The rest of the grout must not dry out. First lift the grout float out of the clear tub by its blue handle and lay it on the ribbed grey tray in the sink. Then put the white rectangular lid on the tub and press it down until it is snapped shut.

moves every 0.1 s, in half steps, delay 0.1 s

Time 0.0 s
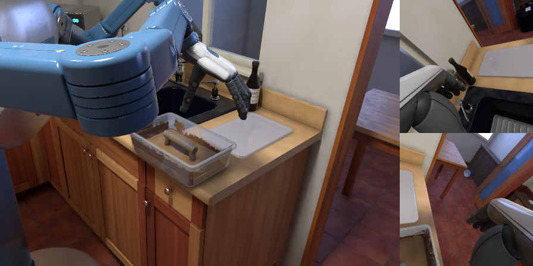C528 R517597472500600499600500499136t521485675i530648677m506649678r482650673l460647646e474541358 L485591620501600500400501502136t521515675i530352677m506351678r482350673l460353646e375601648

R498498498 L498498498
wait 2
Re502498502 Le498494498
R496500496e502496502 Le496494496
R496500496e502494502 L496498496e494492494
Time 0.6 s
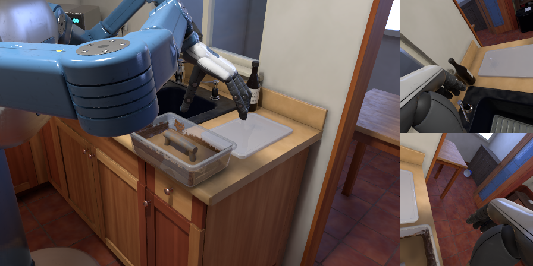C528 R517597472500600499600500499136t521485675i530648677m506649678r482650673l460647646e474540358 L485591620500600500400500502136t521515675i530352677m506351678r482350673l460353646e375601648

Re504494502 Le494492492
Re504490504 Le492488492
Re504488504 Le490488492
Re504486504 Le490488490
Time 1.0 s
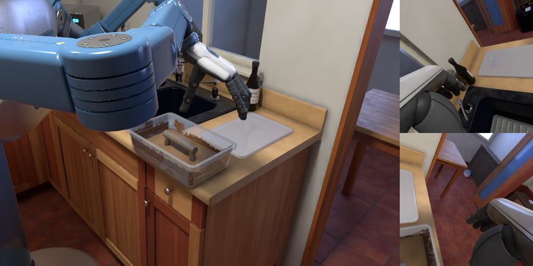C528 R517597471500600499600500499136t521485675i530648677m506649678r482650673l460647646e474538357 L485591620500600500400500501136t521515675i530352677m506351678r482350673l460353646e373600646

Re504486502 Le488486488
R498498498e504484502 Le485482487
Re504482504 Le485482487
Re502484504 Le485482487
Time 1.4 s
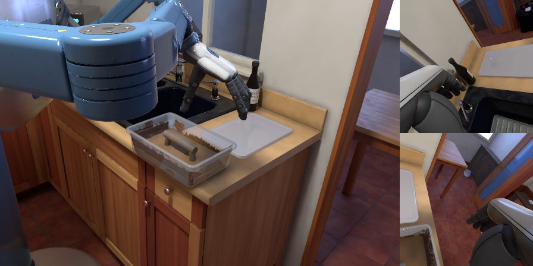C528 R517597472500600499600500499136t521484675i530648677m506649678r482650673l460647646e475535357 L485591620500600500400500502136t521515675i530352677m506351678r482350673l460353646e370597643

Re502484504 Le485482487
Re502482504 Le485478487
Re502482504 Le485478487
Re502484504 Le485478487
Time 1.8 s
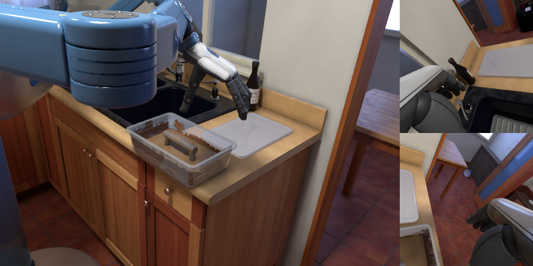C528 R517597472500600499600500499136t521484675i530648677m506649678r482650673l460647646e475530358 L485591620500600500400500502136t521515675i530352677m506351678r482350673l460353646e366594640

Re502484504 Le485478487
Re502484504 Le485478487
Re502484504 Le487476486
Re500482504 Le487476486
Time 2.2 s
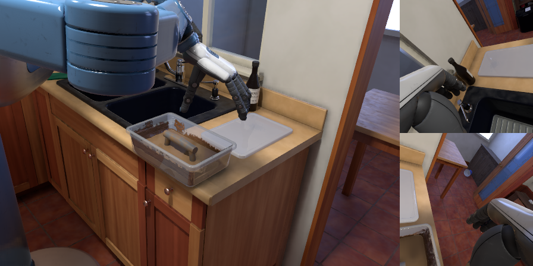C528 R517597472500600499600500499136t521484675i530648677m506649678r482650673l460647646e475526358 L485591620500600500400500502136t521515675i530352677m506351678r482350673l460353646e363589637

Re500482504 Le487476486
Re500484504 Le487476486
Re500486504 L496496496e489476486
Re500488504 Le492480490
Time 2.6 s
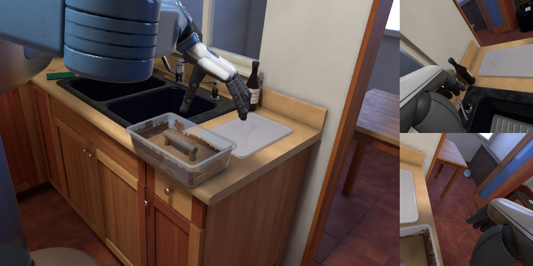C528 R517597472500600499600500499136t521484675i530648677m506649678r482650673l460647646e475522358 L485591620500600500400500502136t521515675i530352677m506351678r482350673l460353646e359584634

Re500490504 Le496484494
R498496496e500492504 Le498488496
Re500496502
hold
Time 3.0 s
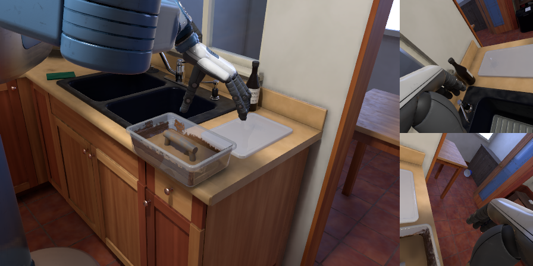C528 R517597472500600499600500499136t521484675i530648677m506649678r482650673l460647646e475520359 L485591620500600500400500502136t521515675i530352677m506351678r482350673l460353646e357581632

hold
hold
hold
hold
R496498498
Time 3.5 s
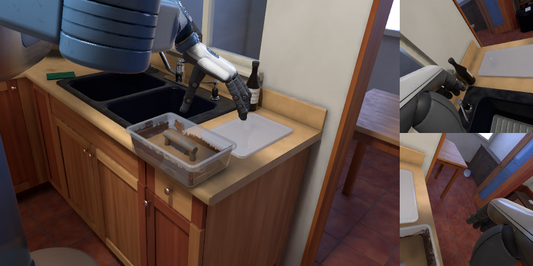C528 R517597472500600500600500499136t521484675i530648677m506649678r482650673l460647646e475520358 L485591620500600500400500502136t521515675i530352677m506351678r482350673l460353646e357580631

R492500498502502502500
R490502498504502504500e500498502
R486504501508504508500e498496496
R482506503510504510500e496502492
R478508503512506512500e496504494
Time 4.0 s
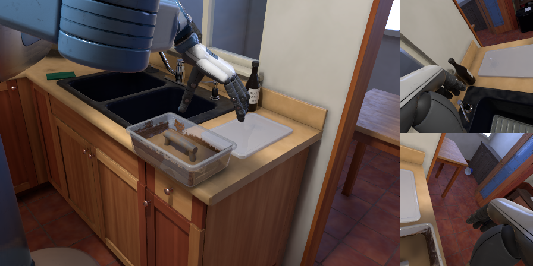C528 R516597472497600503600503497136t521484675i530648677m506649678r482650673l460647646e474519358 L485591620500600500400500502136t521515675i530352677m506351678r482350673l460353646e357580631

R474508505515508515500e494504488
R470508505517510517500e491506486
R466508507521512519500e489506484
R462508507523514521500e487506480
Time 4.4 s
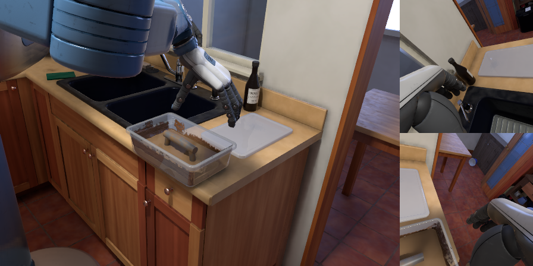C528 R510600474487598513599514493136t521484675i530648677m506649678r482650673l460647646e473520355 L485591620501600500400501502136t521515675i530352677m506351678r482350673l460353646e357580631

R460506509523516525500e487506478
R458502514525518527500e487506480
R457498516527520531500e485508479
R455492516529524533500e481510473
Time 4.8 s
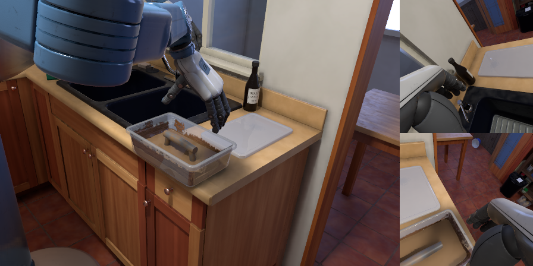C528 R502601478473591532593533485136t521484675i530648677m506649678r482650673l460647646e470521350 L485591619500600500400501501136t521515675i530352677m506351678r482350673l460353646e357580631

R457488516531526535500e479508471
R459480518533530537500e479506473
R461474517533532539500e477508471
R465466519536534543500e475508469
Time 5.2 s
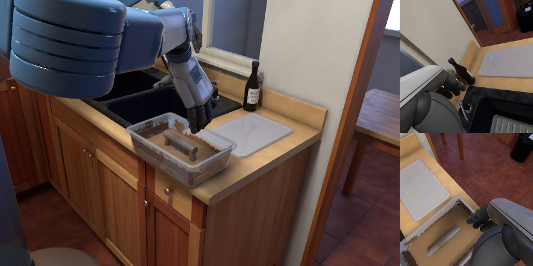C528 R492598483460572557577560479136t521484675i530649677m506649678r482650673l460647646e465523344 L485591619501600500400501501136t521515675i530352677m506351678r482350673l460353646e357580631

R471460517536538545500e473508469
R479452515536540547500e473506471
R486446513536542549500e471504467
R494442508538544551500e469506469
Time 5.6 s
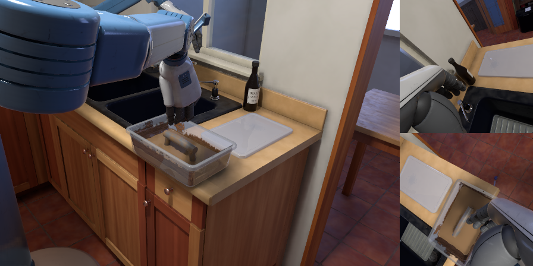C528 R486589489461541582547586479136t521484675i530649677m506649678r482650673l460647646e459524337 L485591620501600500400501502136t521515675i530352677m506351678r482350673l460353646e357580631

R504438504538546553500e465510465
R516434495536548555500e465508467
R528434489536548557500e465506467
R537436481538550559500e463508469
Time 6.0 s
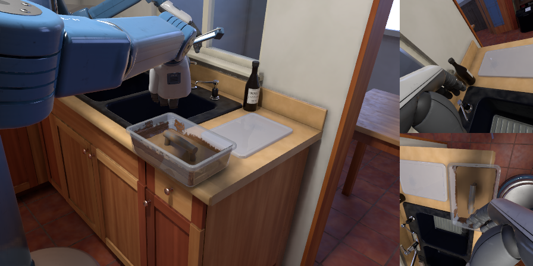C528 R488574492484506599505600494136t521484675i530649677m506649678r482650673l460647646e452525330 L485591619501600500400501501136t521515675i530352677m506351678r482350673l460353646e357580631

R547440470538552561500e459512468
R555446460536552561500e457512466
R560452450536552561500e457510468
R564460440538552563500e455510468
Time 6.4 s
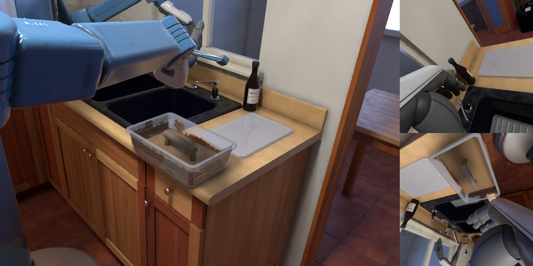C528 R500560487526483595465590526136t521484675i530649677m506649678r482650673l460647646e444525323 L485591619501600500400501502136t521515675i530352677m506351678r482350673l460353646e357580631

R567468429538554563500
R567478421536554563500
R565490414536554561500
R561500406538552561500
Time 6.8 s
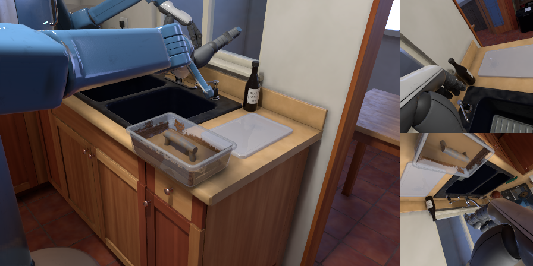C528 R517553472569484571447556563136t521484675i530649677m506649678r482650673l460647646e435524316 L485591619501600500400501501136t521515675i530352677m506351678r482350673l460353646e357580631

R554510400538552561500
R548518394536554559500
R540526392536554557500
R530534391536552557500e455504480
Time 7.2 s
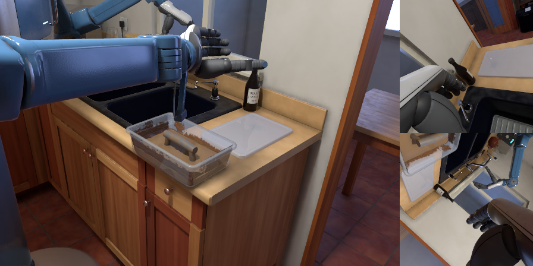C528 R531557450592509538462513591136t521484675i530649677m506649678r482650673l460647646e425524310 L485591619501600500400501501136t521515675i530352677m506351678r482350673l460353646e357580631

R520542391534552555500e457502482
R508546394532552553500e457500482
R498548398532550551500
R490550400532550549500
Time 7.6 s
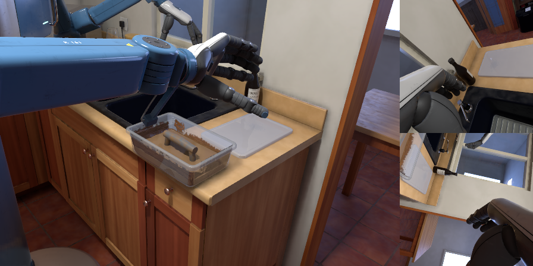C528 R537567426590542509500480598136t521484675i530649677m506649678r482650673l460647646e415523306 L485591619501600500400501501136t521515675i530352677m506351678r482350673l460353646e357580631

R482550405530548547500
R473550413526548545500
R467548419524546543500
R461546425523544539500
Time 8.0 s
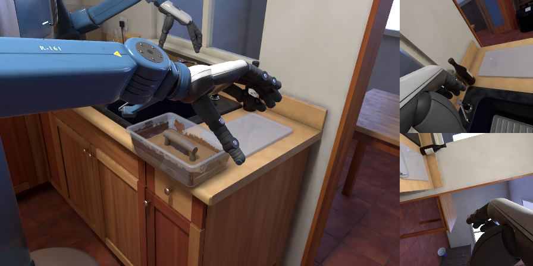C528 R533580405569572493543467584136t521484675i530649677m506649678r482650673l460647646e406521302 L485591619501600500400501501136t521515675i530352677m506351678r482350673l460353646e357580631

R457544434523542537500
R454540440519540535500
R452536446517536533500
R452532452515534531500
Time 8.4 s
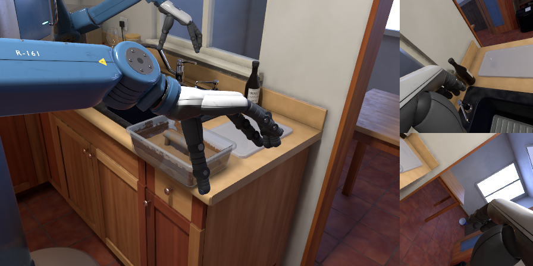C528 R524590391543590490575471560136t521484675i530649677m506649678r482650673l460647646e399519300 L485591619501600500400501502136t521515675i530352677m506351678r482350673l460353646e357580631

R454528458515532529500
R455524464513528526500
R457522470511526524500
R461518473509524522500
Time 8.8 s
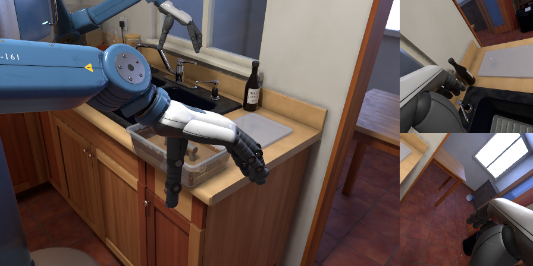C528 R513598382521598494591483538136t521484675i530649677m506649678r482650673l460647646e393517299 L485591619501600500400501502136t521515675i530352677m506351678r482350673l460353646e357580631

R465514477507520520500
R469510481507516516500
R473506487504514512500
R480504489504510510500
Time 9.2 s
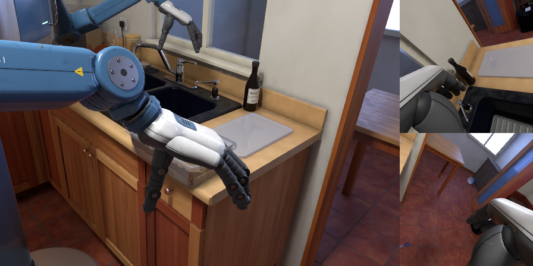C528 R505601377506600498597495522136t521484675i530649677m506649678r482650673l460647646e390515298 L485591619501600500400501502136t521515675i530352677m506351678r482350673l460353646e357580631

R484504493502508508500
R490502494
R494500500500502502500
hold
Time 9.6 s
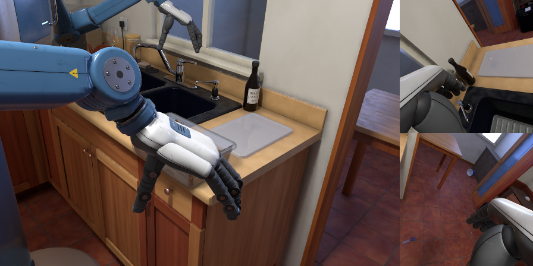C528 R502603375500600500599500516136t521484675i530649677m506649678r482650673l460647646e389515298 L485591619501600500400501501136t521515675i530352677m506351678r482350673l460353646e357580631

hold
hold
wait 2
R496496500
hold
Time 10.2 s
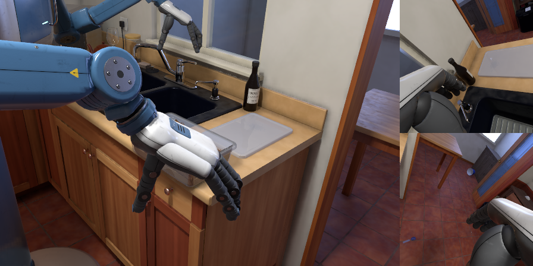C528 R502603375500600500599500516136t521484675i530649677m506649678r482650673l460647646e389515298 L485591619501600500400501502136t521515675i530352677m506351678r482350673l460353646e357580631

R496496498
hold
hold
L499502478500496500500t500499500i500501500m500501500r500501500
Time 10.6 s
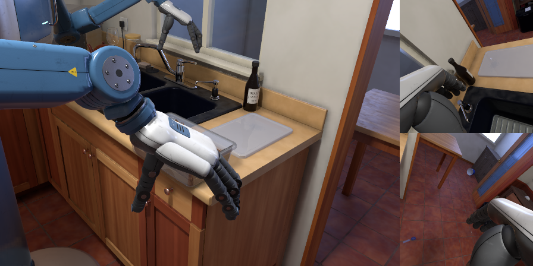C528 R501602375500600500599500516136t521484675i530649677m506649678r482650673l460647646e388515298 L485591619501600500400501502136t521515675i530352677m506351678r482350673l460353646e357580631

L500506454500490500500t500496501i500504501m500504500r500504500l500503502
L501510428500486500500t500493501i500507501m500508500r500508500l500505503
L503514412500484500500t500491501i500509501m500510500r500509500l500507504
L504514402502482500500t500490500i500509500m500510500r500510500l501508504
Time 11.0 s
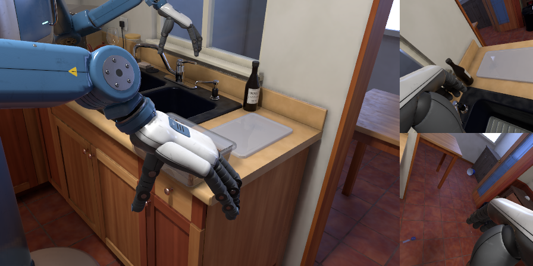C528 R501602375500600500599500516136t521484675i530649677m506649678r482650673l460647646e388515298 L486593608500600500400500493130t522509676i530358678m506357678r482357673l460357648e358582630

L504516398500480500500t500490500i500509500m500510500r500510500l501508504
L506516396500480498500t500490500i500509500m500510500r500510500l501509504
L506518396500480498500t500490500i500510500m500510500r500510500l500509503e565540466
L506516396498480500500t500490500i500510500m500510500r500510500l500509502
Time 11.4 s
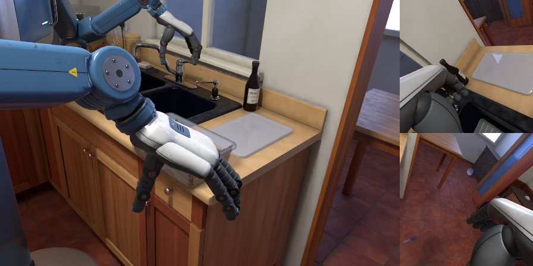C528 R501602375500600500599500516136t521484675i530649677m506649678r482650673l460647646e389515298 L487597587501600501402501478104t522496677i530371678m506371678r482370673l461368653e367587627

L504516396498482500500t500489500i500510500m500511500r500511500l500508501
L504516398500482500500t500489500i500510500m500511500r500511500l499506499
L504518396500482500500t500495500i500502500m500501500r500505500l499500498
L506518396498480502500t500502500i500500499m500501500r500501500l499494498
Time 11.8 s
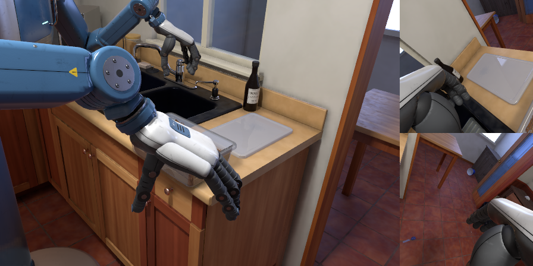C528 R501602375500600500599500516136t521484675i530649677m506649678r482650673l460647646e388515298 L489601565501600501407501463077t522482677i530384678m506385678r482384673l462384657e382596616

R498498502 L504516402498482502500t499500500i500502500m500502500r500502500
L503510430498488502500t500497500i500502500m500501500r500502500l500500499
L500506458498494502500t501485499i500507500m500503500l500507500e535512467
L499504474498496500500t500498500i500502500m500502500l500501500e534486507
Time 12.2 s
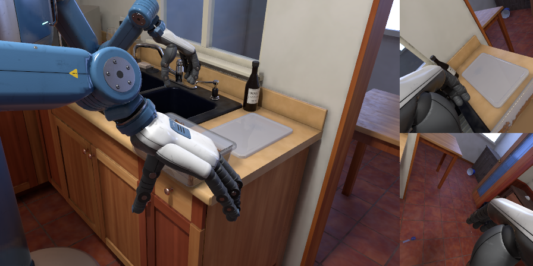C528 R502603375500600500599500516136t521484675i530649677m506649678r482650673l460647646e389515298 L490604546501600501412501452075t521481677i530385678m506385678r482386673l461379655e397606600

L501504478t500495500i500504500m500504500l500501500e548460542
L503502474498498500500t499506500i500498500m500501500l500502500e573424575
L501502478498496500500m500499500e585396589
L499504480498494502500e583398575
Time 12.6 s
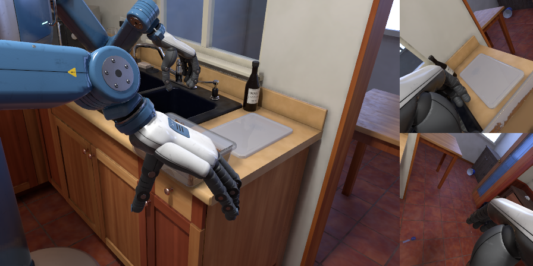C528 R501602375500600500599500516136t521484675i530649677m506649678r482650673l460647646e388515298 L491605540502600501414502449069t521478676i530388678m506388678r482386673l461383655e407598608

L499506480496494502500e574412549
L499506474496494502500e575420531
L499506470498494502500e579422519
L499506470498494502500e580426507
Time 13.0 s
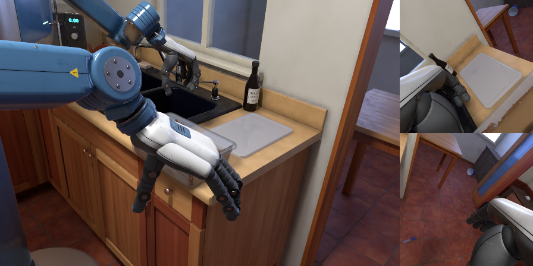C528 R501603375500600500599500516136t521484675i530649677m506649678r482650673l460647646e389515298 L491607535502600501417502445073t521480676i530387678m506387678r482386673l461383655e423579619

L501506470498494504500e578430499
L501508468498494504500e574436493
L501508464498494502500e571440481
L500514456498492502500e579442467
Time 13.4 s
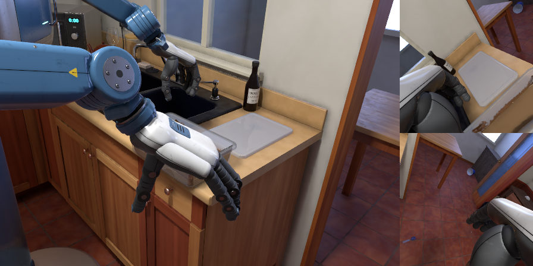C528 R501602375500600500599500516136t521484675i530649677m506649678r482650673l460647646e388515298 L492609528501600501420502441073t521480676i530387678m506387678r482386673l461383655e440565619

L502520448498490502500e584444453
L504522442498490502500e584450441
L504528438500488502500e579460429
L504534434500486502500e573474419
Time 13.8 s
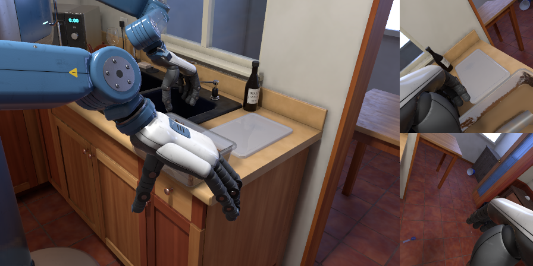C528 R501603375500600500599500516136t521484675i530649677m506649678r482650673l460647646e388514298 L493614516501600500425501434073t521480676i530387678m506387678r482386673l461383655e456554610

L502530444500490502500e557480428
L499522460500492502500e542480450
L497510482e523484473
L498502496
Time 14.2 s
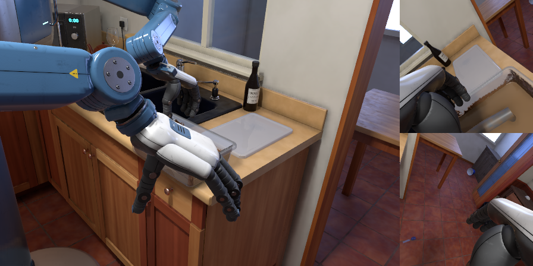C528 R502603375500600500599500516136t521484675i530649677m506649678r482650673l460647646e388514298 L493620505500600501430501429073t521480676i530387678m506387678r482386673l461383655e469549595

hold
hold
hold
hold
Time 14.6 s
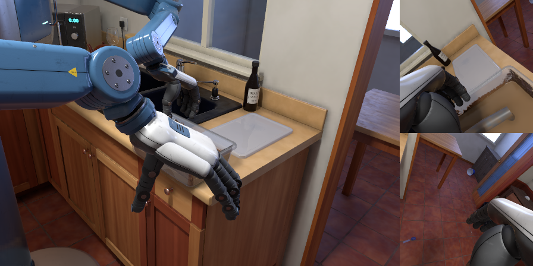C528 R501602375500600500599500516136t521484675i530649677m506649678r482650673l460647646e388514298 L493621505500600501430500429073t521480676i530387678m506387678r482386673l461383655e470548594

hold
L496498502
hold
hold
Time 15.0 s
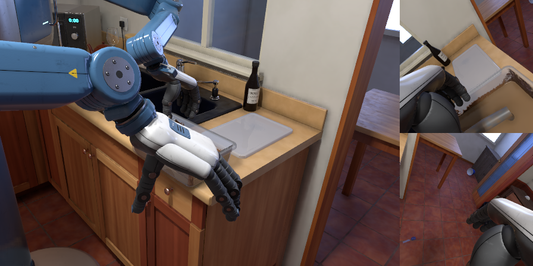C528 R501603375500600500599500516136t521484675i530649677m506649678r482650673l460647646e388514298 L493621505500600501430500429073t521480676i530387678m506387678r482386673l461383655e470548594

hold
hold
L498514502t500497500i500503500m500503500r500503500l500502500e508488496
L498534502498502500500t500495500i500505500m500505500r500505500l500504500e510482496
L498550502i500505500m500505500r500505500l500504500e506494494
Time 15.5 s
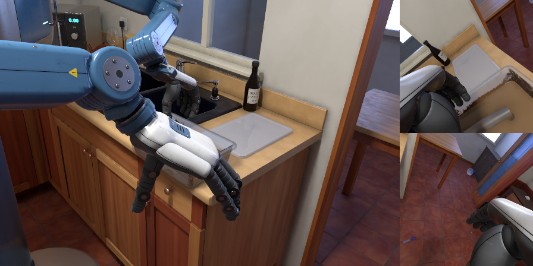C528 R501602375500600500599500516136t521484675i530649677m506649678r482650673l460647646e388514298 L493622505500600500430500429071t521480676i530387678m506387678r482387673l461384655e470547594

L498556502500502500500t500496500i500505500m500505500r500504500l500504500
L496558502500504498500t500499500i500501500m500501500l500504500
L496556502t501490499i500505499m500502499
L498544502t500499500i500501500m500501500r500501500l500501500e496518494
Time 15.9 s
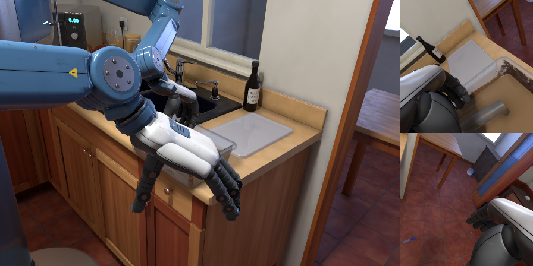C528 R501603375500600500599500516136t521484675i530649677m506649678r482650673l460647646e388514298 L493634505500600500428500430060t521475676i530393678m506393678r482392673l461389655e470549593

L498532500498502500500t500497500i500503500m500502500e500508494
L498516500t499503501i500498501m500500501e500504496
Li500499500
Lt500502500
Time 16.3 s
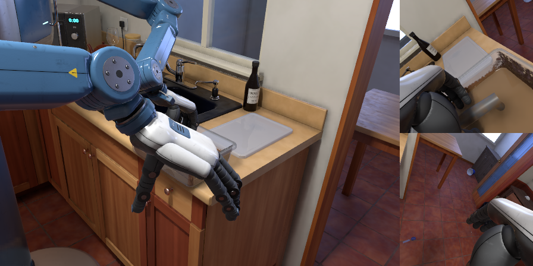C528 R501602375500600500599500516136t521484675i530649677m506649678r482650673l460647646e388514298 L493642504500600500427500431055t521471676i530396678m506395678r482393673l461391655e469552592

hold
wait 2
Lt500497500i500503500m500504499r500503500l500503500
Lt500493500i500506500m500508499r500507500l500506500
Lt500490500i500509500m500510500r500510500l500509500
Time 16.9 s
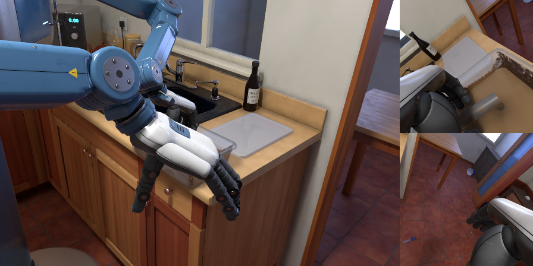C528 R501603375500600500599500516136t521484675i530649677m506649678r482650673l460647646e388514298 L493641504500600500427500431054t521472676i530396678m506396678r482395673l461392655e469552592

Lt500489500i500510500m500511500r500510500l500510500
Lt500490500i500511500m500511500r500510500l500510500
Lt500491500i500511500m500511500r500510500l500510500
Lt500491500i500510500m500505500l500506500
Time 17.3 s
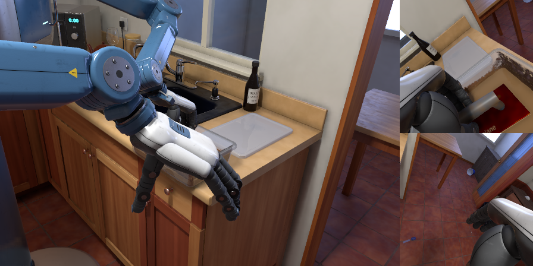C528 R501602375500600500599500516136t521484675i530649677m506649678r482650673l460647646e388514298 L493641504500600500427500431027t521458676i530410678m506411678r482409673l460405655e469552592

Lt500496500i500505500m500505500r500505500l501506500
Lt500496499i500503499m500503499r500504500l500505500
Lt501487495i500507497m500505498r500507500l500507500
Lt502477492i499512496m500506497
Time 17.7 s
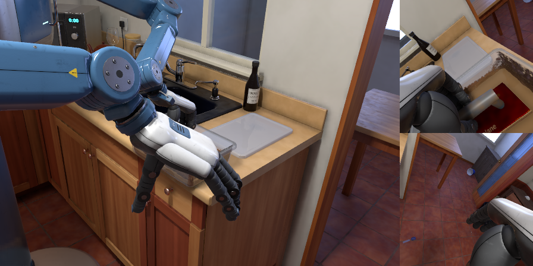C528 R501603375500600500599500516136t521484675i530649677m506649678r482650673l460647646e388514298 L493641504500600500427500431016t522453676i530416678m506417678r482415673l461414655e469552592

Lt502477492i499512496m500506498r500504498
L498492502i499513496m500506498r501505498l500501500
L498482502i500514495l500501500
L498474504t501480493r501503499
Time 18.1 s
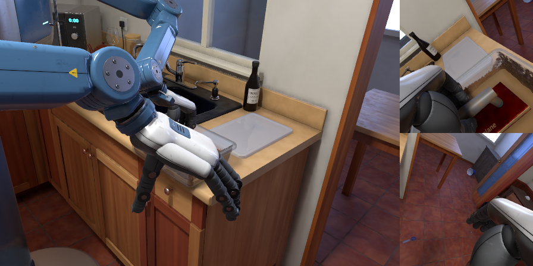C528 R501603375500600500599500516136t521484675i530649677m506649678r482650673l460647646e388514298 L493641504500600500427500431011t523450675i529416678m505419677r482418673l461418655e469552592

L498468504r500503499
L498460502
L496452502e510476500
L498440502e514466497
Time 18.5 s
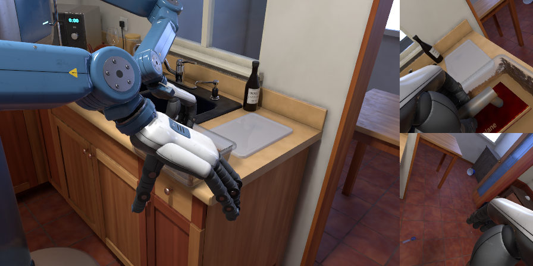C528 R501602375500600500599500516136t521484675i530649677m506649678r482650673l460647646e388514298 L493634504500600499427500431011t523450675i530417677m505419677r482418673l461418655e470550593

L498424502e522444497
L498416502t499480493r501504498e532414493
L498418502e536396487
L498430502e530402487
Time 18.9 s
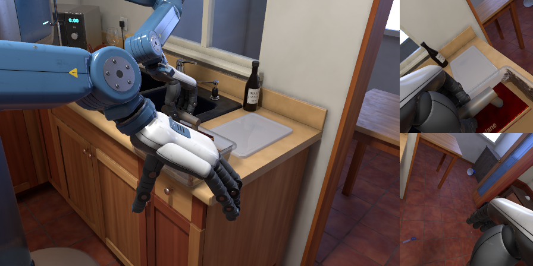C528 R501602375500600500599500516136t521484675i530649677m506649678r482650673l460647646e388514298 L493619504501600499428500431011t523450675i530417677m505419677r482418673l461418655e474538594

L498448502e521420485
L498466502502500502500e516442489
Le510470490
hold
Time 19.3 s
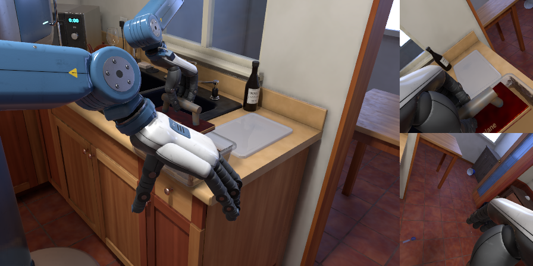C528 R501603375500600500599500516136t521484675i530649677m506649678r482650673l460647646e388514298 L493610504501600500428500431011t523450675i530417677m505419677r483418673l461418655e479521592

hold
hold
hold
hold
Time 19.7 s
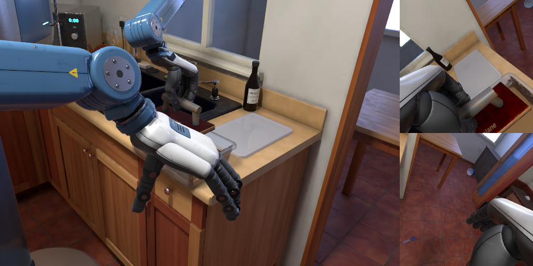C528 R501602375500600500599500516136t521484675i530649677m506649678r482650673l460647646e388515298 L493610504500600500428500431011t523450675i530417677m505419677r483418673l461418655e479520591

hold
hold
hold
hold
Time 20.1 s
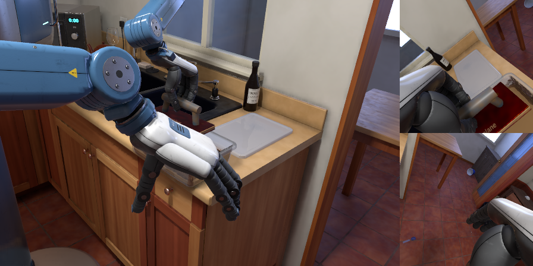C528 R501602375500600500599500516136t521484675i530649677m506649678r482650673l460647646e388515298 L493610504500600500428500431011t523450675i530417677m505419677r483418673l461418655e479520591

Lt498480493l501501499
hold
hold
hold
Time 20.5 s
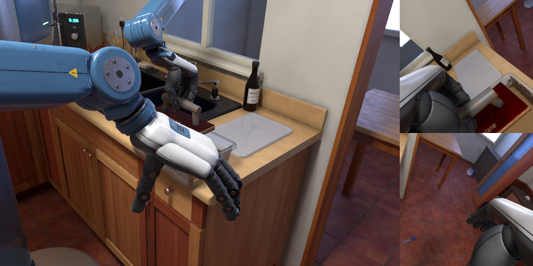C528 R501603375500600500599500516136t521484675i530649677m506649678r482650673l460647646e388515298 L493610504500600500428500431011t522450675i530417677m505419677r483418673l461419655e479520591

hold
hold
hold
hold
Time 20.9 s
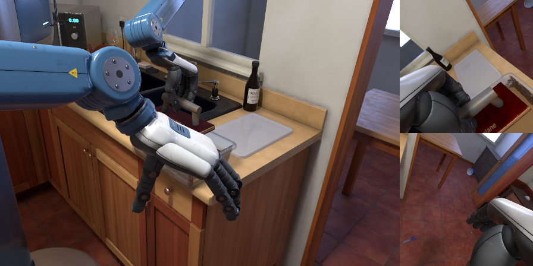C528 R501603375500600500599500516136t521484675i530649677m506649678r482650673l460647646e388515298 L493610504500600500428500431011t522450675i530417677m505419677r483418673l461419655e479520591

hold
hold
hold
Lt497481494
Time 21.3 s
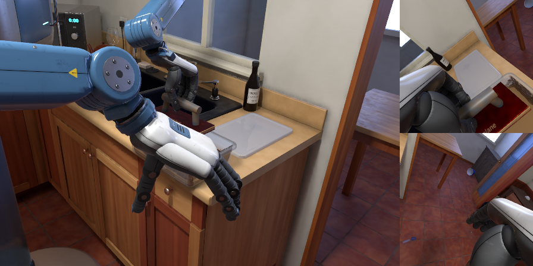C528 R501603375500600500599500516136t521484675i530649677m506649678r482650673l460647646e388515298 L493610504500600500428500431011t522450675i530417677m505419677r483418673l461419655e479520591

hold
hold
hold
hold
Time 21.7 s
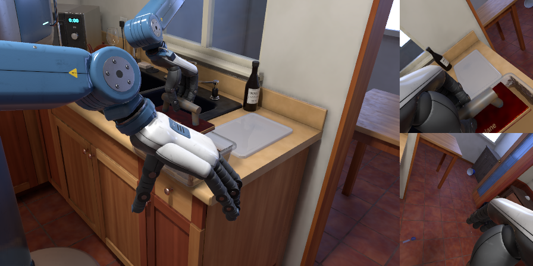C528 R501603375500600500599500516136t521484675i530649677m506649678r482650673l460647646e388515298 L493610504500600500428500431012t522451676i530417677m505419677r483418673l461418655e479520591

hold
hold
Li499512496m501504499
hold
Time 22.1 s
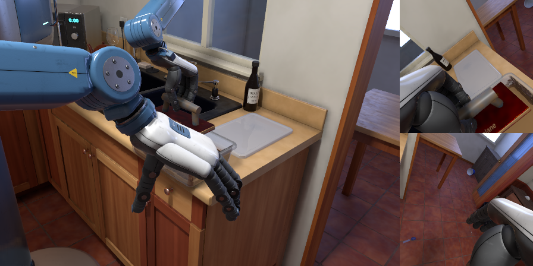C528 R501603375500600500599500516136t521484675i530649677m506649678r482650673l460647646e388515298 L493610504500600500428500431012t522451676i530417677m505419677r483418673l461418655e479520591

hold
hold
Lt498482494m500503498
Lt498483494i499512496l499500500
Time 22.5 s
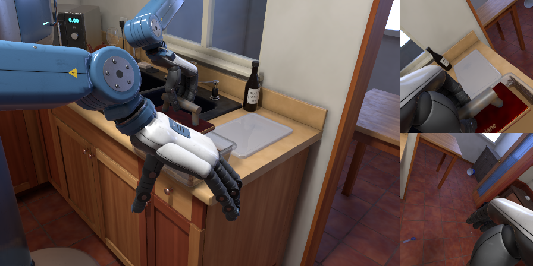C528 R501603375500600500599500516136t521484675i530649677m506649678r482650673l460647646e388515298 L493610504500600500428500431012t522451676i530417677m506419677r483418673l461418655e479520591

hold
hold
Lt498480494i500513496m500505499l501501500
hold
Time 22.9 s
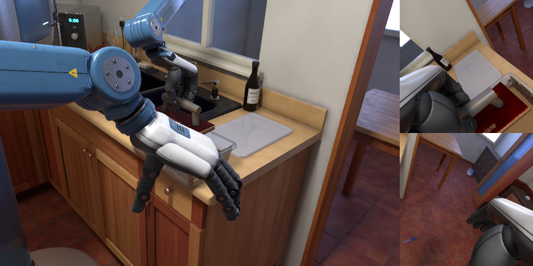C528 R501603375500600500599500516136t521484675i530649677m506649678r482650673l460647646e388515298 L493610504500600500428500431012t522451675i529417677m506419677r483418673l460418655e479520591

Lm500505498r500505498
Lt498481494m500504498
Lt498483494i499511496m500503498r500504498l500501500
Lt497485496
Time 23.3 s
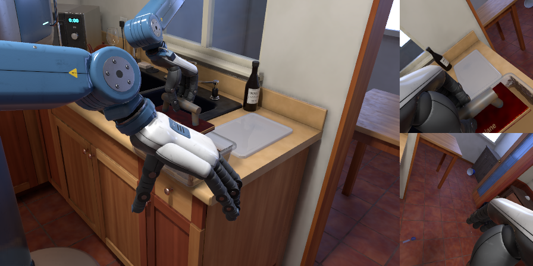C528 R501603375500600500599500516136t521484675i530649677m506649678r482650673l460647646e388515298 L493610504500600500428500431012t522451676i530417678m506419678r482418672l461419655e479520591

Lt497486496i500510497m500502499
hold
Lt498486495i500508497r501503499
Lt498487496
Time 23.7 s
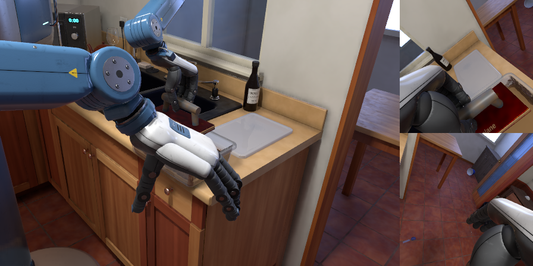C528 R501603375500600500599500516136t521484675i530649677m506649678r482650673l460647646e388515298 L493610504500600500428500431012t521452676i530418678m506419678r482418672l461419655e479520591

Lt498488496
Lt498485496
Lt498484495i499509497
Lt498483495i499510497m501503499
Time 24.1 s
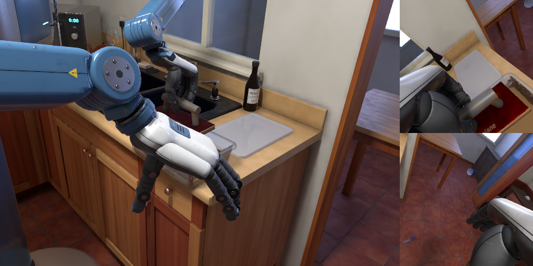C528 R501603375500600500599500516136t521484675i530649677m506649678r482650673l460647646e388515298 L493610504500600500428500431012t521452676i530418677m506419677r482418672l461419655e479520591

hold
hold
hold
Lt498485496i500510497
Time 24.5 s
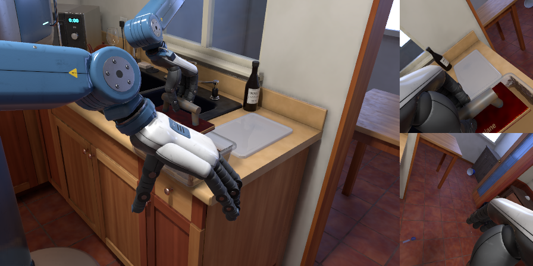C528 R501603375500600500599500516136t521484675i530649677m506649678r482650673l460647646e388515298 L493610504500600500428500431012t521452676i529417678m506419678r482418672l461419655e479520591

hold
Lt498486496i500509497
Lt498487496m500502499
Lt498488497i499507498
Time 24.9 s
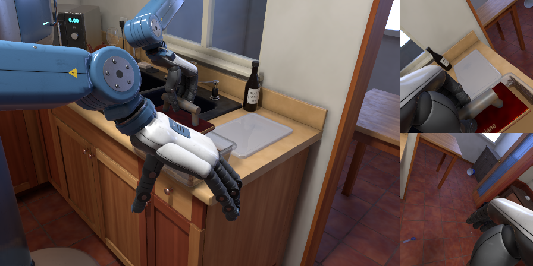C528 R501603375500600500599500516136t521484675i530649677m506649678r482650673l460647646e388515298 L493610504500600500428500431012t521452676i530418678m506419678r482418672l461419655e479520591

Lt498489497
hold
Lt498490497i500507498
Lm500501499r500503499
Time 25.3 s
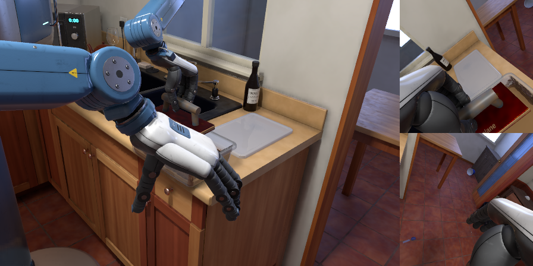C528 R501603375500600500599500516136t521484675i530649677m506649678r482650673l460647646e388515298 L493610504500600500428500431013t521452677i529417678m506419678r482418672l461419655e479520591

Lt498491497i500506498
hold
Lt499489497
Lt499487497i500507498m500502500
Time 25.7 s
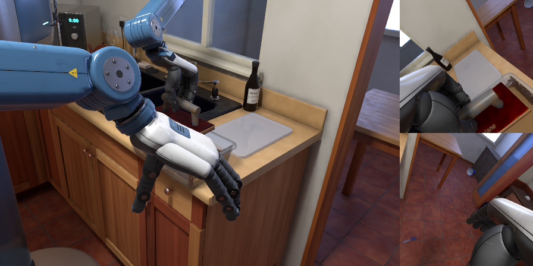C528 R501603375500600500599500516136t521484675i530649677m506649678r482650673l460647646e388515298 L493610504500600500428500431013t521453676i530418678m506419677r482418672l461419655e479520591

Lt499486496i500508498l500501500
hold
Lt499489497i499508498m500502499
Lt499491497i499506498
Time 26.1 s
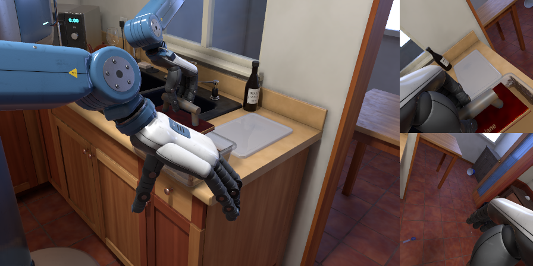C528 R501603375500600500599500516136t521484675i530649677m506649678r482650673l460647646e388515298 L493610504500600500428500431013t521452676i530417678m506419678r482418673l460419655e479520591

Lt498492498m500501499
Lt499493498
Lt499492498i500505498
Lt499490497
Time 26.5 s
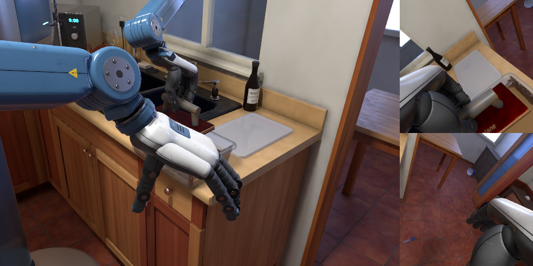C528 R501603375500600500599500516136t521484675i530649677m506649678r482650673l460647646e388515298 L493610504500600500428500431014t521453677i529418678m506419678r482418673l460419655e479520591

hold
Lt499489497i500506498
Lt499488496i500508497m500502499
Lt499487496
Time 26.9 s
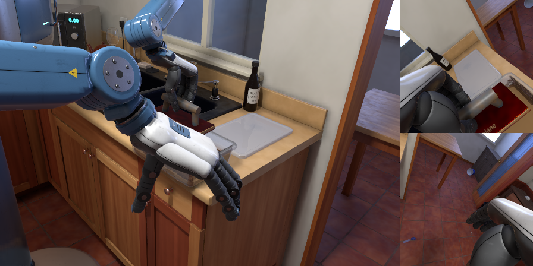C528 R501603375500600500599500516136t521484675i530649677m506649678r482650673l460647646e388515298 L493610504500600500428500431013t521452676i530417678m506419678r482418673l460419655e479520591

hold
Lt500484496i500509498m500503499r501503498l500501500
Lt500484495i499509497
Li499510497
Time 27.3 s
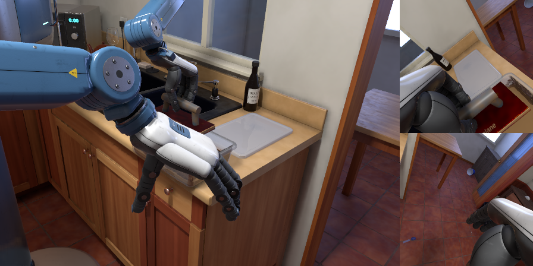C528 R501603375500600500599500516136t521484675i530649677m506649678r482650673l460647646e388515298 L493610504500600500428500431012t522452676i530417678m506419678r482418672l460419655e479520591

L496496508t500481494i499512496m500504498l500502500
L493496528t500478493i500514495m500505498
L490496554
L485496581500502500500t500477492i499515495m500505498e459484580
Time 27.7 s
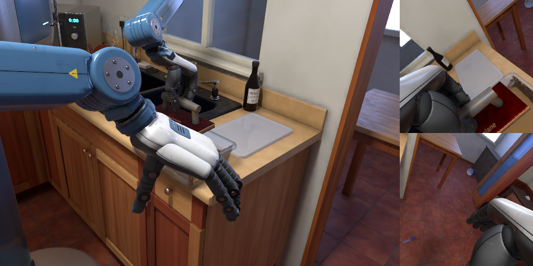C528 R502603375500600500599500516136t521484675i530649677m506649678r482650673l460647646e388515298 L493610508500600500427500431011t522451676i530417678m506420678r483418672l460420656e478520593

L482498599e445480592
L480498609e434476601
L480496613500502500500e422476601
L482496613e410478605
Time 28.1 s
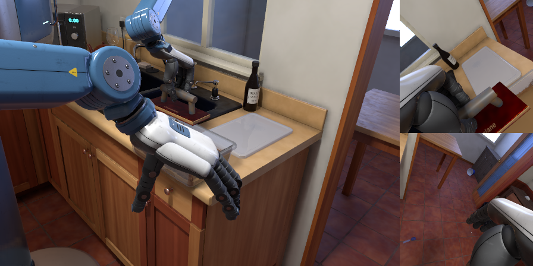C528 R501602375500600500599500516136t521484675i530649677m506649678r482650673l460647646e388514298 L489610529500600500426500432011t522451676i529417678m506420678r483418672l460420656e466516612

L480498611e402484600
L480496611500500500500e393482592
L480496611500502500500e383482588
L480496613e373486583
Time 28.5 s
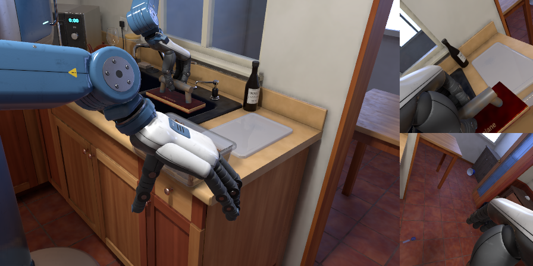C528 R501602375500600500599500516136t521484675i530649677m506649678r482650673l460647646e388514298 L486610552500600499425499433011t522451676i529417678m506420678r483418672l460420656e445512634

L480496613e369494571
L480496611502500498500e364494565
L480500611502502500500e362500553
L480496611t499478493r500502499l501501499e356504543
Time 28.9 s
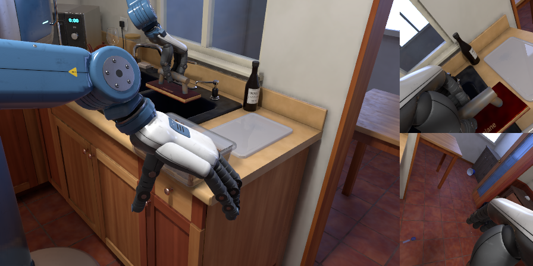C528 R501602375500600500599500516136t521484675i530649677m506649678r482650673l460647646e388514298 L482610575500600500424500435011t522451676i529417678m506420678r483418672l460420656e416510650

L480498611
L480506609500502498500
L482516607
L482532603
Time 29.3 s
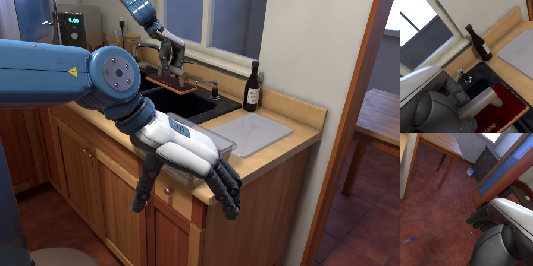C528 R501602375500600500599500516136t521484675i530649677m506649678r482650673l460647646e388514298 L478611599499600500423499436011t522451676i529417678m506420678r482418672l460420655e385511657

L483550593502500498500e432510499
L487570577e464508501
L492584558
R498498498 L491598538500500498500
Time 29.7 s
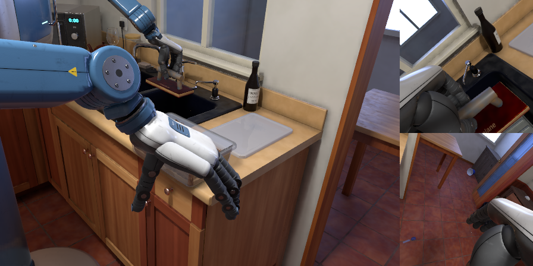C528 R501602375500600500599500516136t521484675i530649677m506649678r482650673l460647646e389515298 L475624617499600500423499437011t522451676i529417678m506420678r482418672l460420655e369513658

L495604520
L496606508
L498606500
L500608496
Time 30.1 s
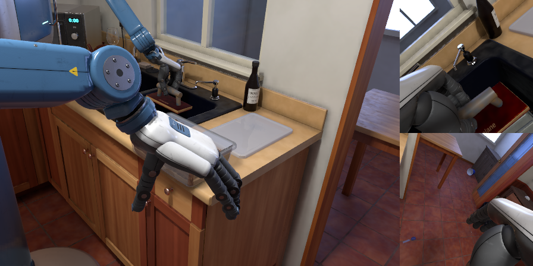C528 R501602375500600500599500516136t521484675i530649677m506649678r482650673l460647646e389515298 L474647622500600499422499437011t522451676i529417678m506420678r482418672l460420655e380514658

L500608494e615528480
L498606494e611536474
L500596496
L498580496e565552474
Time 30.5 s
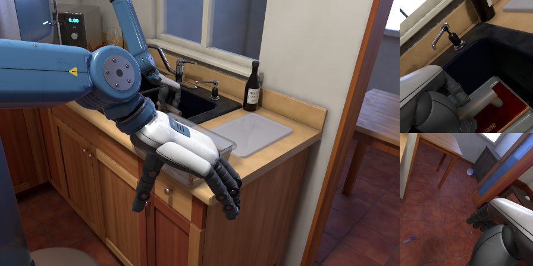C528 R501602375500600500599500516136t521484675i530649677m506649678r482650673l460647646e388515298 L475670622500600499423499437011t522451676i529417678m506420678r482418672l460420655e401519654

L500562494e535550481
R496498500 L498542494e518540487
L498526496e510528492
L498516498e506520494
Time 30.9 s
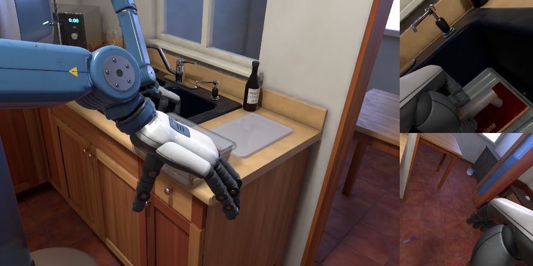C528 R501602375500600500599500516136t521484675i530649677m506649678r482650673l460647646e388515298 L475683622500600499423499437011t522451676i529417678m506420678r482418672l460420655e410529650

L498514498
hold
hold
hold
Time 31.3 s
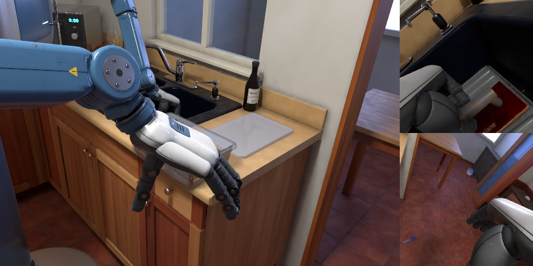C528 R501602375500600500599500516136t521484675i530649677m506649678r482650673l460647646e388515298 L475686622500600500423500437011t522451676i529417678m506420678r482418672l460420655e411532649

hold
hold
L498502500
R498498498 L498506500e500510498
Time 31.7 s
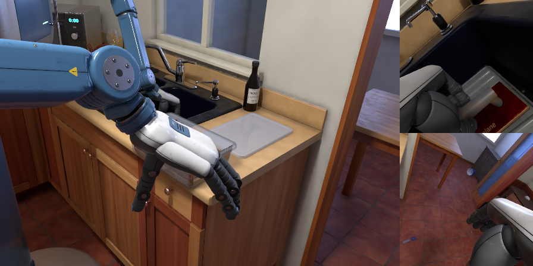C528 R501602375500600500599500516136t521484675i530649677m506649678r482650673l460647646e388515298 L475686622500600500423500437011t522451676i529417678m506420678r482418672l460420655e411532649

Le498512498
hold
R498498500
hold
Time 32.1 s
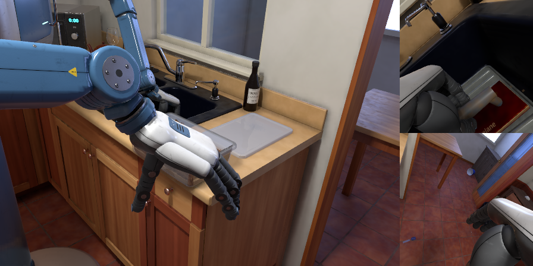C528 R501602375500600500599500516136t521484675i530649677m506649678r482650673l460647646e388515298 L475687622500600500423500437010t521450676i529418678m506420677r482418672l460420655e410533649

L498502500t499484495i500511496m500504499r500501500
Lt500494499i500504499m500501500l501500500
L498498498t500501500i500499500m500499500r500499500l500499500e496504500
hold
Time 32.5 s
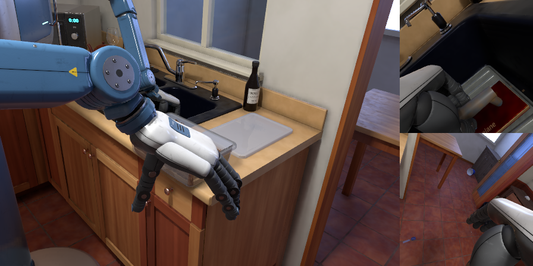C528 R501602375500600500599500516136t521484675i530649677m506649678r482650673l460647646e388515298 L475687622500600500423500437011t521451676i529418678m505421678r482418672l460420655e410533649

Li500499500m500499500r500499500l500499500
Lt500501500i500499500m500498500r500499500l500499500
Lt500503500i500497500m500496500r500497500l500496500
Lt500507500i500492500m500491500r500493500l500491500
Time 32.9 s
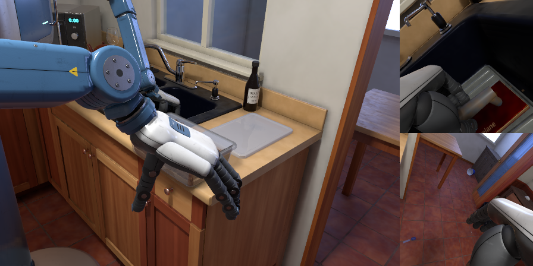C528 R501602375500600500599500516136t521484675i530649677m506649678r482650673l460647646e388515298 L475687621500600500423500437015t521453676i529415678m505418678r482416672l460418655e409533649

Lt500510500i500490500m500488500r500490500l500490500
Lt500511500i500490500m500487500r500488501l500488500
Li500493500r500491501l501488500
Lt500503500l501491500
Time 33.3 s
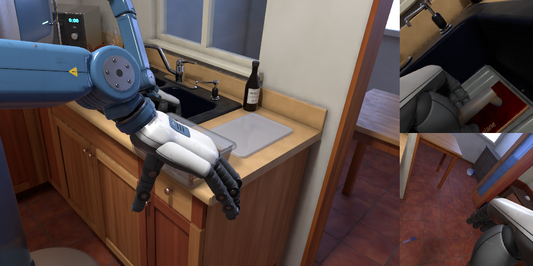C528 R501602375500600500599500516136t521484675i530649677m506649678r482650673l460647646e388515298 L475687621500600500423500437039t521464676i529404678m505404678r482404673l460404655e409533649

hold
R502500508 L498494500t500502500i500498500m500498500r500498500l500497500
R511502530502498500500 L498484500t500505500i500495500m500494500r500495500l500495500
R522504553502496502500 L500474500t500508500i500492500m500491500r500492500l500492500
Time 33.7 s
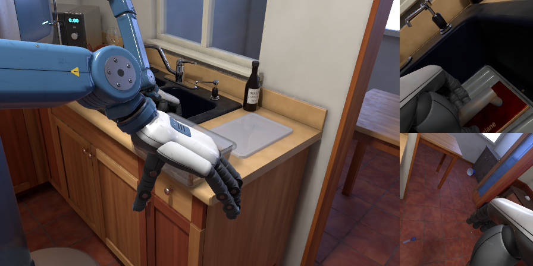C528 R502603377500600500599500516136t521484675i530649677m506649678r482650673l460647646e389515298 L474686621500600500423500437045t521467676i529400678m505400678r482400673l461397655e409533649

R533506575502496502500 L500472500t500510500i500490500m500490500r500490500l500490500
R541506589504496502500 L498470500t500511500i500489500m500490500r500489500l500489500
R544508596504496502500 L498462500t500511500i500489500m500490500r500489500l500490500
R542508599504496500500 L498448500t500511500i500490500m500490500r500489500l501494500
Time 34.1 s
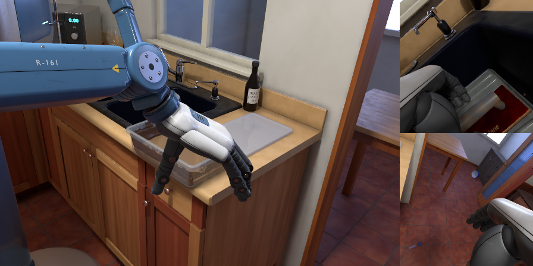C528 R510604393498600503598502519136t521484675i530649677m506649678r482650673l460647646e404521302 L475680622500600500423500437071t521479676i530387678m505387678r482387673l461383655e406530651

R542508599506496500500 L498432500t500511500i500490500m500489500r500490500l501494500
R542508599506496500500e594534549 L496420500t501510500i500491500m500490500r500491500l501494500
R542508597504496500500 L496414500i500494500
R544506598504496500500 L498412498l500496499
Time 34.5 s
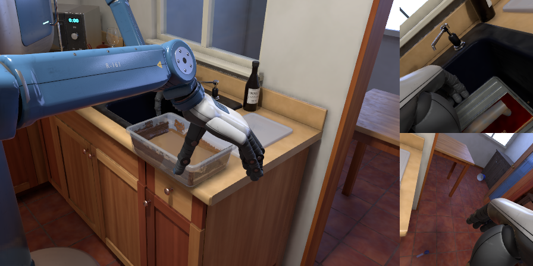C528 R519607415496600506598503522136t521484675i530649677m506649678r482650673l460647646e423530311 L475665622500600500423500436098t521493676i530374678m505374678r482373673l461373655e397523654

R544508598506494500500 L500410498l499496499
R544510596506494498500e578530565 L504410496
R544510594506496498500e577526569 L512412492498500500500
R544508596506496500500e573526571 L521418485498500498500
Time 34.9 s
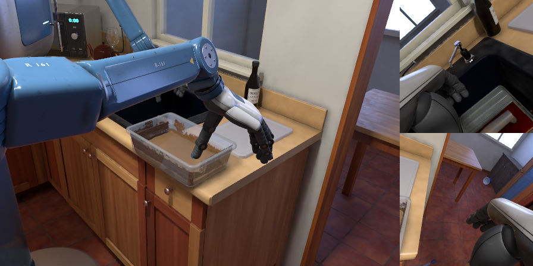C528 R528609436494599509597503525136t521484675i530649677m506649678r482650673l460647646e441536324 L475647621500600500423500436101t522495676i530373678m505373678r482372673l461371654e385515657

R544508596506496500500e569528575 L535424479496498498500
R544508596506496498500e565524578 L549436470496496498500
R544508596506496498500e561522580 L559452462496496496500
R544508596506496500500e557522584 L568468455496496494500
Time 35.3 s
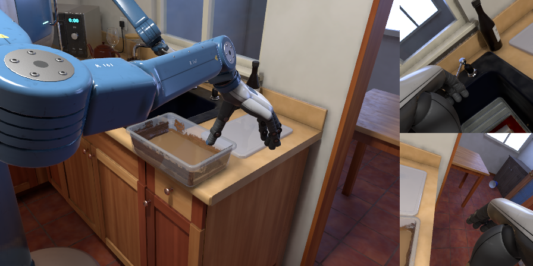C528 R537611458492599513596504529136t521484675i530649677m506649678r482650673l460647646e456541339 L484632616503600498424500435101t522495676i530373678m505372678r482372673l461371654e381513657

R546508594506498500500e553520586 L572484453494496494500
R546508594506498498500e549518588 L572494453494496496500
R544508594506496498500e545518590 L570502455496496496500
R542510595506496498500e541518593 L572502453496494494500e589516479
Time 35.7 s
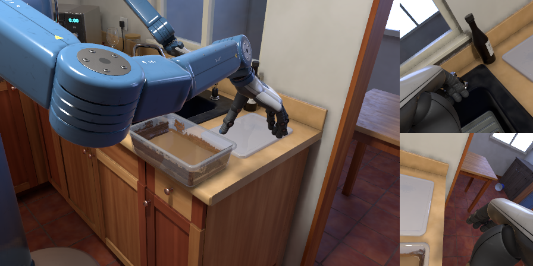C528 R547613480489598516595505532136t521484675i530649677m506649678r482650673l460647646e468544358 L500630607505600493426499432101t522495676i530373678m505372678r482372673l461371654e395515656

R542518595506496498500e536518597 L572504453496494492500e589514477
R541528591506498498500e530522599 L572506453496496492500
R539544585506498498500e522528599 L568512455496496494500
R535558577506498496500e514534594 L568518455494494494500
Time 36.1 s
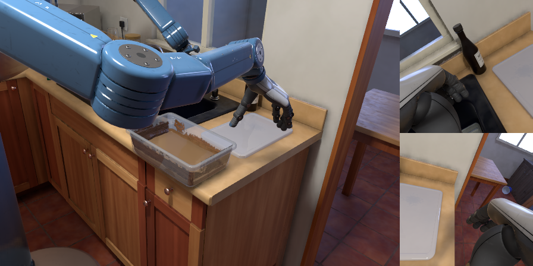C528 R556618501487597519593506535136t521484675i530649677m506649678r482650673l460647646e476547378 L516632598510599490429500430101t522495676i530373678m505372678r482372673l461371654e412519651

R531572569506498496500e508538594 L566526457496494494500
R526578557 L559532460496496494500
R522580545504500496500 L549534466498498494500
R515570533504500496500 L535532475498498494500
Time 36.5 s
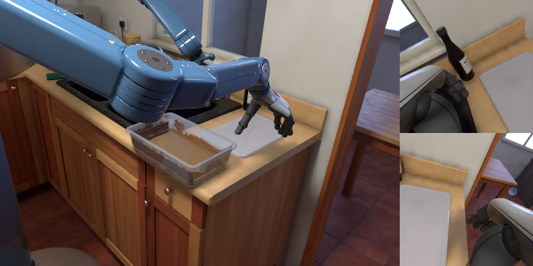C528 R563634516486597521592506538136t521484675i530649677m506649678r482650673l460647646e478554397 L531638590513598486431499427101t522495676i530373678m505372678r482372673l461371654e427523644

R511554522 L523524481
R506532512 L512514490500498496500
R502512502
L498498498
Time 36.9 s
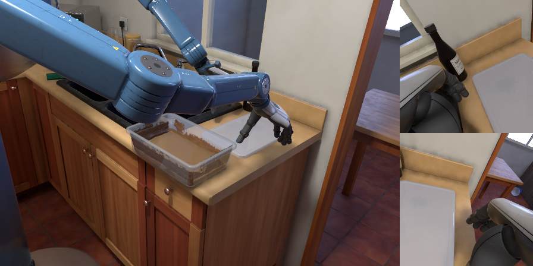C528 R565644521486597522592505538136t521484675i530649677m506649678r482650673l460647646e477560408 L536644586515598486432500426101t522495676i530373678m505372678r482372673l461371654e433528640

R498498494
hold
hold
L496498498
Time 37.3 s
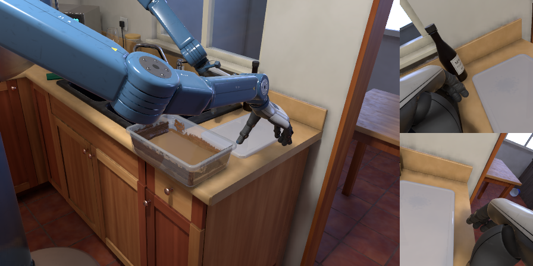C528 R565644521487597522593504538136t521484675i530649677m506649678r482650673l460647646e477560408 L536643586516598486432500426101t522495676i530373678m505372678r482372673l461371654e433528639

R498498496
L496496496
hold
hold
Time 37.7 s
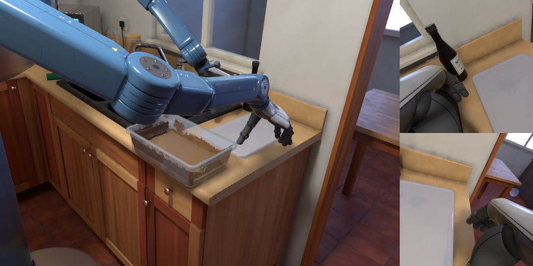C528 R566645521487597522593504538136t521484675i530649677m506649678r482650673l460647646e476560408 L536644586516598486432500426101t522495676i530373678m505372678r482372673l461371654e433528640

hold
Lt502499503i499503501m500509500r500511500l495497499
Lt502500502m499505502r497510501l498511503
Lt501504501i500502501m499511498r497512500l498511503
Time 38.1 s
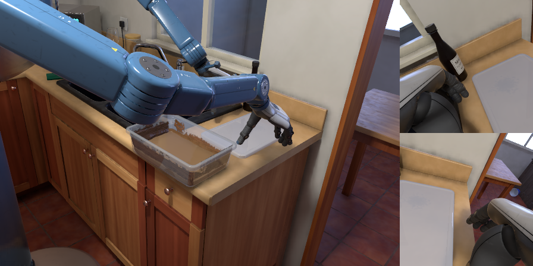C528 R566645521487597522593504537136t521484675i530649677m506649678r482650673l460647646e476560408 L536644586516598486432500426098t523495678i529374679m505378678r482379673l458372655e433528640

Lt499510500i500499501m500511499r497512499l498511503
Lt499510499m501511498r499511499l499511502
Lt499513497i500497500m501511497r500511498l499511501
Lt499512497i500496500m501511497r501511498l500511501
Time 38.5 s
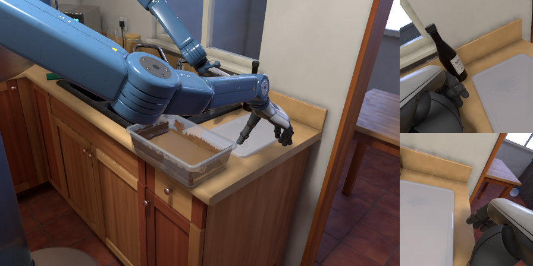C528 R566645521487597522593504537136t521484675i530649677m506649678r482650673l460647646e476560408 L536643586516598486432500426101t522505678i529374680m505390676r479393672l458392660e433528640

Lm501511497r501511498l500511500
Li500497500m501510496r501510497l501511500
Li500497500m500510496r502510497l502510500
Lm500510496r502510496l503510499
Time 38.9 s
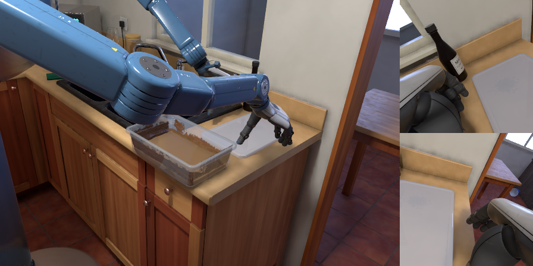C528 R566645521487597522593504537136t521484675i530649677m506649678r482650673l460647646e477560408 L536644586516598486432500426108t521516675i529369680m506405671r480408669l458407660e433528640

Li500497500m500510495r501510496l504509499
Li500497500m500509495r501510496l504509498
Li500497500m500509495r501509495l504509498
Li500497500m500509495r502509495l504509498
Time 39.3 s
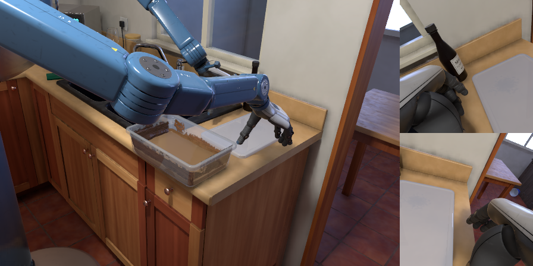C528 R566645521487597522593504537136t521484675i530649677m506649678r482650673l460647646e477560408 L536643586516598486432500426103t521516675i529365680m506418665r482421664l463420658e433528640

Li500496499m501509494r501509495l503509497
Li500495499m501508494r501509495l503509497
Lm500508494r501508494l504509497
Lm500508494r501508494l504508496
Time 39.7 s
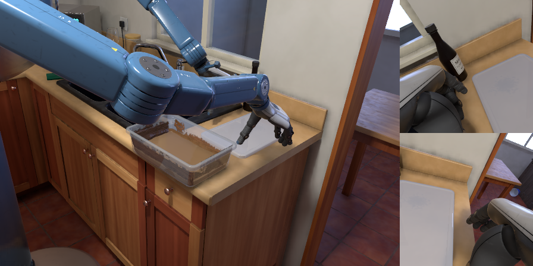C528 R566645521487597522593504537136t521484675i530649677m506649678r482650673l460647646e477560408 L536643586516598486432500426100t521516675i529359679m507429657r484433657l467432655e433528640

Li500497499m500508493r501508494l504508496
Rt507504502i500504499m500501500 Lm501507493r501508493l504507496
Rt548533502i502518492m500512499r500504499 Lm500507493r501507493l504507496
Rt580576484i505539478m500531493r498519494l497506496 Li500500501m500507493r500507493
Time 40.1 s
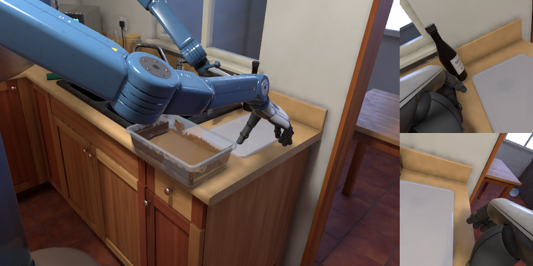C528 R566645521487597522593504537136t528488677i530651676m506650678r482650673l460647646e476560408 L536643586516598486432500426097t521516675i529356678m507440648r485444648l470442650e433528640

Rt571611455i507546467m500551479r496536483l492510493 Lm500506493r501507493l503503497
Rt516619435i506535470m501544477r494543473l487519484 Li500498499m500506492r501506493l503502498
Rt477584450m501531478r496526482l487522480 Li501496499m500506492r502506493l503502498
Rt470541476m500515487r497514488l491516485 Lm500505492r501506492l504502498
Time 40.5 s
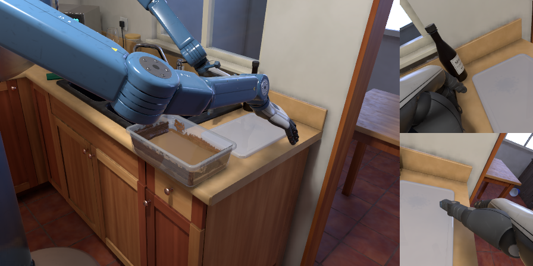C528 R566644521487597522593504537059t607622620i537697646m506706656r477694650l450659637e476560408 L536643586516598486432500426092t521516675i529357679m507448638r486452639l471447647e433528640

Rt484511496i501500500m500505495l496507492 Lm500505492r501505492
Rt493497508i502496503m500467523r500489509l499502498 Li500497499m501505492r501505492l503501498
Rt490484518i503479517m500385525r504423529l504467520 Lm501504492r501505492
Rt480476522i503472519m501351468r509364492l516407514 Lm500504492r500505492l502500498
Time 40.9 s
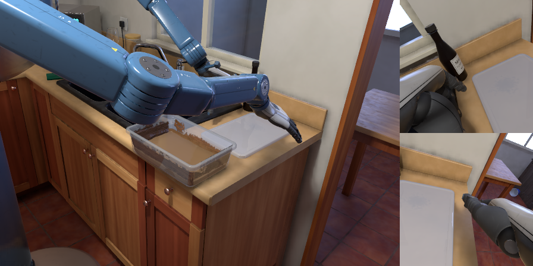C528 R566645521487597522593504537029t580641614i539692650m506691666r476690653l445669628e476560408 L536643586516598486432500426091t521516675i530353677m508455627r488459628l473449645e433528640

Rt470474519i502473516m502394416r509379431l522389465 Lm500502494r500504492l503501498
Rt475487505i501482508m501464427r504443415l516429430 Lm500500495r500502494l503502497
Rt487493500i500489504l509481444 Lr500501495
Rt497497499m500501493l503500482 Lm500499497r500500496l503502497
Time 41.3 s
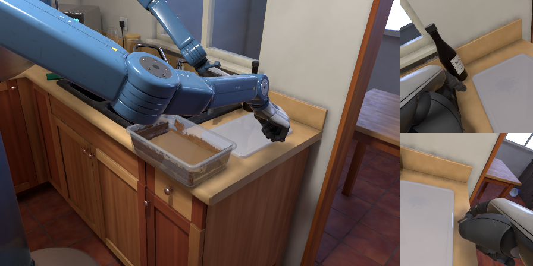C528 R566644521487597522593504537000t547615634i541659671m508557595r485553591l468551589e477560408 L536643586516598486432500426090t521516675i530352677m508457619r488463619l473451642e433528640

Rt500496501i500498501l501501497 Lm500499497r500499497l503502497
Rm500500498r500500498l501501497 Lm500499497r500499497l501496501
Rl500502497 Lm500499497r500499497l503502497
Lm500499497r500499497l504503496
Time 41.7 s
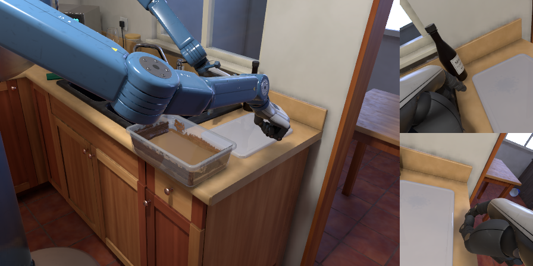C528 R566645521487597522593504537000t547611634i541656672m508557591r486554584l469553579e476560408 L536644586516598486432500426091t521516675i530352677m508456615r488462614l472450641e433528640

Lm500499497r500499497
Lm500499497r500499497l504503496
Lm500499497r500498498
Lm500499497r500498498l503502496
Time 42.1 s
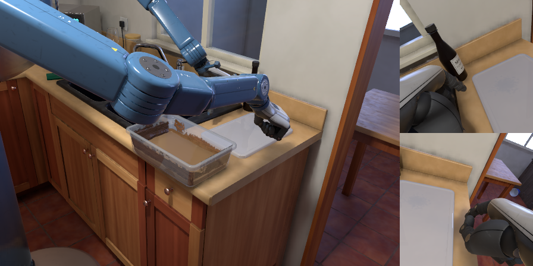C528 R566644521487597522593504537000t547611634i541656672m508557591r486554583l468554578e476560408 L536643586516598486432500426091t521516675i530352677m508454611r488462608l474454637e433528640

Lm500498497r499498498
Lm500498497r499498498l503502497
Lm500498497r499498498l504502496
Lm500498497r500498498
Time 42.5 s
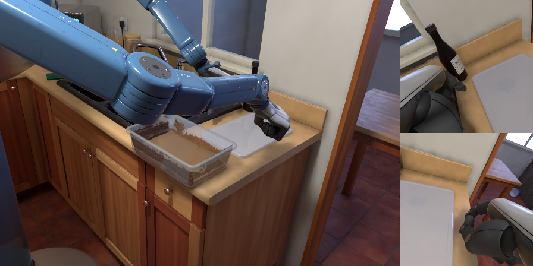C528 R566645521487597522593504537000t547611634i541656672m508557591r486554583l468554578e476560408 L536644586516598486432500426093t521516675i530352677m508452607r488459604l474456635e433528640

Lm500498497r500498498l503502496
Lm500498497r500498498l503502496
R494506500 L500508494r499498498
R488524506 L502528492r499498498l503501496e523512483
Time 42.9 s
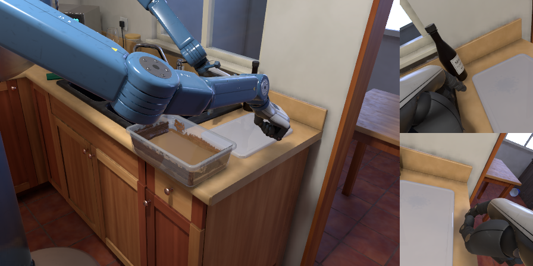C528 R566645521487597522593504537000t547611634i541656672m508557590r486554583l468554578e476560408 L536644586516598486432500426094t521516675i530352677m508449603r488457600l474458631e433528640

R484538513e493516532 L506544490r500498498l503501496
R484542513e491516534 L508548490500500500500r500498498l503501496
R488536510e491514532 L506544490r500498498l503502496
R490530502 L502534492l503501496
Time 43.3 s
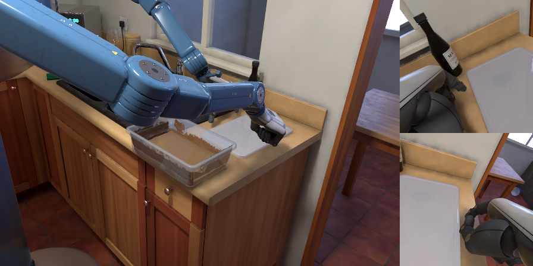C528 R563653523487597522593504538000t547611634i541656672m508557590r486554583l468554578e475563412 L537653584515598485432499426094t521516675i530352677m508449602r487454596l475459627e437531636

R494522498 L498524494l503501496
R494518498 L498520494l503501496
R494514500 L500514496l503501496
R496506500 L498508498l503501496
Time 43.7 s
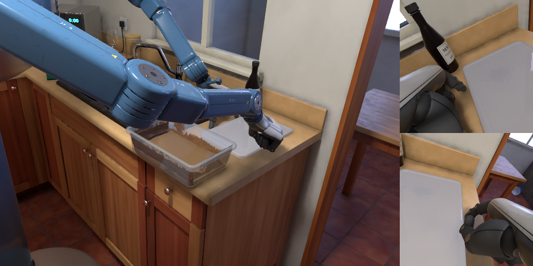C528 R563658524487597522593504538000t547611634i541656672m508557590r486554583l468554578e474566414 L538659584515598485432500426095t521517675i530352677m508449602r487453594l475460624e440535634

Lt501498500i500498499l503501496
Lt502497501i500497499l503501496
Lt502496501l503501496
R496498498 L498504496t502497501i501495498l503501496
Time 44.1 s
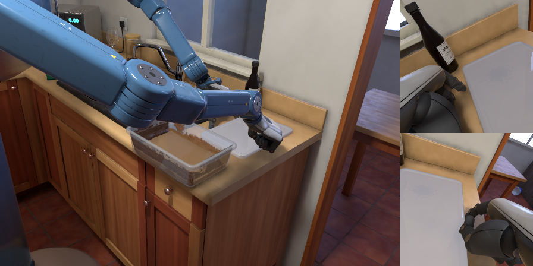C528 R562659524487597522593504538000t547611634i541656672m508557590r486554583l468554578e473566415 L538659584515598485432499426095t521517675i530352677m508449602r487453594l475461621e440536633

R494498500 L500502494t502497501l503501496
R492498504 L504500492l503500496
R490498506 L508500490
R488498506 L506500490
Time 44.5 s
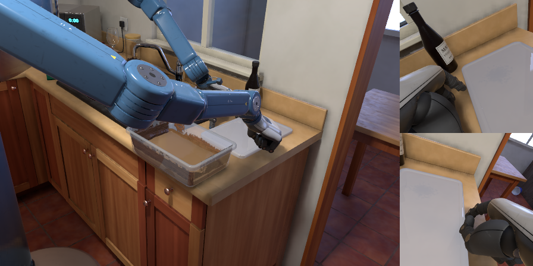C528 R562659525487597522593504537000t547611634i541656672m508557590r486554583l468554578e473567415 L539659583515598485432499426095t521516675i530351677m508449602r487453594l476461617e440536633

R490498504 L504500490t502499501i500500501l503500496
R490496504 L504500490t504497501i501499499
Lt507497501i502499500l502500496
Lt511497501i503501500l502500496
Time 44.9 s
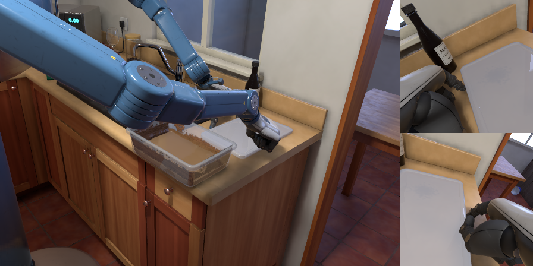C528 R561659526488597523593503536000t547611634i539658672m508557590r486554583l468554578e473567415 L540659582515598485432499426095t518516675i529350676m508449602r487453594l476461614e441536632

Ri503497501 Lt512497501i504505502l502500496
Ri504496501 Li504505502l503500496
R492496504502496502500i505495502 L502500492500500498500t507497502i504505502l503500496
R488496506506496504500i505494502 L504500490496500494500t504497502i502505502
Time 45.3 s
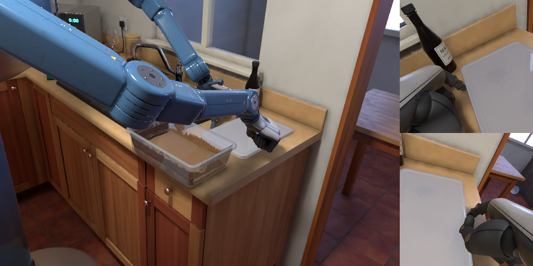C528 R561659525488597523593504536000t547611634i538659671m508557590r486554583l468554578e473567415 L540659582515598486432499427094t523516674i531351677m508449602r487453594l476462610e441536632

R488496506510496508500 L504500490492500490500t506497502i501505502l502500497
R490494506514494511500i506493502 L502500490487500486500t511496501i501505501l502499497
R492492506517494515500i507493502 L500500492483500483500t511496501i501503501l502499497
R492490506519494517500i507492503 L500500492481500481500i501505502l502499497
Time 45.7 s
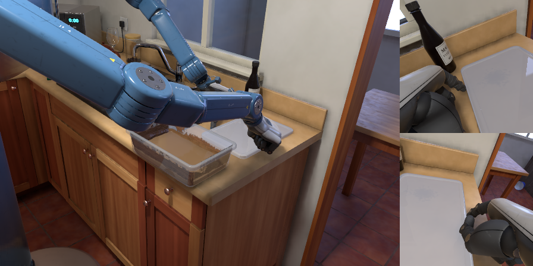C528 R561659525482594530593507535000t547611634i538659671m508557590r486554583l468554578e473568415 L540659582521596479432499427095t522517675i529353677m508449602r487453594l476461606e438537634

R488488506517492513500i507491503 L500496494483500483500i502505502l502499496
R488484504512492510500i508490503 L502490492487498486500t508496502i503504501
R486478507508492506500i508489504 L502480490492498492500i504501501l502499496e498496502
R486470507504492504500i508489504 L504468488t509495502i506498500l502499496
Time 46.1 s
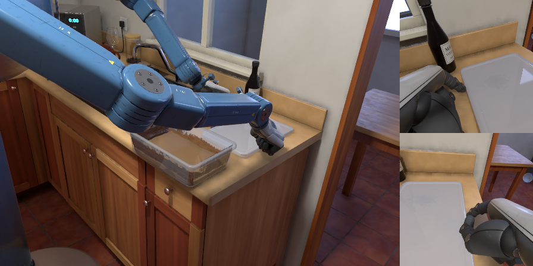C528 R562656525474588539593512535000t547611634i540658671m508557590r486554583l468554578e472569414 L540658582530591470432498426095t522518674i529355678m508449602r487453594l475461603e431538638

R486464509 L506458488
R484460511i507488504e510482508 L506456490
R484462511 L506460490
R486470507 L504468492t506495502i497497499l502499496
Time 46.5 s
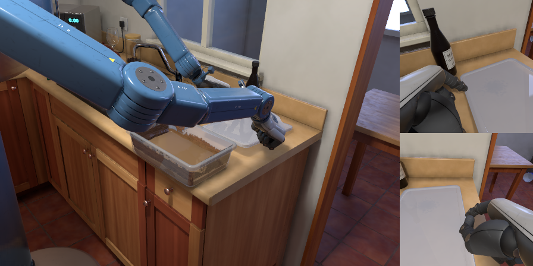C528 R561650526473588540593512535000t547611634i543659671m508557590r486554583l468554578e473566411 L540651582530590469431498427095t519518674i534354678m508449602r487453594l475460600e430535640

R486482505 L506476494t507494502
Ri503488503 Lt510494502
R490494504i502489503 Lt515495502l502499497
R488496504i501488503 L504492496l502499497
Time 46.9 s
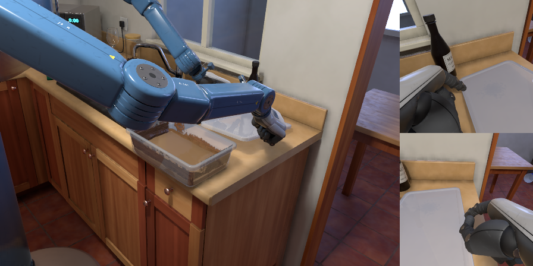C528 R561647526473588539592513536000t547611634i544656672m508557590r486554583l468554578e474565410 L540648581530590469431498428097t516518674i530351677m508449602r487453594l475459597e429533641

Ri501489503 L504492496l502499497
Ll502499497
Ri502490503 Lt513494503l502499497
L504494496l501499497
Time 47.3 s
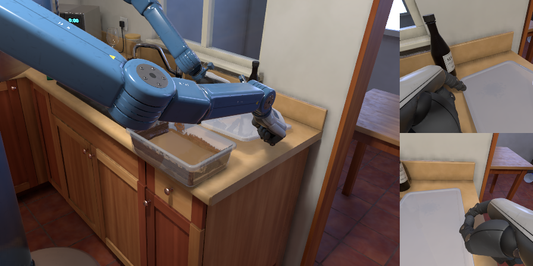C528 R561647526473588539592513536000t547611634i542655672m508557590r486554583l468554578e474564410 L539648582530590469430498428098t518519674i530351677m508449602r487453594l474459595e428533641

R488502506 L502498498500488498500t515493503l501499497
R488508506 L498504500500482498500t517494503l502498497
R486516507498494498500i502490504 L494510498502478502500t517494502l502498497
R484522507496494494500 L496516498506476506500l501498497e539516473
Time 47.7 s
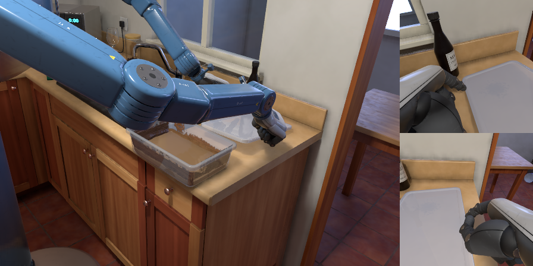C528 R561648526473588539592513536000t547611634i541656672m508557590r486554583l468554578e474565411 L539650583532590471434498424098t520519674i530351677m508449602r487453595l474457591e428534641

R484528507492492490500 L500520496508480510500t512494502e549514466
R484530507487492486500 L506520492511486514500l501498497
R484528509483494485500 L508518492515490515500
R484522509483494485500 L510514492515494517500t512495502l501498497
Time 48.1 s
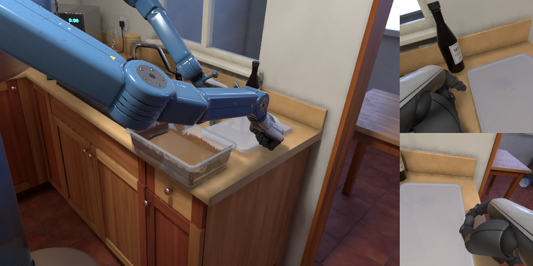C528 R561654526479592532593508535000t547611634i540657672m508557590r486554583l468554578e474566412 L537656583526594479441498419097t520518674i530351677m508449602r487453595l473455588e434536637

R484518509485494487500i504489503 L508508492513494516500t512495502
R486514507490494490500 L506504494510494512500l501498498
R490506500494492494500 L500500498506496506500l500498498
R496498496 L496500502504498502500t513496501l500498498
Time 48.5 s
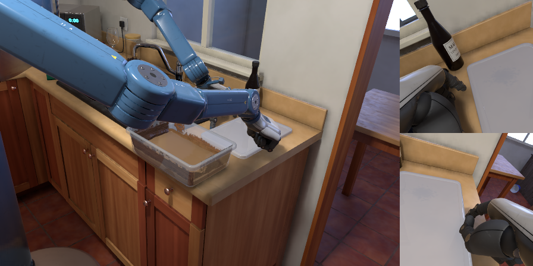C528 R561658526487596524594504535000t547611634i540655673m508557590r486554583l468554578e473566415 L538658583517598487441499419095t521517675i530351677m508449602r487453595l473453585e440537632

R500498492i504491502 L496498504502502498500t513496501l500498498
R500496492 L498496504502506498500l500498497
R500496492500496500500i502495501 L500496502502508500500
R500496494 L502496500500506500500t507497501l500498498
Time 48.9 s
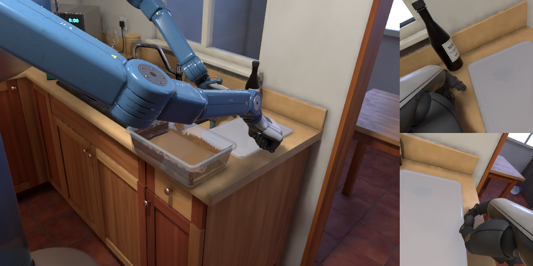C528 R563658524487597523593504536000t547611634i543650674m508557590r486554583l468554578e474566415 L537659584516598487437500423094t529516675i530351677m508449602r487453595l472451582e439536634

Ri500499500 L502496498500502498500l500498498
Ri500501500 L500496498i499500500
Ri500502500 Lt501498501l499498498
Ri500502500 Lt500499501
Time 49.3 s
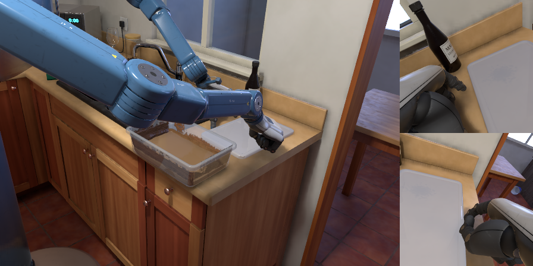C528 R563658524487597523593504537000t547611634i543651674m508557590r486554583l468554578e474566415 L537659585516598486435500424093t532514676i530351677m508449602r487453595l472448579e438536634

Ri499501500 Ll499498498
Ri499501500 Lt496504498l500499499
Ri499502499 Lt493507497
Lt492505498
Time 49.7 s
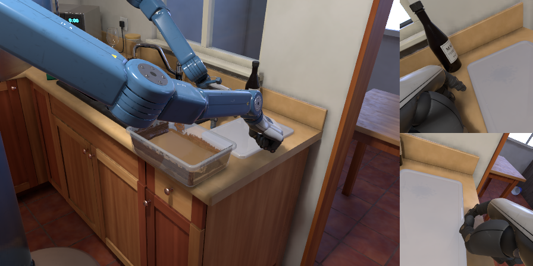C528 R563658524487597523593504537000t547611634i541653673m508557590r486554583l468554578e474566415 L537658584516598486435500424095t529516675i529351677m508449602r487453595l470446577e439536634

Ri500502499 Lt494500500
Lt496497501
Ri500501500 Lt498497501
hold
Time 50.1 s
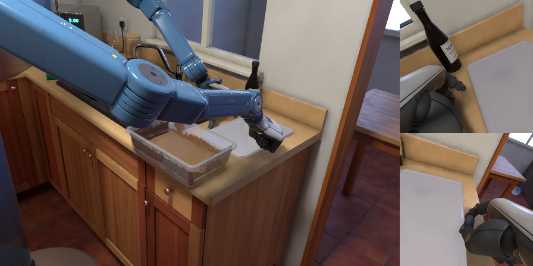C528 R563658524487597523593504537000t547611634i541655672m508557590r486554583l468554578e474566415 L537659585516598486435500424096t521518674i529351677m508449602r487453595l471446577e439536634

Lt495499500
Lt493502498
Lt493502498
Lt498503499
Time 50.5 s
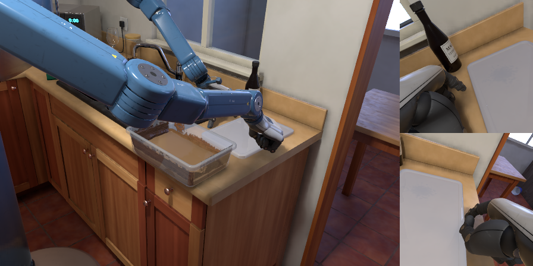C528 R563658524487597523593504537000t547611634i541656673m508557590r486554583l468554578e474566415 L537658584516598486435500424097t515518673i529351677m508449602r487453595l471446577e439536634

Lt499502500
hold
L498496498t498501499
R500494502500502500500 L500492500500504500500t497501499
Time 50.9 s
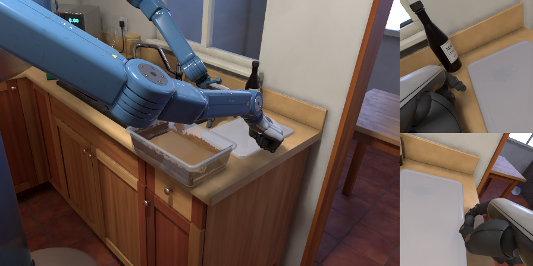C528 R563658524487597523593504537000t547611634i541656673m508557590r486554583l468554578e474566415 L537659585516598486435500424099t514520673i529351677m508449602r487453595l471446577e439536634

R504492504 L502488502500506500500t497501499
R502490504500502500500 L506486498500506500500
L506488492500506500500
L504492492
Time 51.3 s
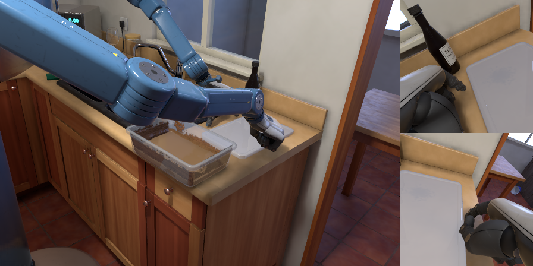C528 R564658525487597523593504536000t547611634i541656673m508557590r486554583l468554578e474565416 L538657585515598485432500427100t510521672i529351677m508449602r487453595l471446577e438535635

hold
R496496496
hold
Lt511501501
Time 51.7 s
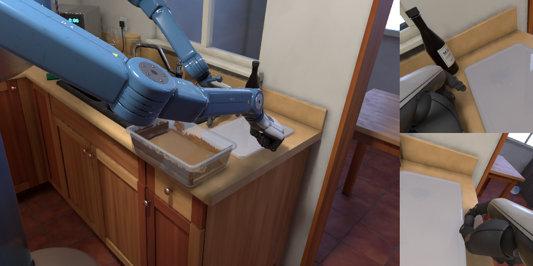C528 R564657525487597523593504536000t547611634i541656673m508557590r486554583l468554578e474565416 L539656584515598485431500427100t510521672i529351677m508449602r487453595l471446577e438535634

Lt511495503
Lt508494503
hold
hold
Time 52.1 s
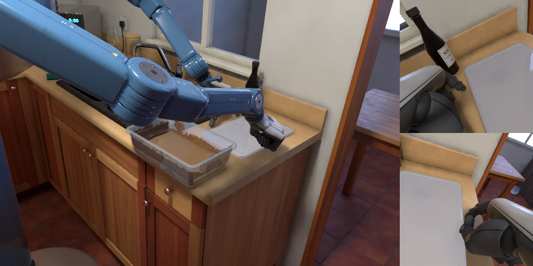C528 R564657525487597523593504536000t547611634i541656673m508557590r486554583l468554578e474565416 L539657584515598485431500427096t521517675i529351677m508449602r487453595l471446577e438535635

hold
hold
hold
hold
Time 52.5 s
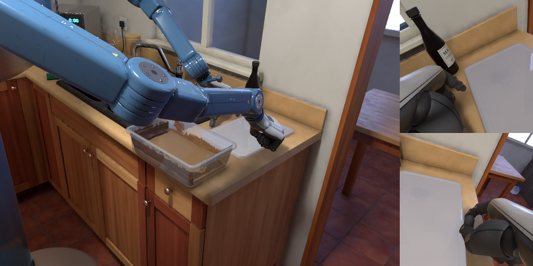C528 R564657525487597523593504536000t547611634i541656673m508557590r486554583l468554578e474565416 L539657584515598485431500427095t521516675i529351677m508449602r487453595l471446577e438535635

hold
R496502498 L500506496e514502489
R496506498 L502516496498500502500
R496506498 L502514494
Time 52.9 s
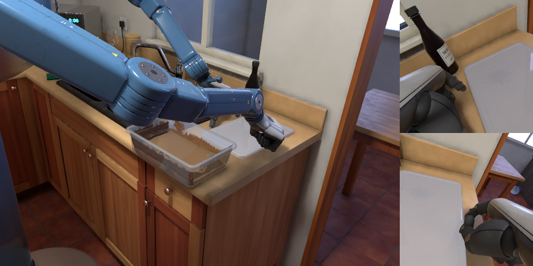C528 R564658525487597523593504536000t547611634i541656673m508557590r486554583l468554578e474565416 L539658584515598485431499427095t521516675i529351677m508449602r487453595l471446577e439535634

R494502502 L502506494
R492500504 L502502492i502501500
R490498506 L504502490t502499500
R490498506 L506502490i503503501
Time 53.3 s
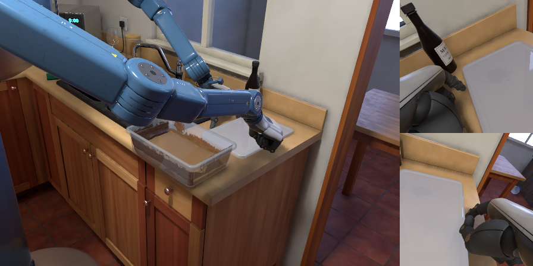C528 R563659525487597523593504536000t547611634i541656673m508557590r486554583l468554578e473566417 L540659583514598485432499427095t520516675i530351676m508449602r487453595l471446577e440536633

R490498506e501496514 L506502490t504499501i502505502
R488498506e503496514 L506502488t506499501
R488496506 L505502486t508499501i502505502
Lt509499501
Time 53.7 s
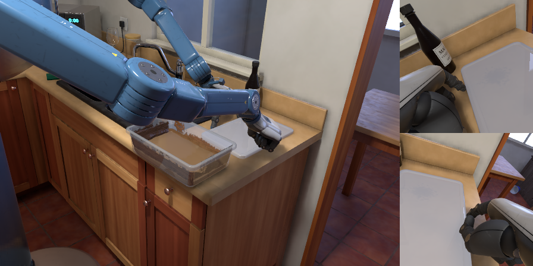C528 R562659526488597523594504535000t547611634i538658672m508557590r486554583l468554578e474566417 L541659583514598485432499427096t519518674i530352677m508449602r487453595l471446577e441536632

Ri504496501 Lt510499501
Ri505495501 L502502488t511498501i503503501
Ri505494502 Lt511498501i504501501
Ri506493503 Li504500500
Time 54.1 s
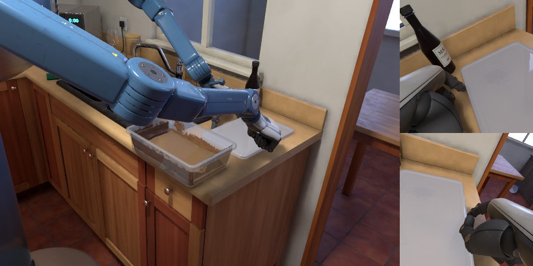C528 R562659526488597523594504534000t547611634i538660670m508557590r486554583l468554578e474566417 L541659582515598486432499427096t522519674i530353677m508449602r487453595l471446577e441536632

Ri506492503 Lt509498501i504499500
Ri507491503 L504502488t509498501i503503501
R488498508i507490503 Li502505502
R488498508504494504500 L504502488494500496500t508498501
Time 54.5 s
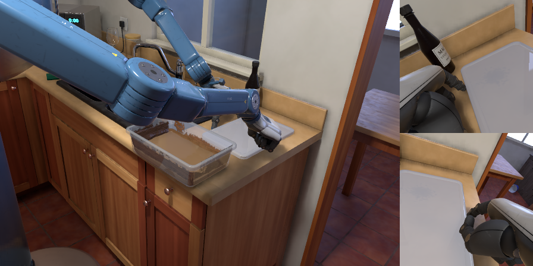C528 R562659526488597523594504533000t547611634i539659671m508557590r486554583l468554578e474566417 L541659582514598485431499427097t522518674i530352677m508449602r487453595l471446577e441536632

R488496506510492508500i507490503 L502504488490500492500t507498501i501505502
R488494504514492511500 L500504490486500489500i502504501
R490494506519492515500i508490503 L500504492481500485500i503503501
R490494506519492515500i508489503 L498504492479500485500i504500500
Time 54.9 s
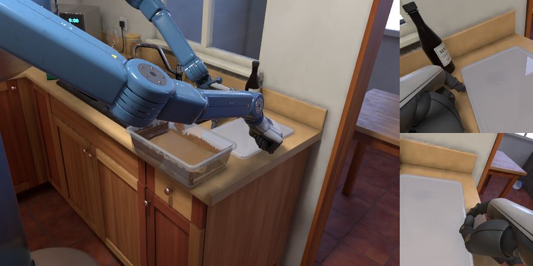C528 R563659526482594530594507533000t547611634i539658671m508557590r486554583l468554578e473566417 L541659582521596479431499427096t521519674i529354678m508449602r487453595l471446577e438537634

R488494506519492515500 L498502490479500485500i505496499
R488490506517492513500i507489504 L500500488481500487500i506495498
R488488506514492509500 L502496488486500489500e492508502
R486482507508492506500 L504488488490500492500i506495498
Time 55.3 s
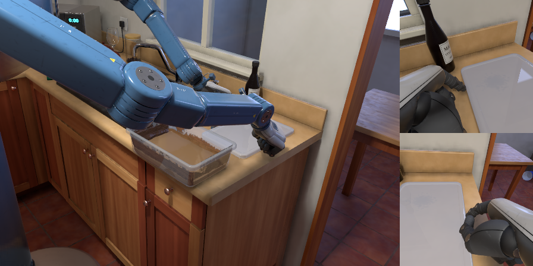C528 R563658526473587540593513534000t547611634i541657672m508557590r486554583l468554578e472568417 L541659583530590469432498427096t521518674i530352677m508449602r487453595l471446577e431539638

R484478507 L505480486t508498501i505495498
R484470509 L505468486t507498501
R482466511 L503462486i503495498
R484462511 L504460488
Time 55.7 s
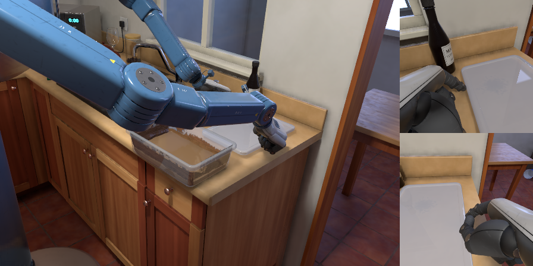C528 R563654526472586542593514534000t547611634i541656672m508557590r486554583l468554578e473568415 L541656582532589466432497427096t520517675i531352677m508449602r487453595l471446577e429538639

R484462511e509482514 L506462488
R486470509i506489503e509484516 L506468488
R486478509 L505476486
R484488509 L505484486
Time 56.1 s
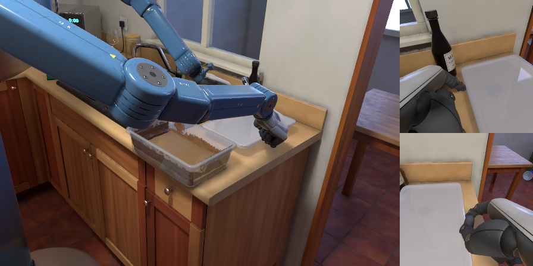C528 R563647526472586542593513534000t547611634i541656673m508557590r486554583l468554578e474564412 L540650582532589466432497427096t519517675i530351677m508449602r487453595l471446577e427535641

hold
hold
hold
R488480506504484500500 L506474488
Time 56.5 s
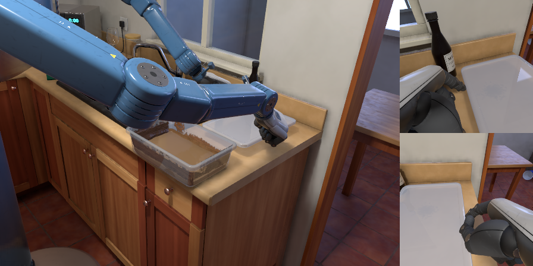C528 R563647526472586542593514534000t547611634i541655673m508557590r486554583l468554578e475564411 L541649582532589466431497427096t519517675i530351677m508449602r487453595l471446577e427534642

R490462502506478498500 L506456488e508482500
R494444498506472494500i507491502 L506434488
R496434496508466494500 L503422486
R494432490512462492500 L503418486500504500500
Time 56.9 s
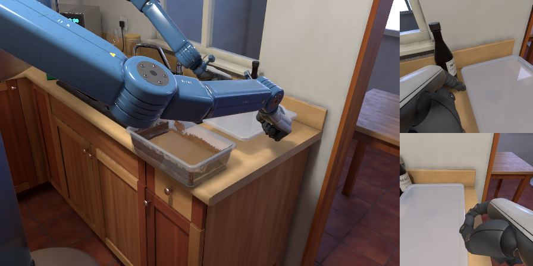C528 R564639524471586542590509543000t547611634i541656672m508557590r486554583l468554578e475563409 L541640583532588466432497427096t519517675i530351677m508449602r487453595l471446577e426531643

R487442482514462489500 L501426484500508500500
R475464473514460487500 L497444480498514498500
R465484467516460487500 L493464478498520498500
R455502464515462485500 L491480476498522500500e496488504
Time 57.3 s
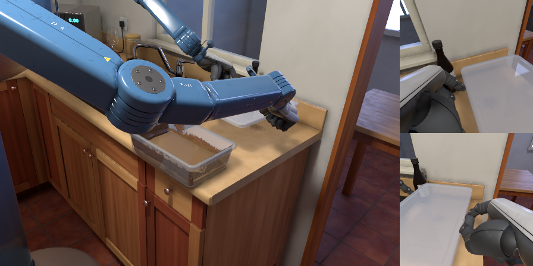C528 R564629518470585543580497560000t547611634i540654673m508557590r486554583l468554578e475563403 L539628582530589465427498432096t518517675i529351677m508449602r487453595l471446577e421525647

R451512462513462483500 L491488472498524500500e502486502
R451514462511462482500i509495501 L491490470498526498500
R451512466511460482500 L491492472498524498500
R451512468509462480500i510500500e484524499 L489494470498524498500i501500500
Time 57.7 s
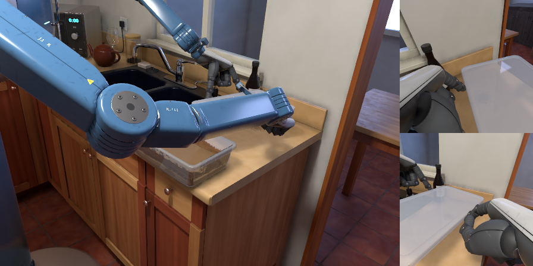C528 R557631508474585545566482573000t547611634i539645675m508557590r486554583l468554578e468571392 L536627579523589460416498446096t516517674i529351677m508449602r487453595l471446577e417522649

R451512470507462480500e486518499 L489492468498524498500i501497499
R453510470505464480500i510508498e488516498 L491492468498522500500i502495498
R455506472505464478500i510512496e490514500 L491492468498522500500i504495498
R457504472503466478500i509515495 L491494468498522498500i505495499
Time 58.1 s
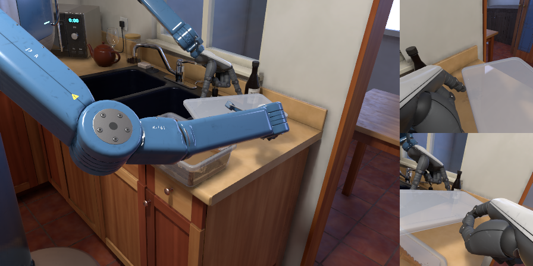C528 R550634499480587544547469583000t547611634i541639677m508557590r486554583l468554578e462577384 L533627575515589457408497462096t515519674i528353677m508449602r487453595l471446577e416520649

R457502474503468478500i508518495 L493492466498520498500i506495499
R457502476503470476500i508519494 L491494466498520500500
R459500478503470476500i508521493 L491492464498520500500
R459500480503472476500i508523492 L489492462498520500500
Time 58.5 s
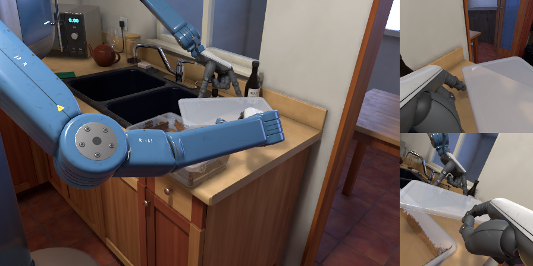C528 R543635492488589543524460589000t547611634i544640676m508557590r486554583l468554578e456580378 L531626571508589455403498478096t516517674i531351677m508449602r487453595l471446577e416518649

R459498480503474474500i506524492 L489494460498522500500
R457496482501476474500i505525491 L488494458498522500500
R459494484499476476500i504526490 L488494456498522500500i499501500
R459492486499476476500i502527489 L488494454498522500500
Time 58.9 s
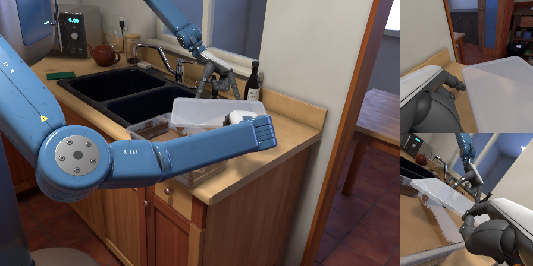C528 R537635485499590544501456590000t547611634i547646675m508557590r486554583l468554578e451583371 L528626566501589454400497494096t516517674i530351677m508449602r487453595l471446577e419515648

R458492488497476476500i501526488e493496480 L488494454498522500500e545478480
R458488490497476474500i499526488e495492478 L488494452500524500500i506495499e545480478
R460484492495478474500i498524489 L488494450500524500500i506495499e545480478
R460484492493480476500i496524489 L486492448498522500500e543484478
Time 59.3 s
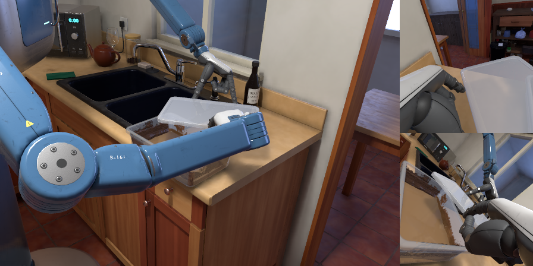C528 R529634480509590544476459588000t547611634i549655673m508557590r486554583l468554578e447583364 L526626560493589455401498511097t514519673i526353677m508449602r487453595l471446577e425510646

R458484494493482476500i494522489 L486494450498520500500e535498481
R458482494491484476500i493521489 L486494448498520500500e522522487
R456482496491486476500i491518490 L484494449498522500500e514536491
R458480498489486476500i489514493 L482496451498520502500i503499500e516538489
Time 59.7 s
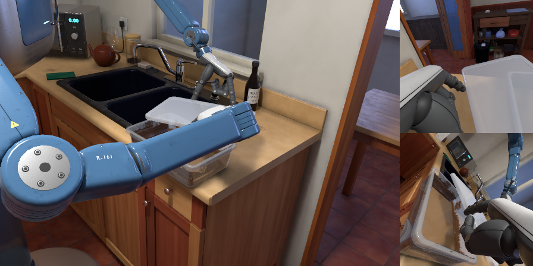C528 R521631476518589542454470584000t547611634i551664668m508557590r486554583l468554578e444581357 L524626552486589457404498528097t511519673i528352677m508449602r487453595l471446577e430510644

R454482496489490478500i487511495 L482496449498520502500i504500500e520530487
R439484484491506486500i484507497 L482494443496520500500i505501500e525526483
R421494475496522494500i485504498 L480496437496522500500i505501501e531526479
R413500471498532498500i485501500 L475498433498524500500i504505502
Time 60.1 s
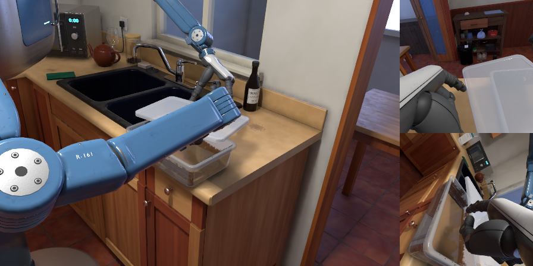C528 R510628472528588538444482581000t547611634i547671665m508557590r486554583l468554578e439578348 L521626544478589460411498545097t512519673i530353677m508449602r487453595l471446577e432516642

R413502471500536500500i484500500 L473502433500524500500
R423510477502536500500i483498501 L474510441498522500500
R437514482502534500500i484497502 L476516447498518502500
R454516490502528502500i485496502 L476520457498514502500i499496498
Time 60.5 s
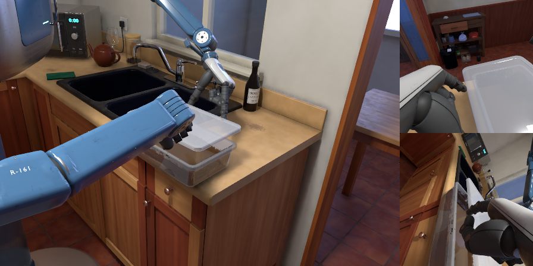C528 R493630465534588533459483589000t547611634i543667667m508557590r486554583l468554578e423576334 L517627534472590465420498560097t515520673i530355678m508449602r487453595l471446577e437521638

R470512495502524500500i486496502 L481516465498510502500i500493497
R488506500 L483510477i501495498
R500500502i489500500 L485502483i506495499
Ri490502499
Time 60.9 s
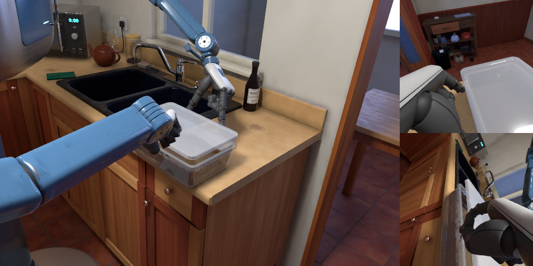C528 R486632463537588531466482592000t547611634i539656672m508557590r486554583l468554578e414576328 L516630530469589467424498565097t516519674i526353677m508449602r487453595l471446577e441524635

Li507495499
R506496504500512500500i491505498 L485502487
R508502502498512500500i492506498 L485512487496502500500
R508506500496510500500i492507498 L485522485494502500500
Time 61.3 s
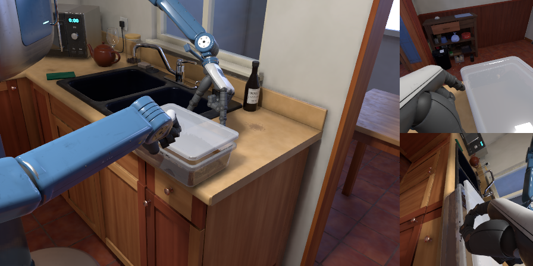C528 R486633463536588530466482592000t547611634i539653673m508557590r486554583l468554578e414576328 L516630530470589467424498565096t516516675i528349676m508449602r487453595l471446577e441524635

R508508500494510500500i492508497 L487528484492500502500e510528488
R508506500i493508497 L487526484e510526488
R508506502498512498500 L487520484496500500500e504524492
R508506502i493509497 L485512485e506518492
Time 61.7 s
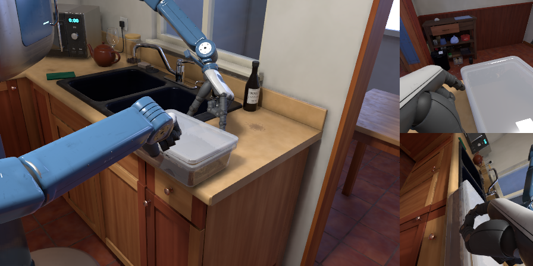C528 R486635462536589527466486593000t547611634i539654673m508557590r486554583l468554578e415576329 L516635529469588463424500565096t516516675i528349676m508449602r487453595l471446577e441529635

R506504502i493508497 L487504482
R506504500 L487502480
R508502496i493508496 L487500476
R508502492 L487500474
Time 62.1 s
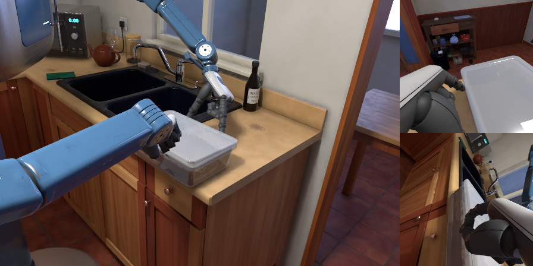C528 R486636461536589527466485593000t547611634i540657672m508557590r486554583l468554578e414576329 L516637529469588464424500565097t516518674i528350676m508449602r487453595l471446577e441530634

R506500492i494506497 L487500470
R506500492i494505498 L485500471
R506502494i494504498 L485500475
R506504496502508498500 L487500478500500500500
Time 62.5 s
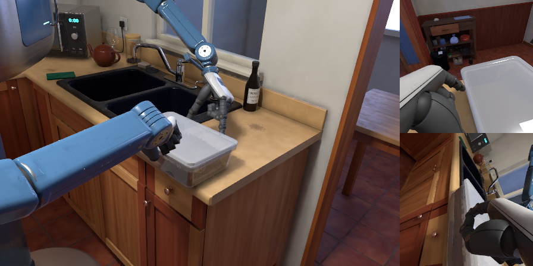C528 R487636459536589527467486593000t547611634i541658671m508557590r486554583l468554578e413575327 L516637526469588463424501565097t516518674i528351676m508449602r487453595l471446577e442530633

R506508500 L487500480502500500500
R506512500504510498500i493503499 L487500482504500500500
R506512500506510500500 L487502484
R506508500i492502500 L487502484502500500500
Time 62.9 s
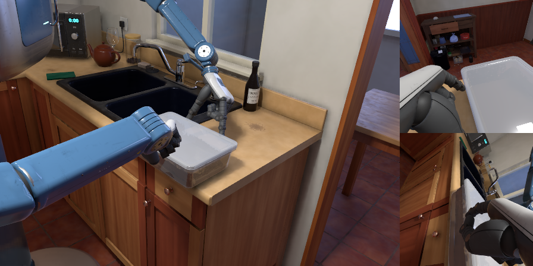C528 R486639458537589528466484593000t547611634i542658671m508557590r486554583l468554578e412575327 L516637526470589466424499565097t516518674i528351676m508449602r487453595l471446577e444529632

R506504502502510498500
Ri492501500
hold
Ri492501500
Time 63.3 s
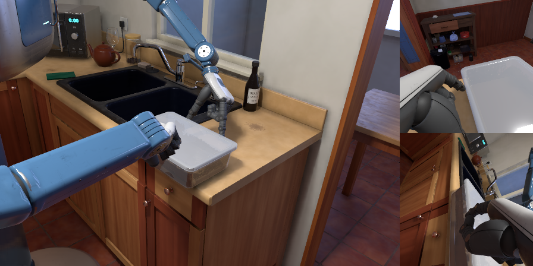C528 R486640458537588530466482593000t547611634i541658672m508557590r486554583l468554578e411576327 L516637526469589467424498565097t516518674i528351676m508449602r487453595l471446577e445528632

hold
Ri492501500
hold
R502500496 L492500490
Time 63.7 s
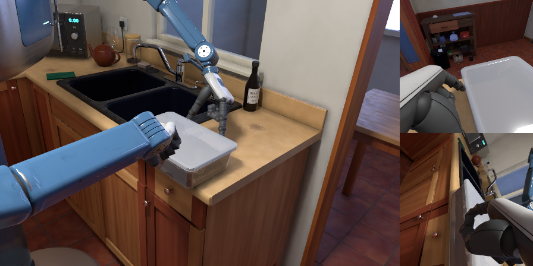C528 R486640459537588530466482592000t547611634i541657672m508557590r486554583l468554578e411576327 L516638526469589467424498565097t516518674i528351676m508449602r487453595l471446577e445528632

R494498488i491501499 L500500498
R489492484 L508498506
R487484484498508502500i495499500 L512496512i500504501
R490474488494506506500i499499500 L512488512502498498500i497505502
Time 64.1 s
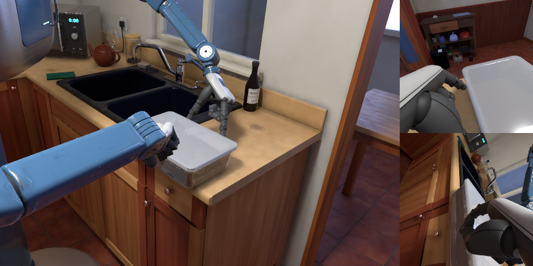C528 R485639456538588529469483593000t547611634i533658672m508557590r486554583l468554578e409575325 L518638527469589466425499566098t525518675i532349676m508449602r487453595l471446577e444529632

R496464494492502506500i506499501 L508478510506498494500e510476498
R502460500490502508500i507499501 L504466504508500492500i499502501
R504462504490502508500i506499500 L498460498510500490500i500498499
R506470510490502510500 L490468492512500490500
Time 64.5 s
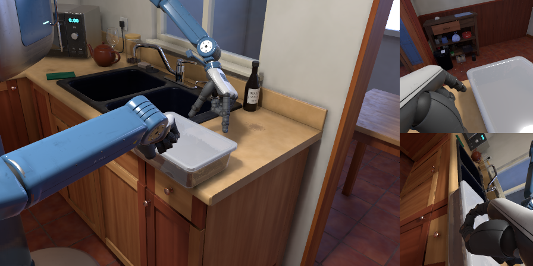C528 R484632455533591523471487595000t547611634i539657672m508557590r486554583l468554578e412572324 L520633529473591470424499565093t528516675i529354678m508449602r487453595l471446577e444525633

R513480514488500510500i501500500 L481476487514500489500
R517492517488500510500 L475486481514502489500
R517494517488500510500 L475492479512502490500
R515496515490502510500 L473498479512502490500e525462481
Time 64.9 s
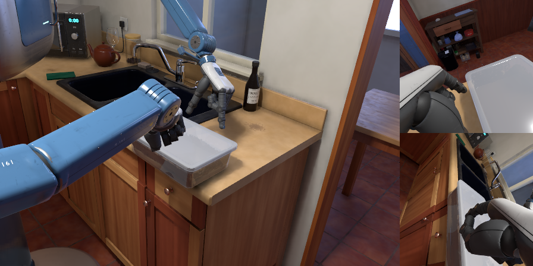C528 R487629458526595516472492596000t547611634i541656672m508557590r486554583l468554578e420573329 L517629526481596478424500565092t528516675i529357679m508449602r487453595l471446577e447514632

R515496517490502508500 L471498477512502490500e514486489
R515498517490500508500 L469496477512500490500e494522504
R515500517490500508500 L469502479512500490500e490544504
R515504517490502508500 L473506479510500490500
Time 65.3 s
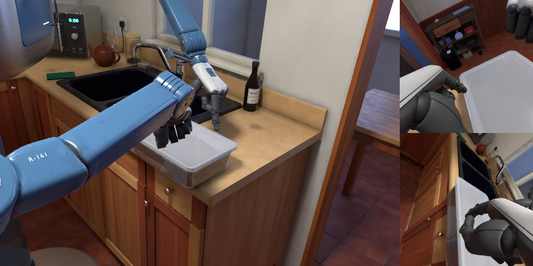C528 R490629462520598508473497596000t547611634i541656672m508557590r486554583l468554578e429574336 L512630522488598486424500565092t528516675i529357679m508449602r487453595l471446577e447512632

R510514512492502506500 L479516483508500492500
R502522504 L490522490
R500520498 L496518496
R498518498 L496512496
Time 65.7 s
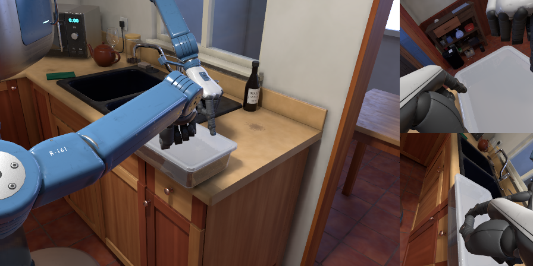C528 R492633464516599504474500597000t547611634i541656672m508557590r486554583l468554578e434575341 L509633520492599490424500565092t528516675i529357679m508449602r487453595l471446577e446519632

R496518498 L496514498t501500500i501495498
R496522498i500499500 L496516500t503500500i502495499
R498524500496500498500 L496518500i504495499
R498524500 L496518500t504499500
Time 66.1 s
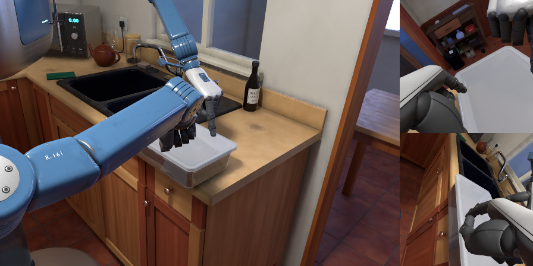C528 R492635464515599507474497596000t547611634i540657672m508557590r486554583l468554578e433576341 L509634520493599490424502565093t528517675i529357679m508449602r487453595l471446577e446521632

R498524500 L496518498i504493498
Li503494498
Ri501498501 L494518498
hold
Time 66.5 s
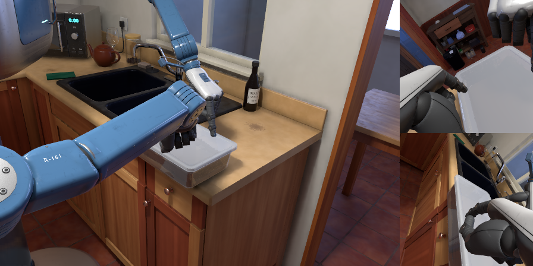C528 R492635464513599510473494596000t547611634i541657671m508557590r486554583l468554578e432577341 L509634520493599490424502565094t529518674i531357679m508449602r487453595l471446577e446521632

Ri501497502
R494504502 L494504498
R494484502 L494484498
R492458498i501497501 L498458500i498494498e508466498
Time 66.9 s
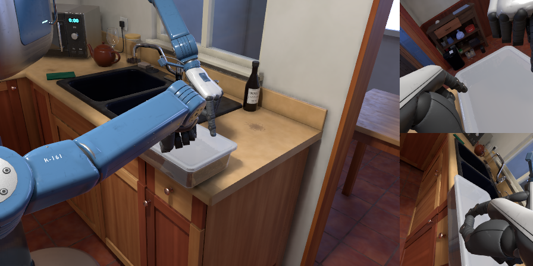C528 R492635464514599509474495596000t547611634i541656673m508557590r486554583l468554578e432577341 L509634520493599490424501565094t530517675i532356678m508449602r487453595l471446577e445521632

R490434492 L504432506t502499500i496495498
R479420483i500501499 L509418514i498496498
R473416473 L515416523i500498499
R471420471 L521418525i501498499
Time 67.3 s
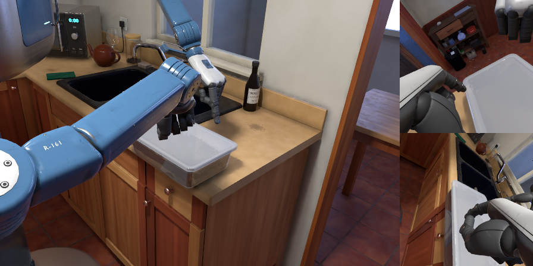C528 R490621461516599505474500596000t547611634i541655673m508557590r486554583l468554578e434572338 L511620523493599490424501565093t533516675i529355678m508449602r487453595l471446577e444513635

R475428473i499501500e502482488 L523424523e496444502
R481442479e505470482 L521440519
R485458483 L517456515
R492474488 L508472508
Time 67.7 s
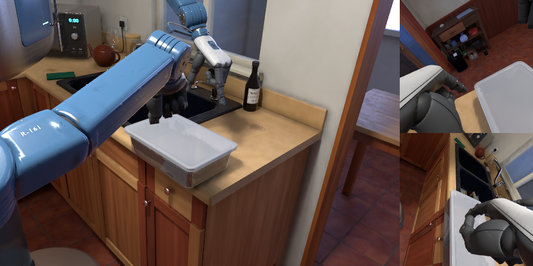C528 R485607456517598504474500596000t547611634i541656672m508557590r486554583l468554578e433566332 L516606527493599490424501565091t533516675i529357679m508449602r487453595l471446577e440502637

hold
hold
hold
L498498500
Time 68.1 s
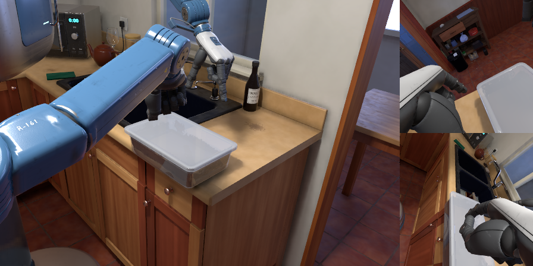C528 R484605455516599504474500596000t547611634i541656673m508557590r486554583l468554578e433563331 L517604528492599490424501565091t532516675i529358679m508449602r487453595l471446577e440500637

hold
hold
R496500500
hold
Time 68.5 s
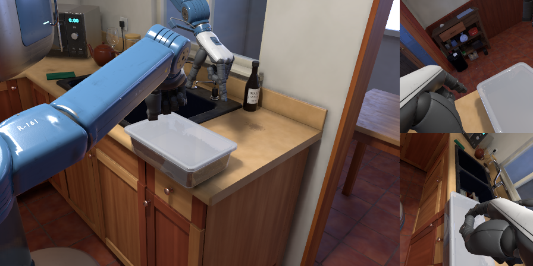C528 R484605455516599504474500596000t547611634i541656673m508557590r486554583l468554578e433563331 L517604528492599490424501565091t532516675i529358679m508449602r487453595l471446577e440500637

hold
hold
hold
R498498498
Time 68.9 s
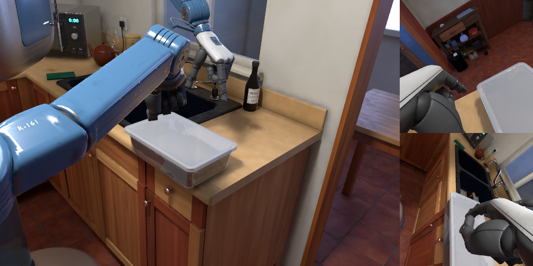C528 R484606455516599504474500596000t547611634i541656673m508557590r486554583l468554578e433563331 L517604528492599490424501565091t532516675i529358679m508449602r487453595l471446577e440500637

hold
hold
Li500495498
hold
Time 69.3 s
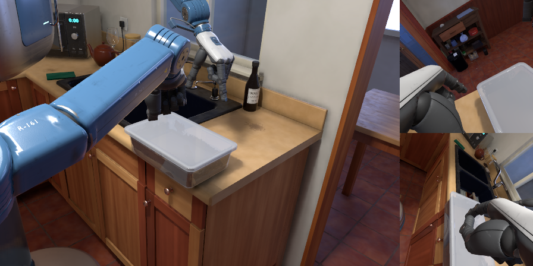C528 R484606455516599504474500596000t547611634i541656673m508557590r486554583l468554578e433563331 L517604528492599490424501565091t532516675i529358679m508449602r487453595l471446577e440500637

hold
Li501495498
hold
hold
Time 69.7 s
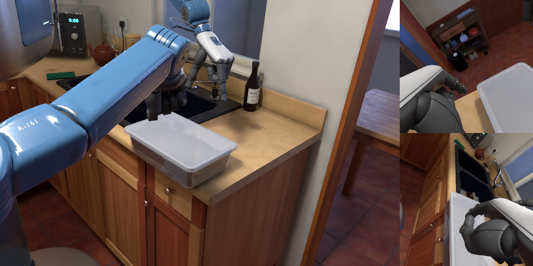C528 R484606455516599504474500596000t547611634i541656673m508557590r486554583l468554578e433563331 L517604528492599490424501565091t532516675i530359679m508449602r487453595l471446577e440500637

hold
Li500495498
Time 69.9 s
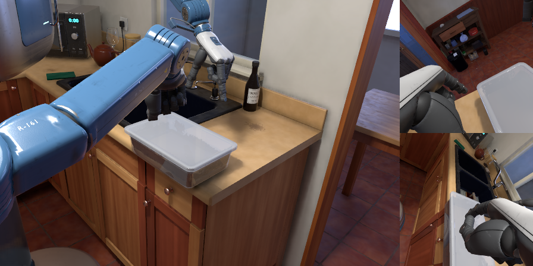C528 R484606455516599504474500596000t547611634i541656673m508557590r486554583l468554578e433563331 L517604528492599490424501565090t532516675i530360679m508449602r487453595l471446577e440500637

hold
hold
hold
hold
Li500495498
done
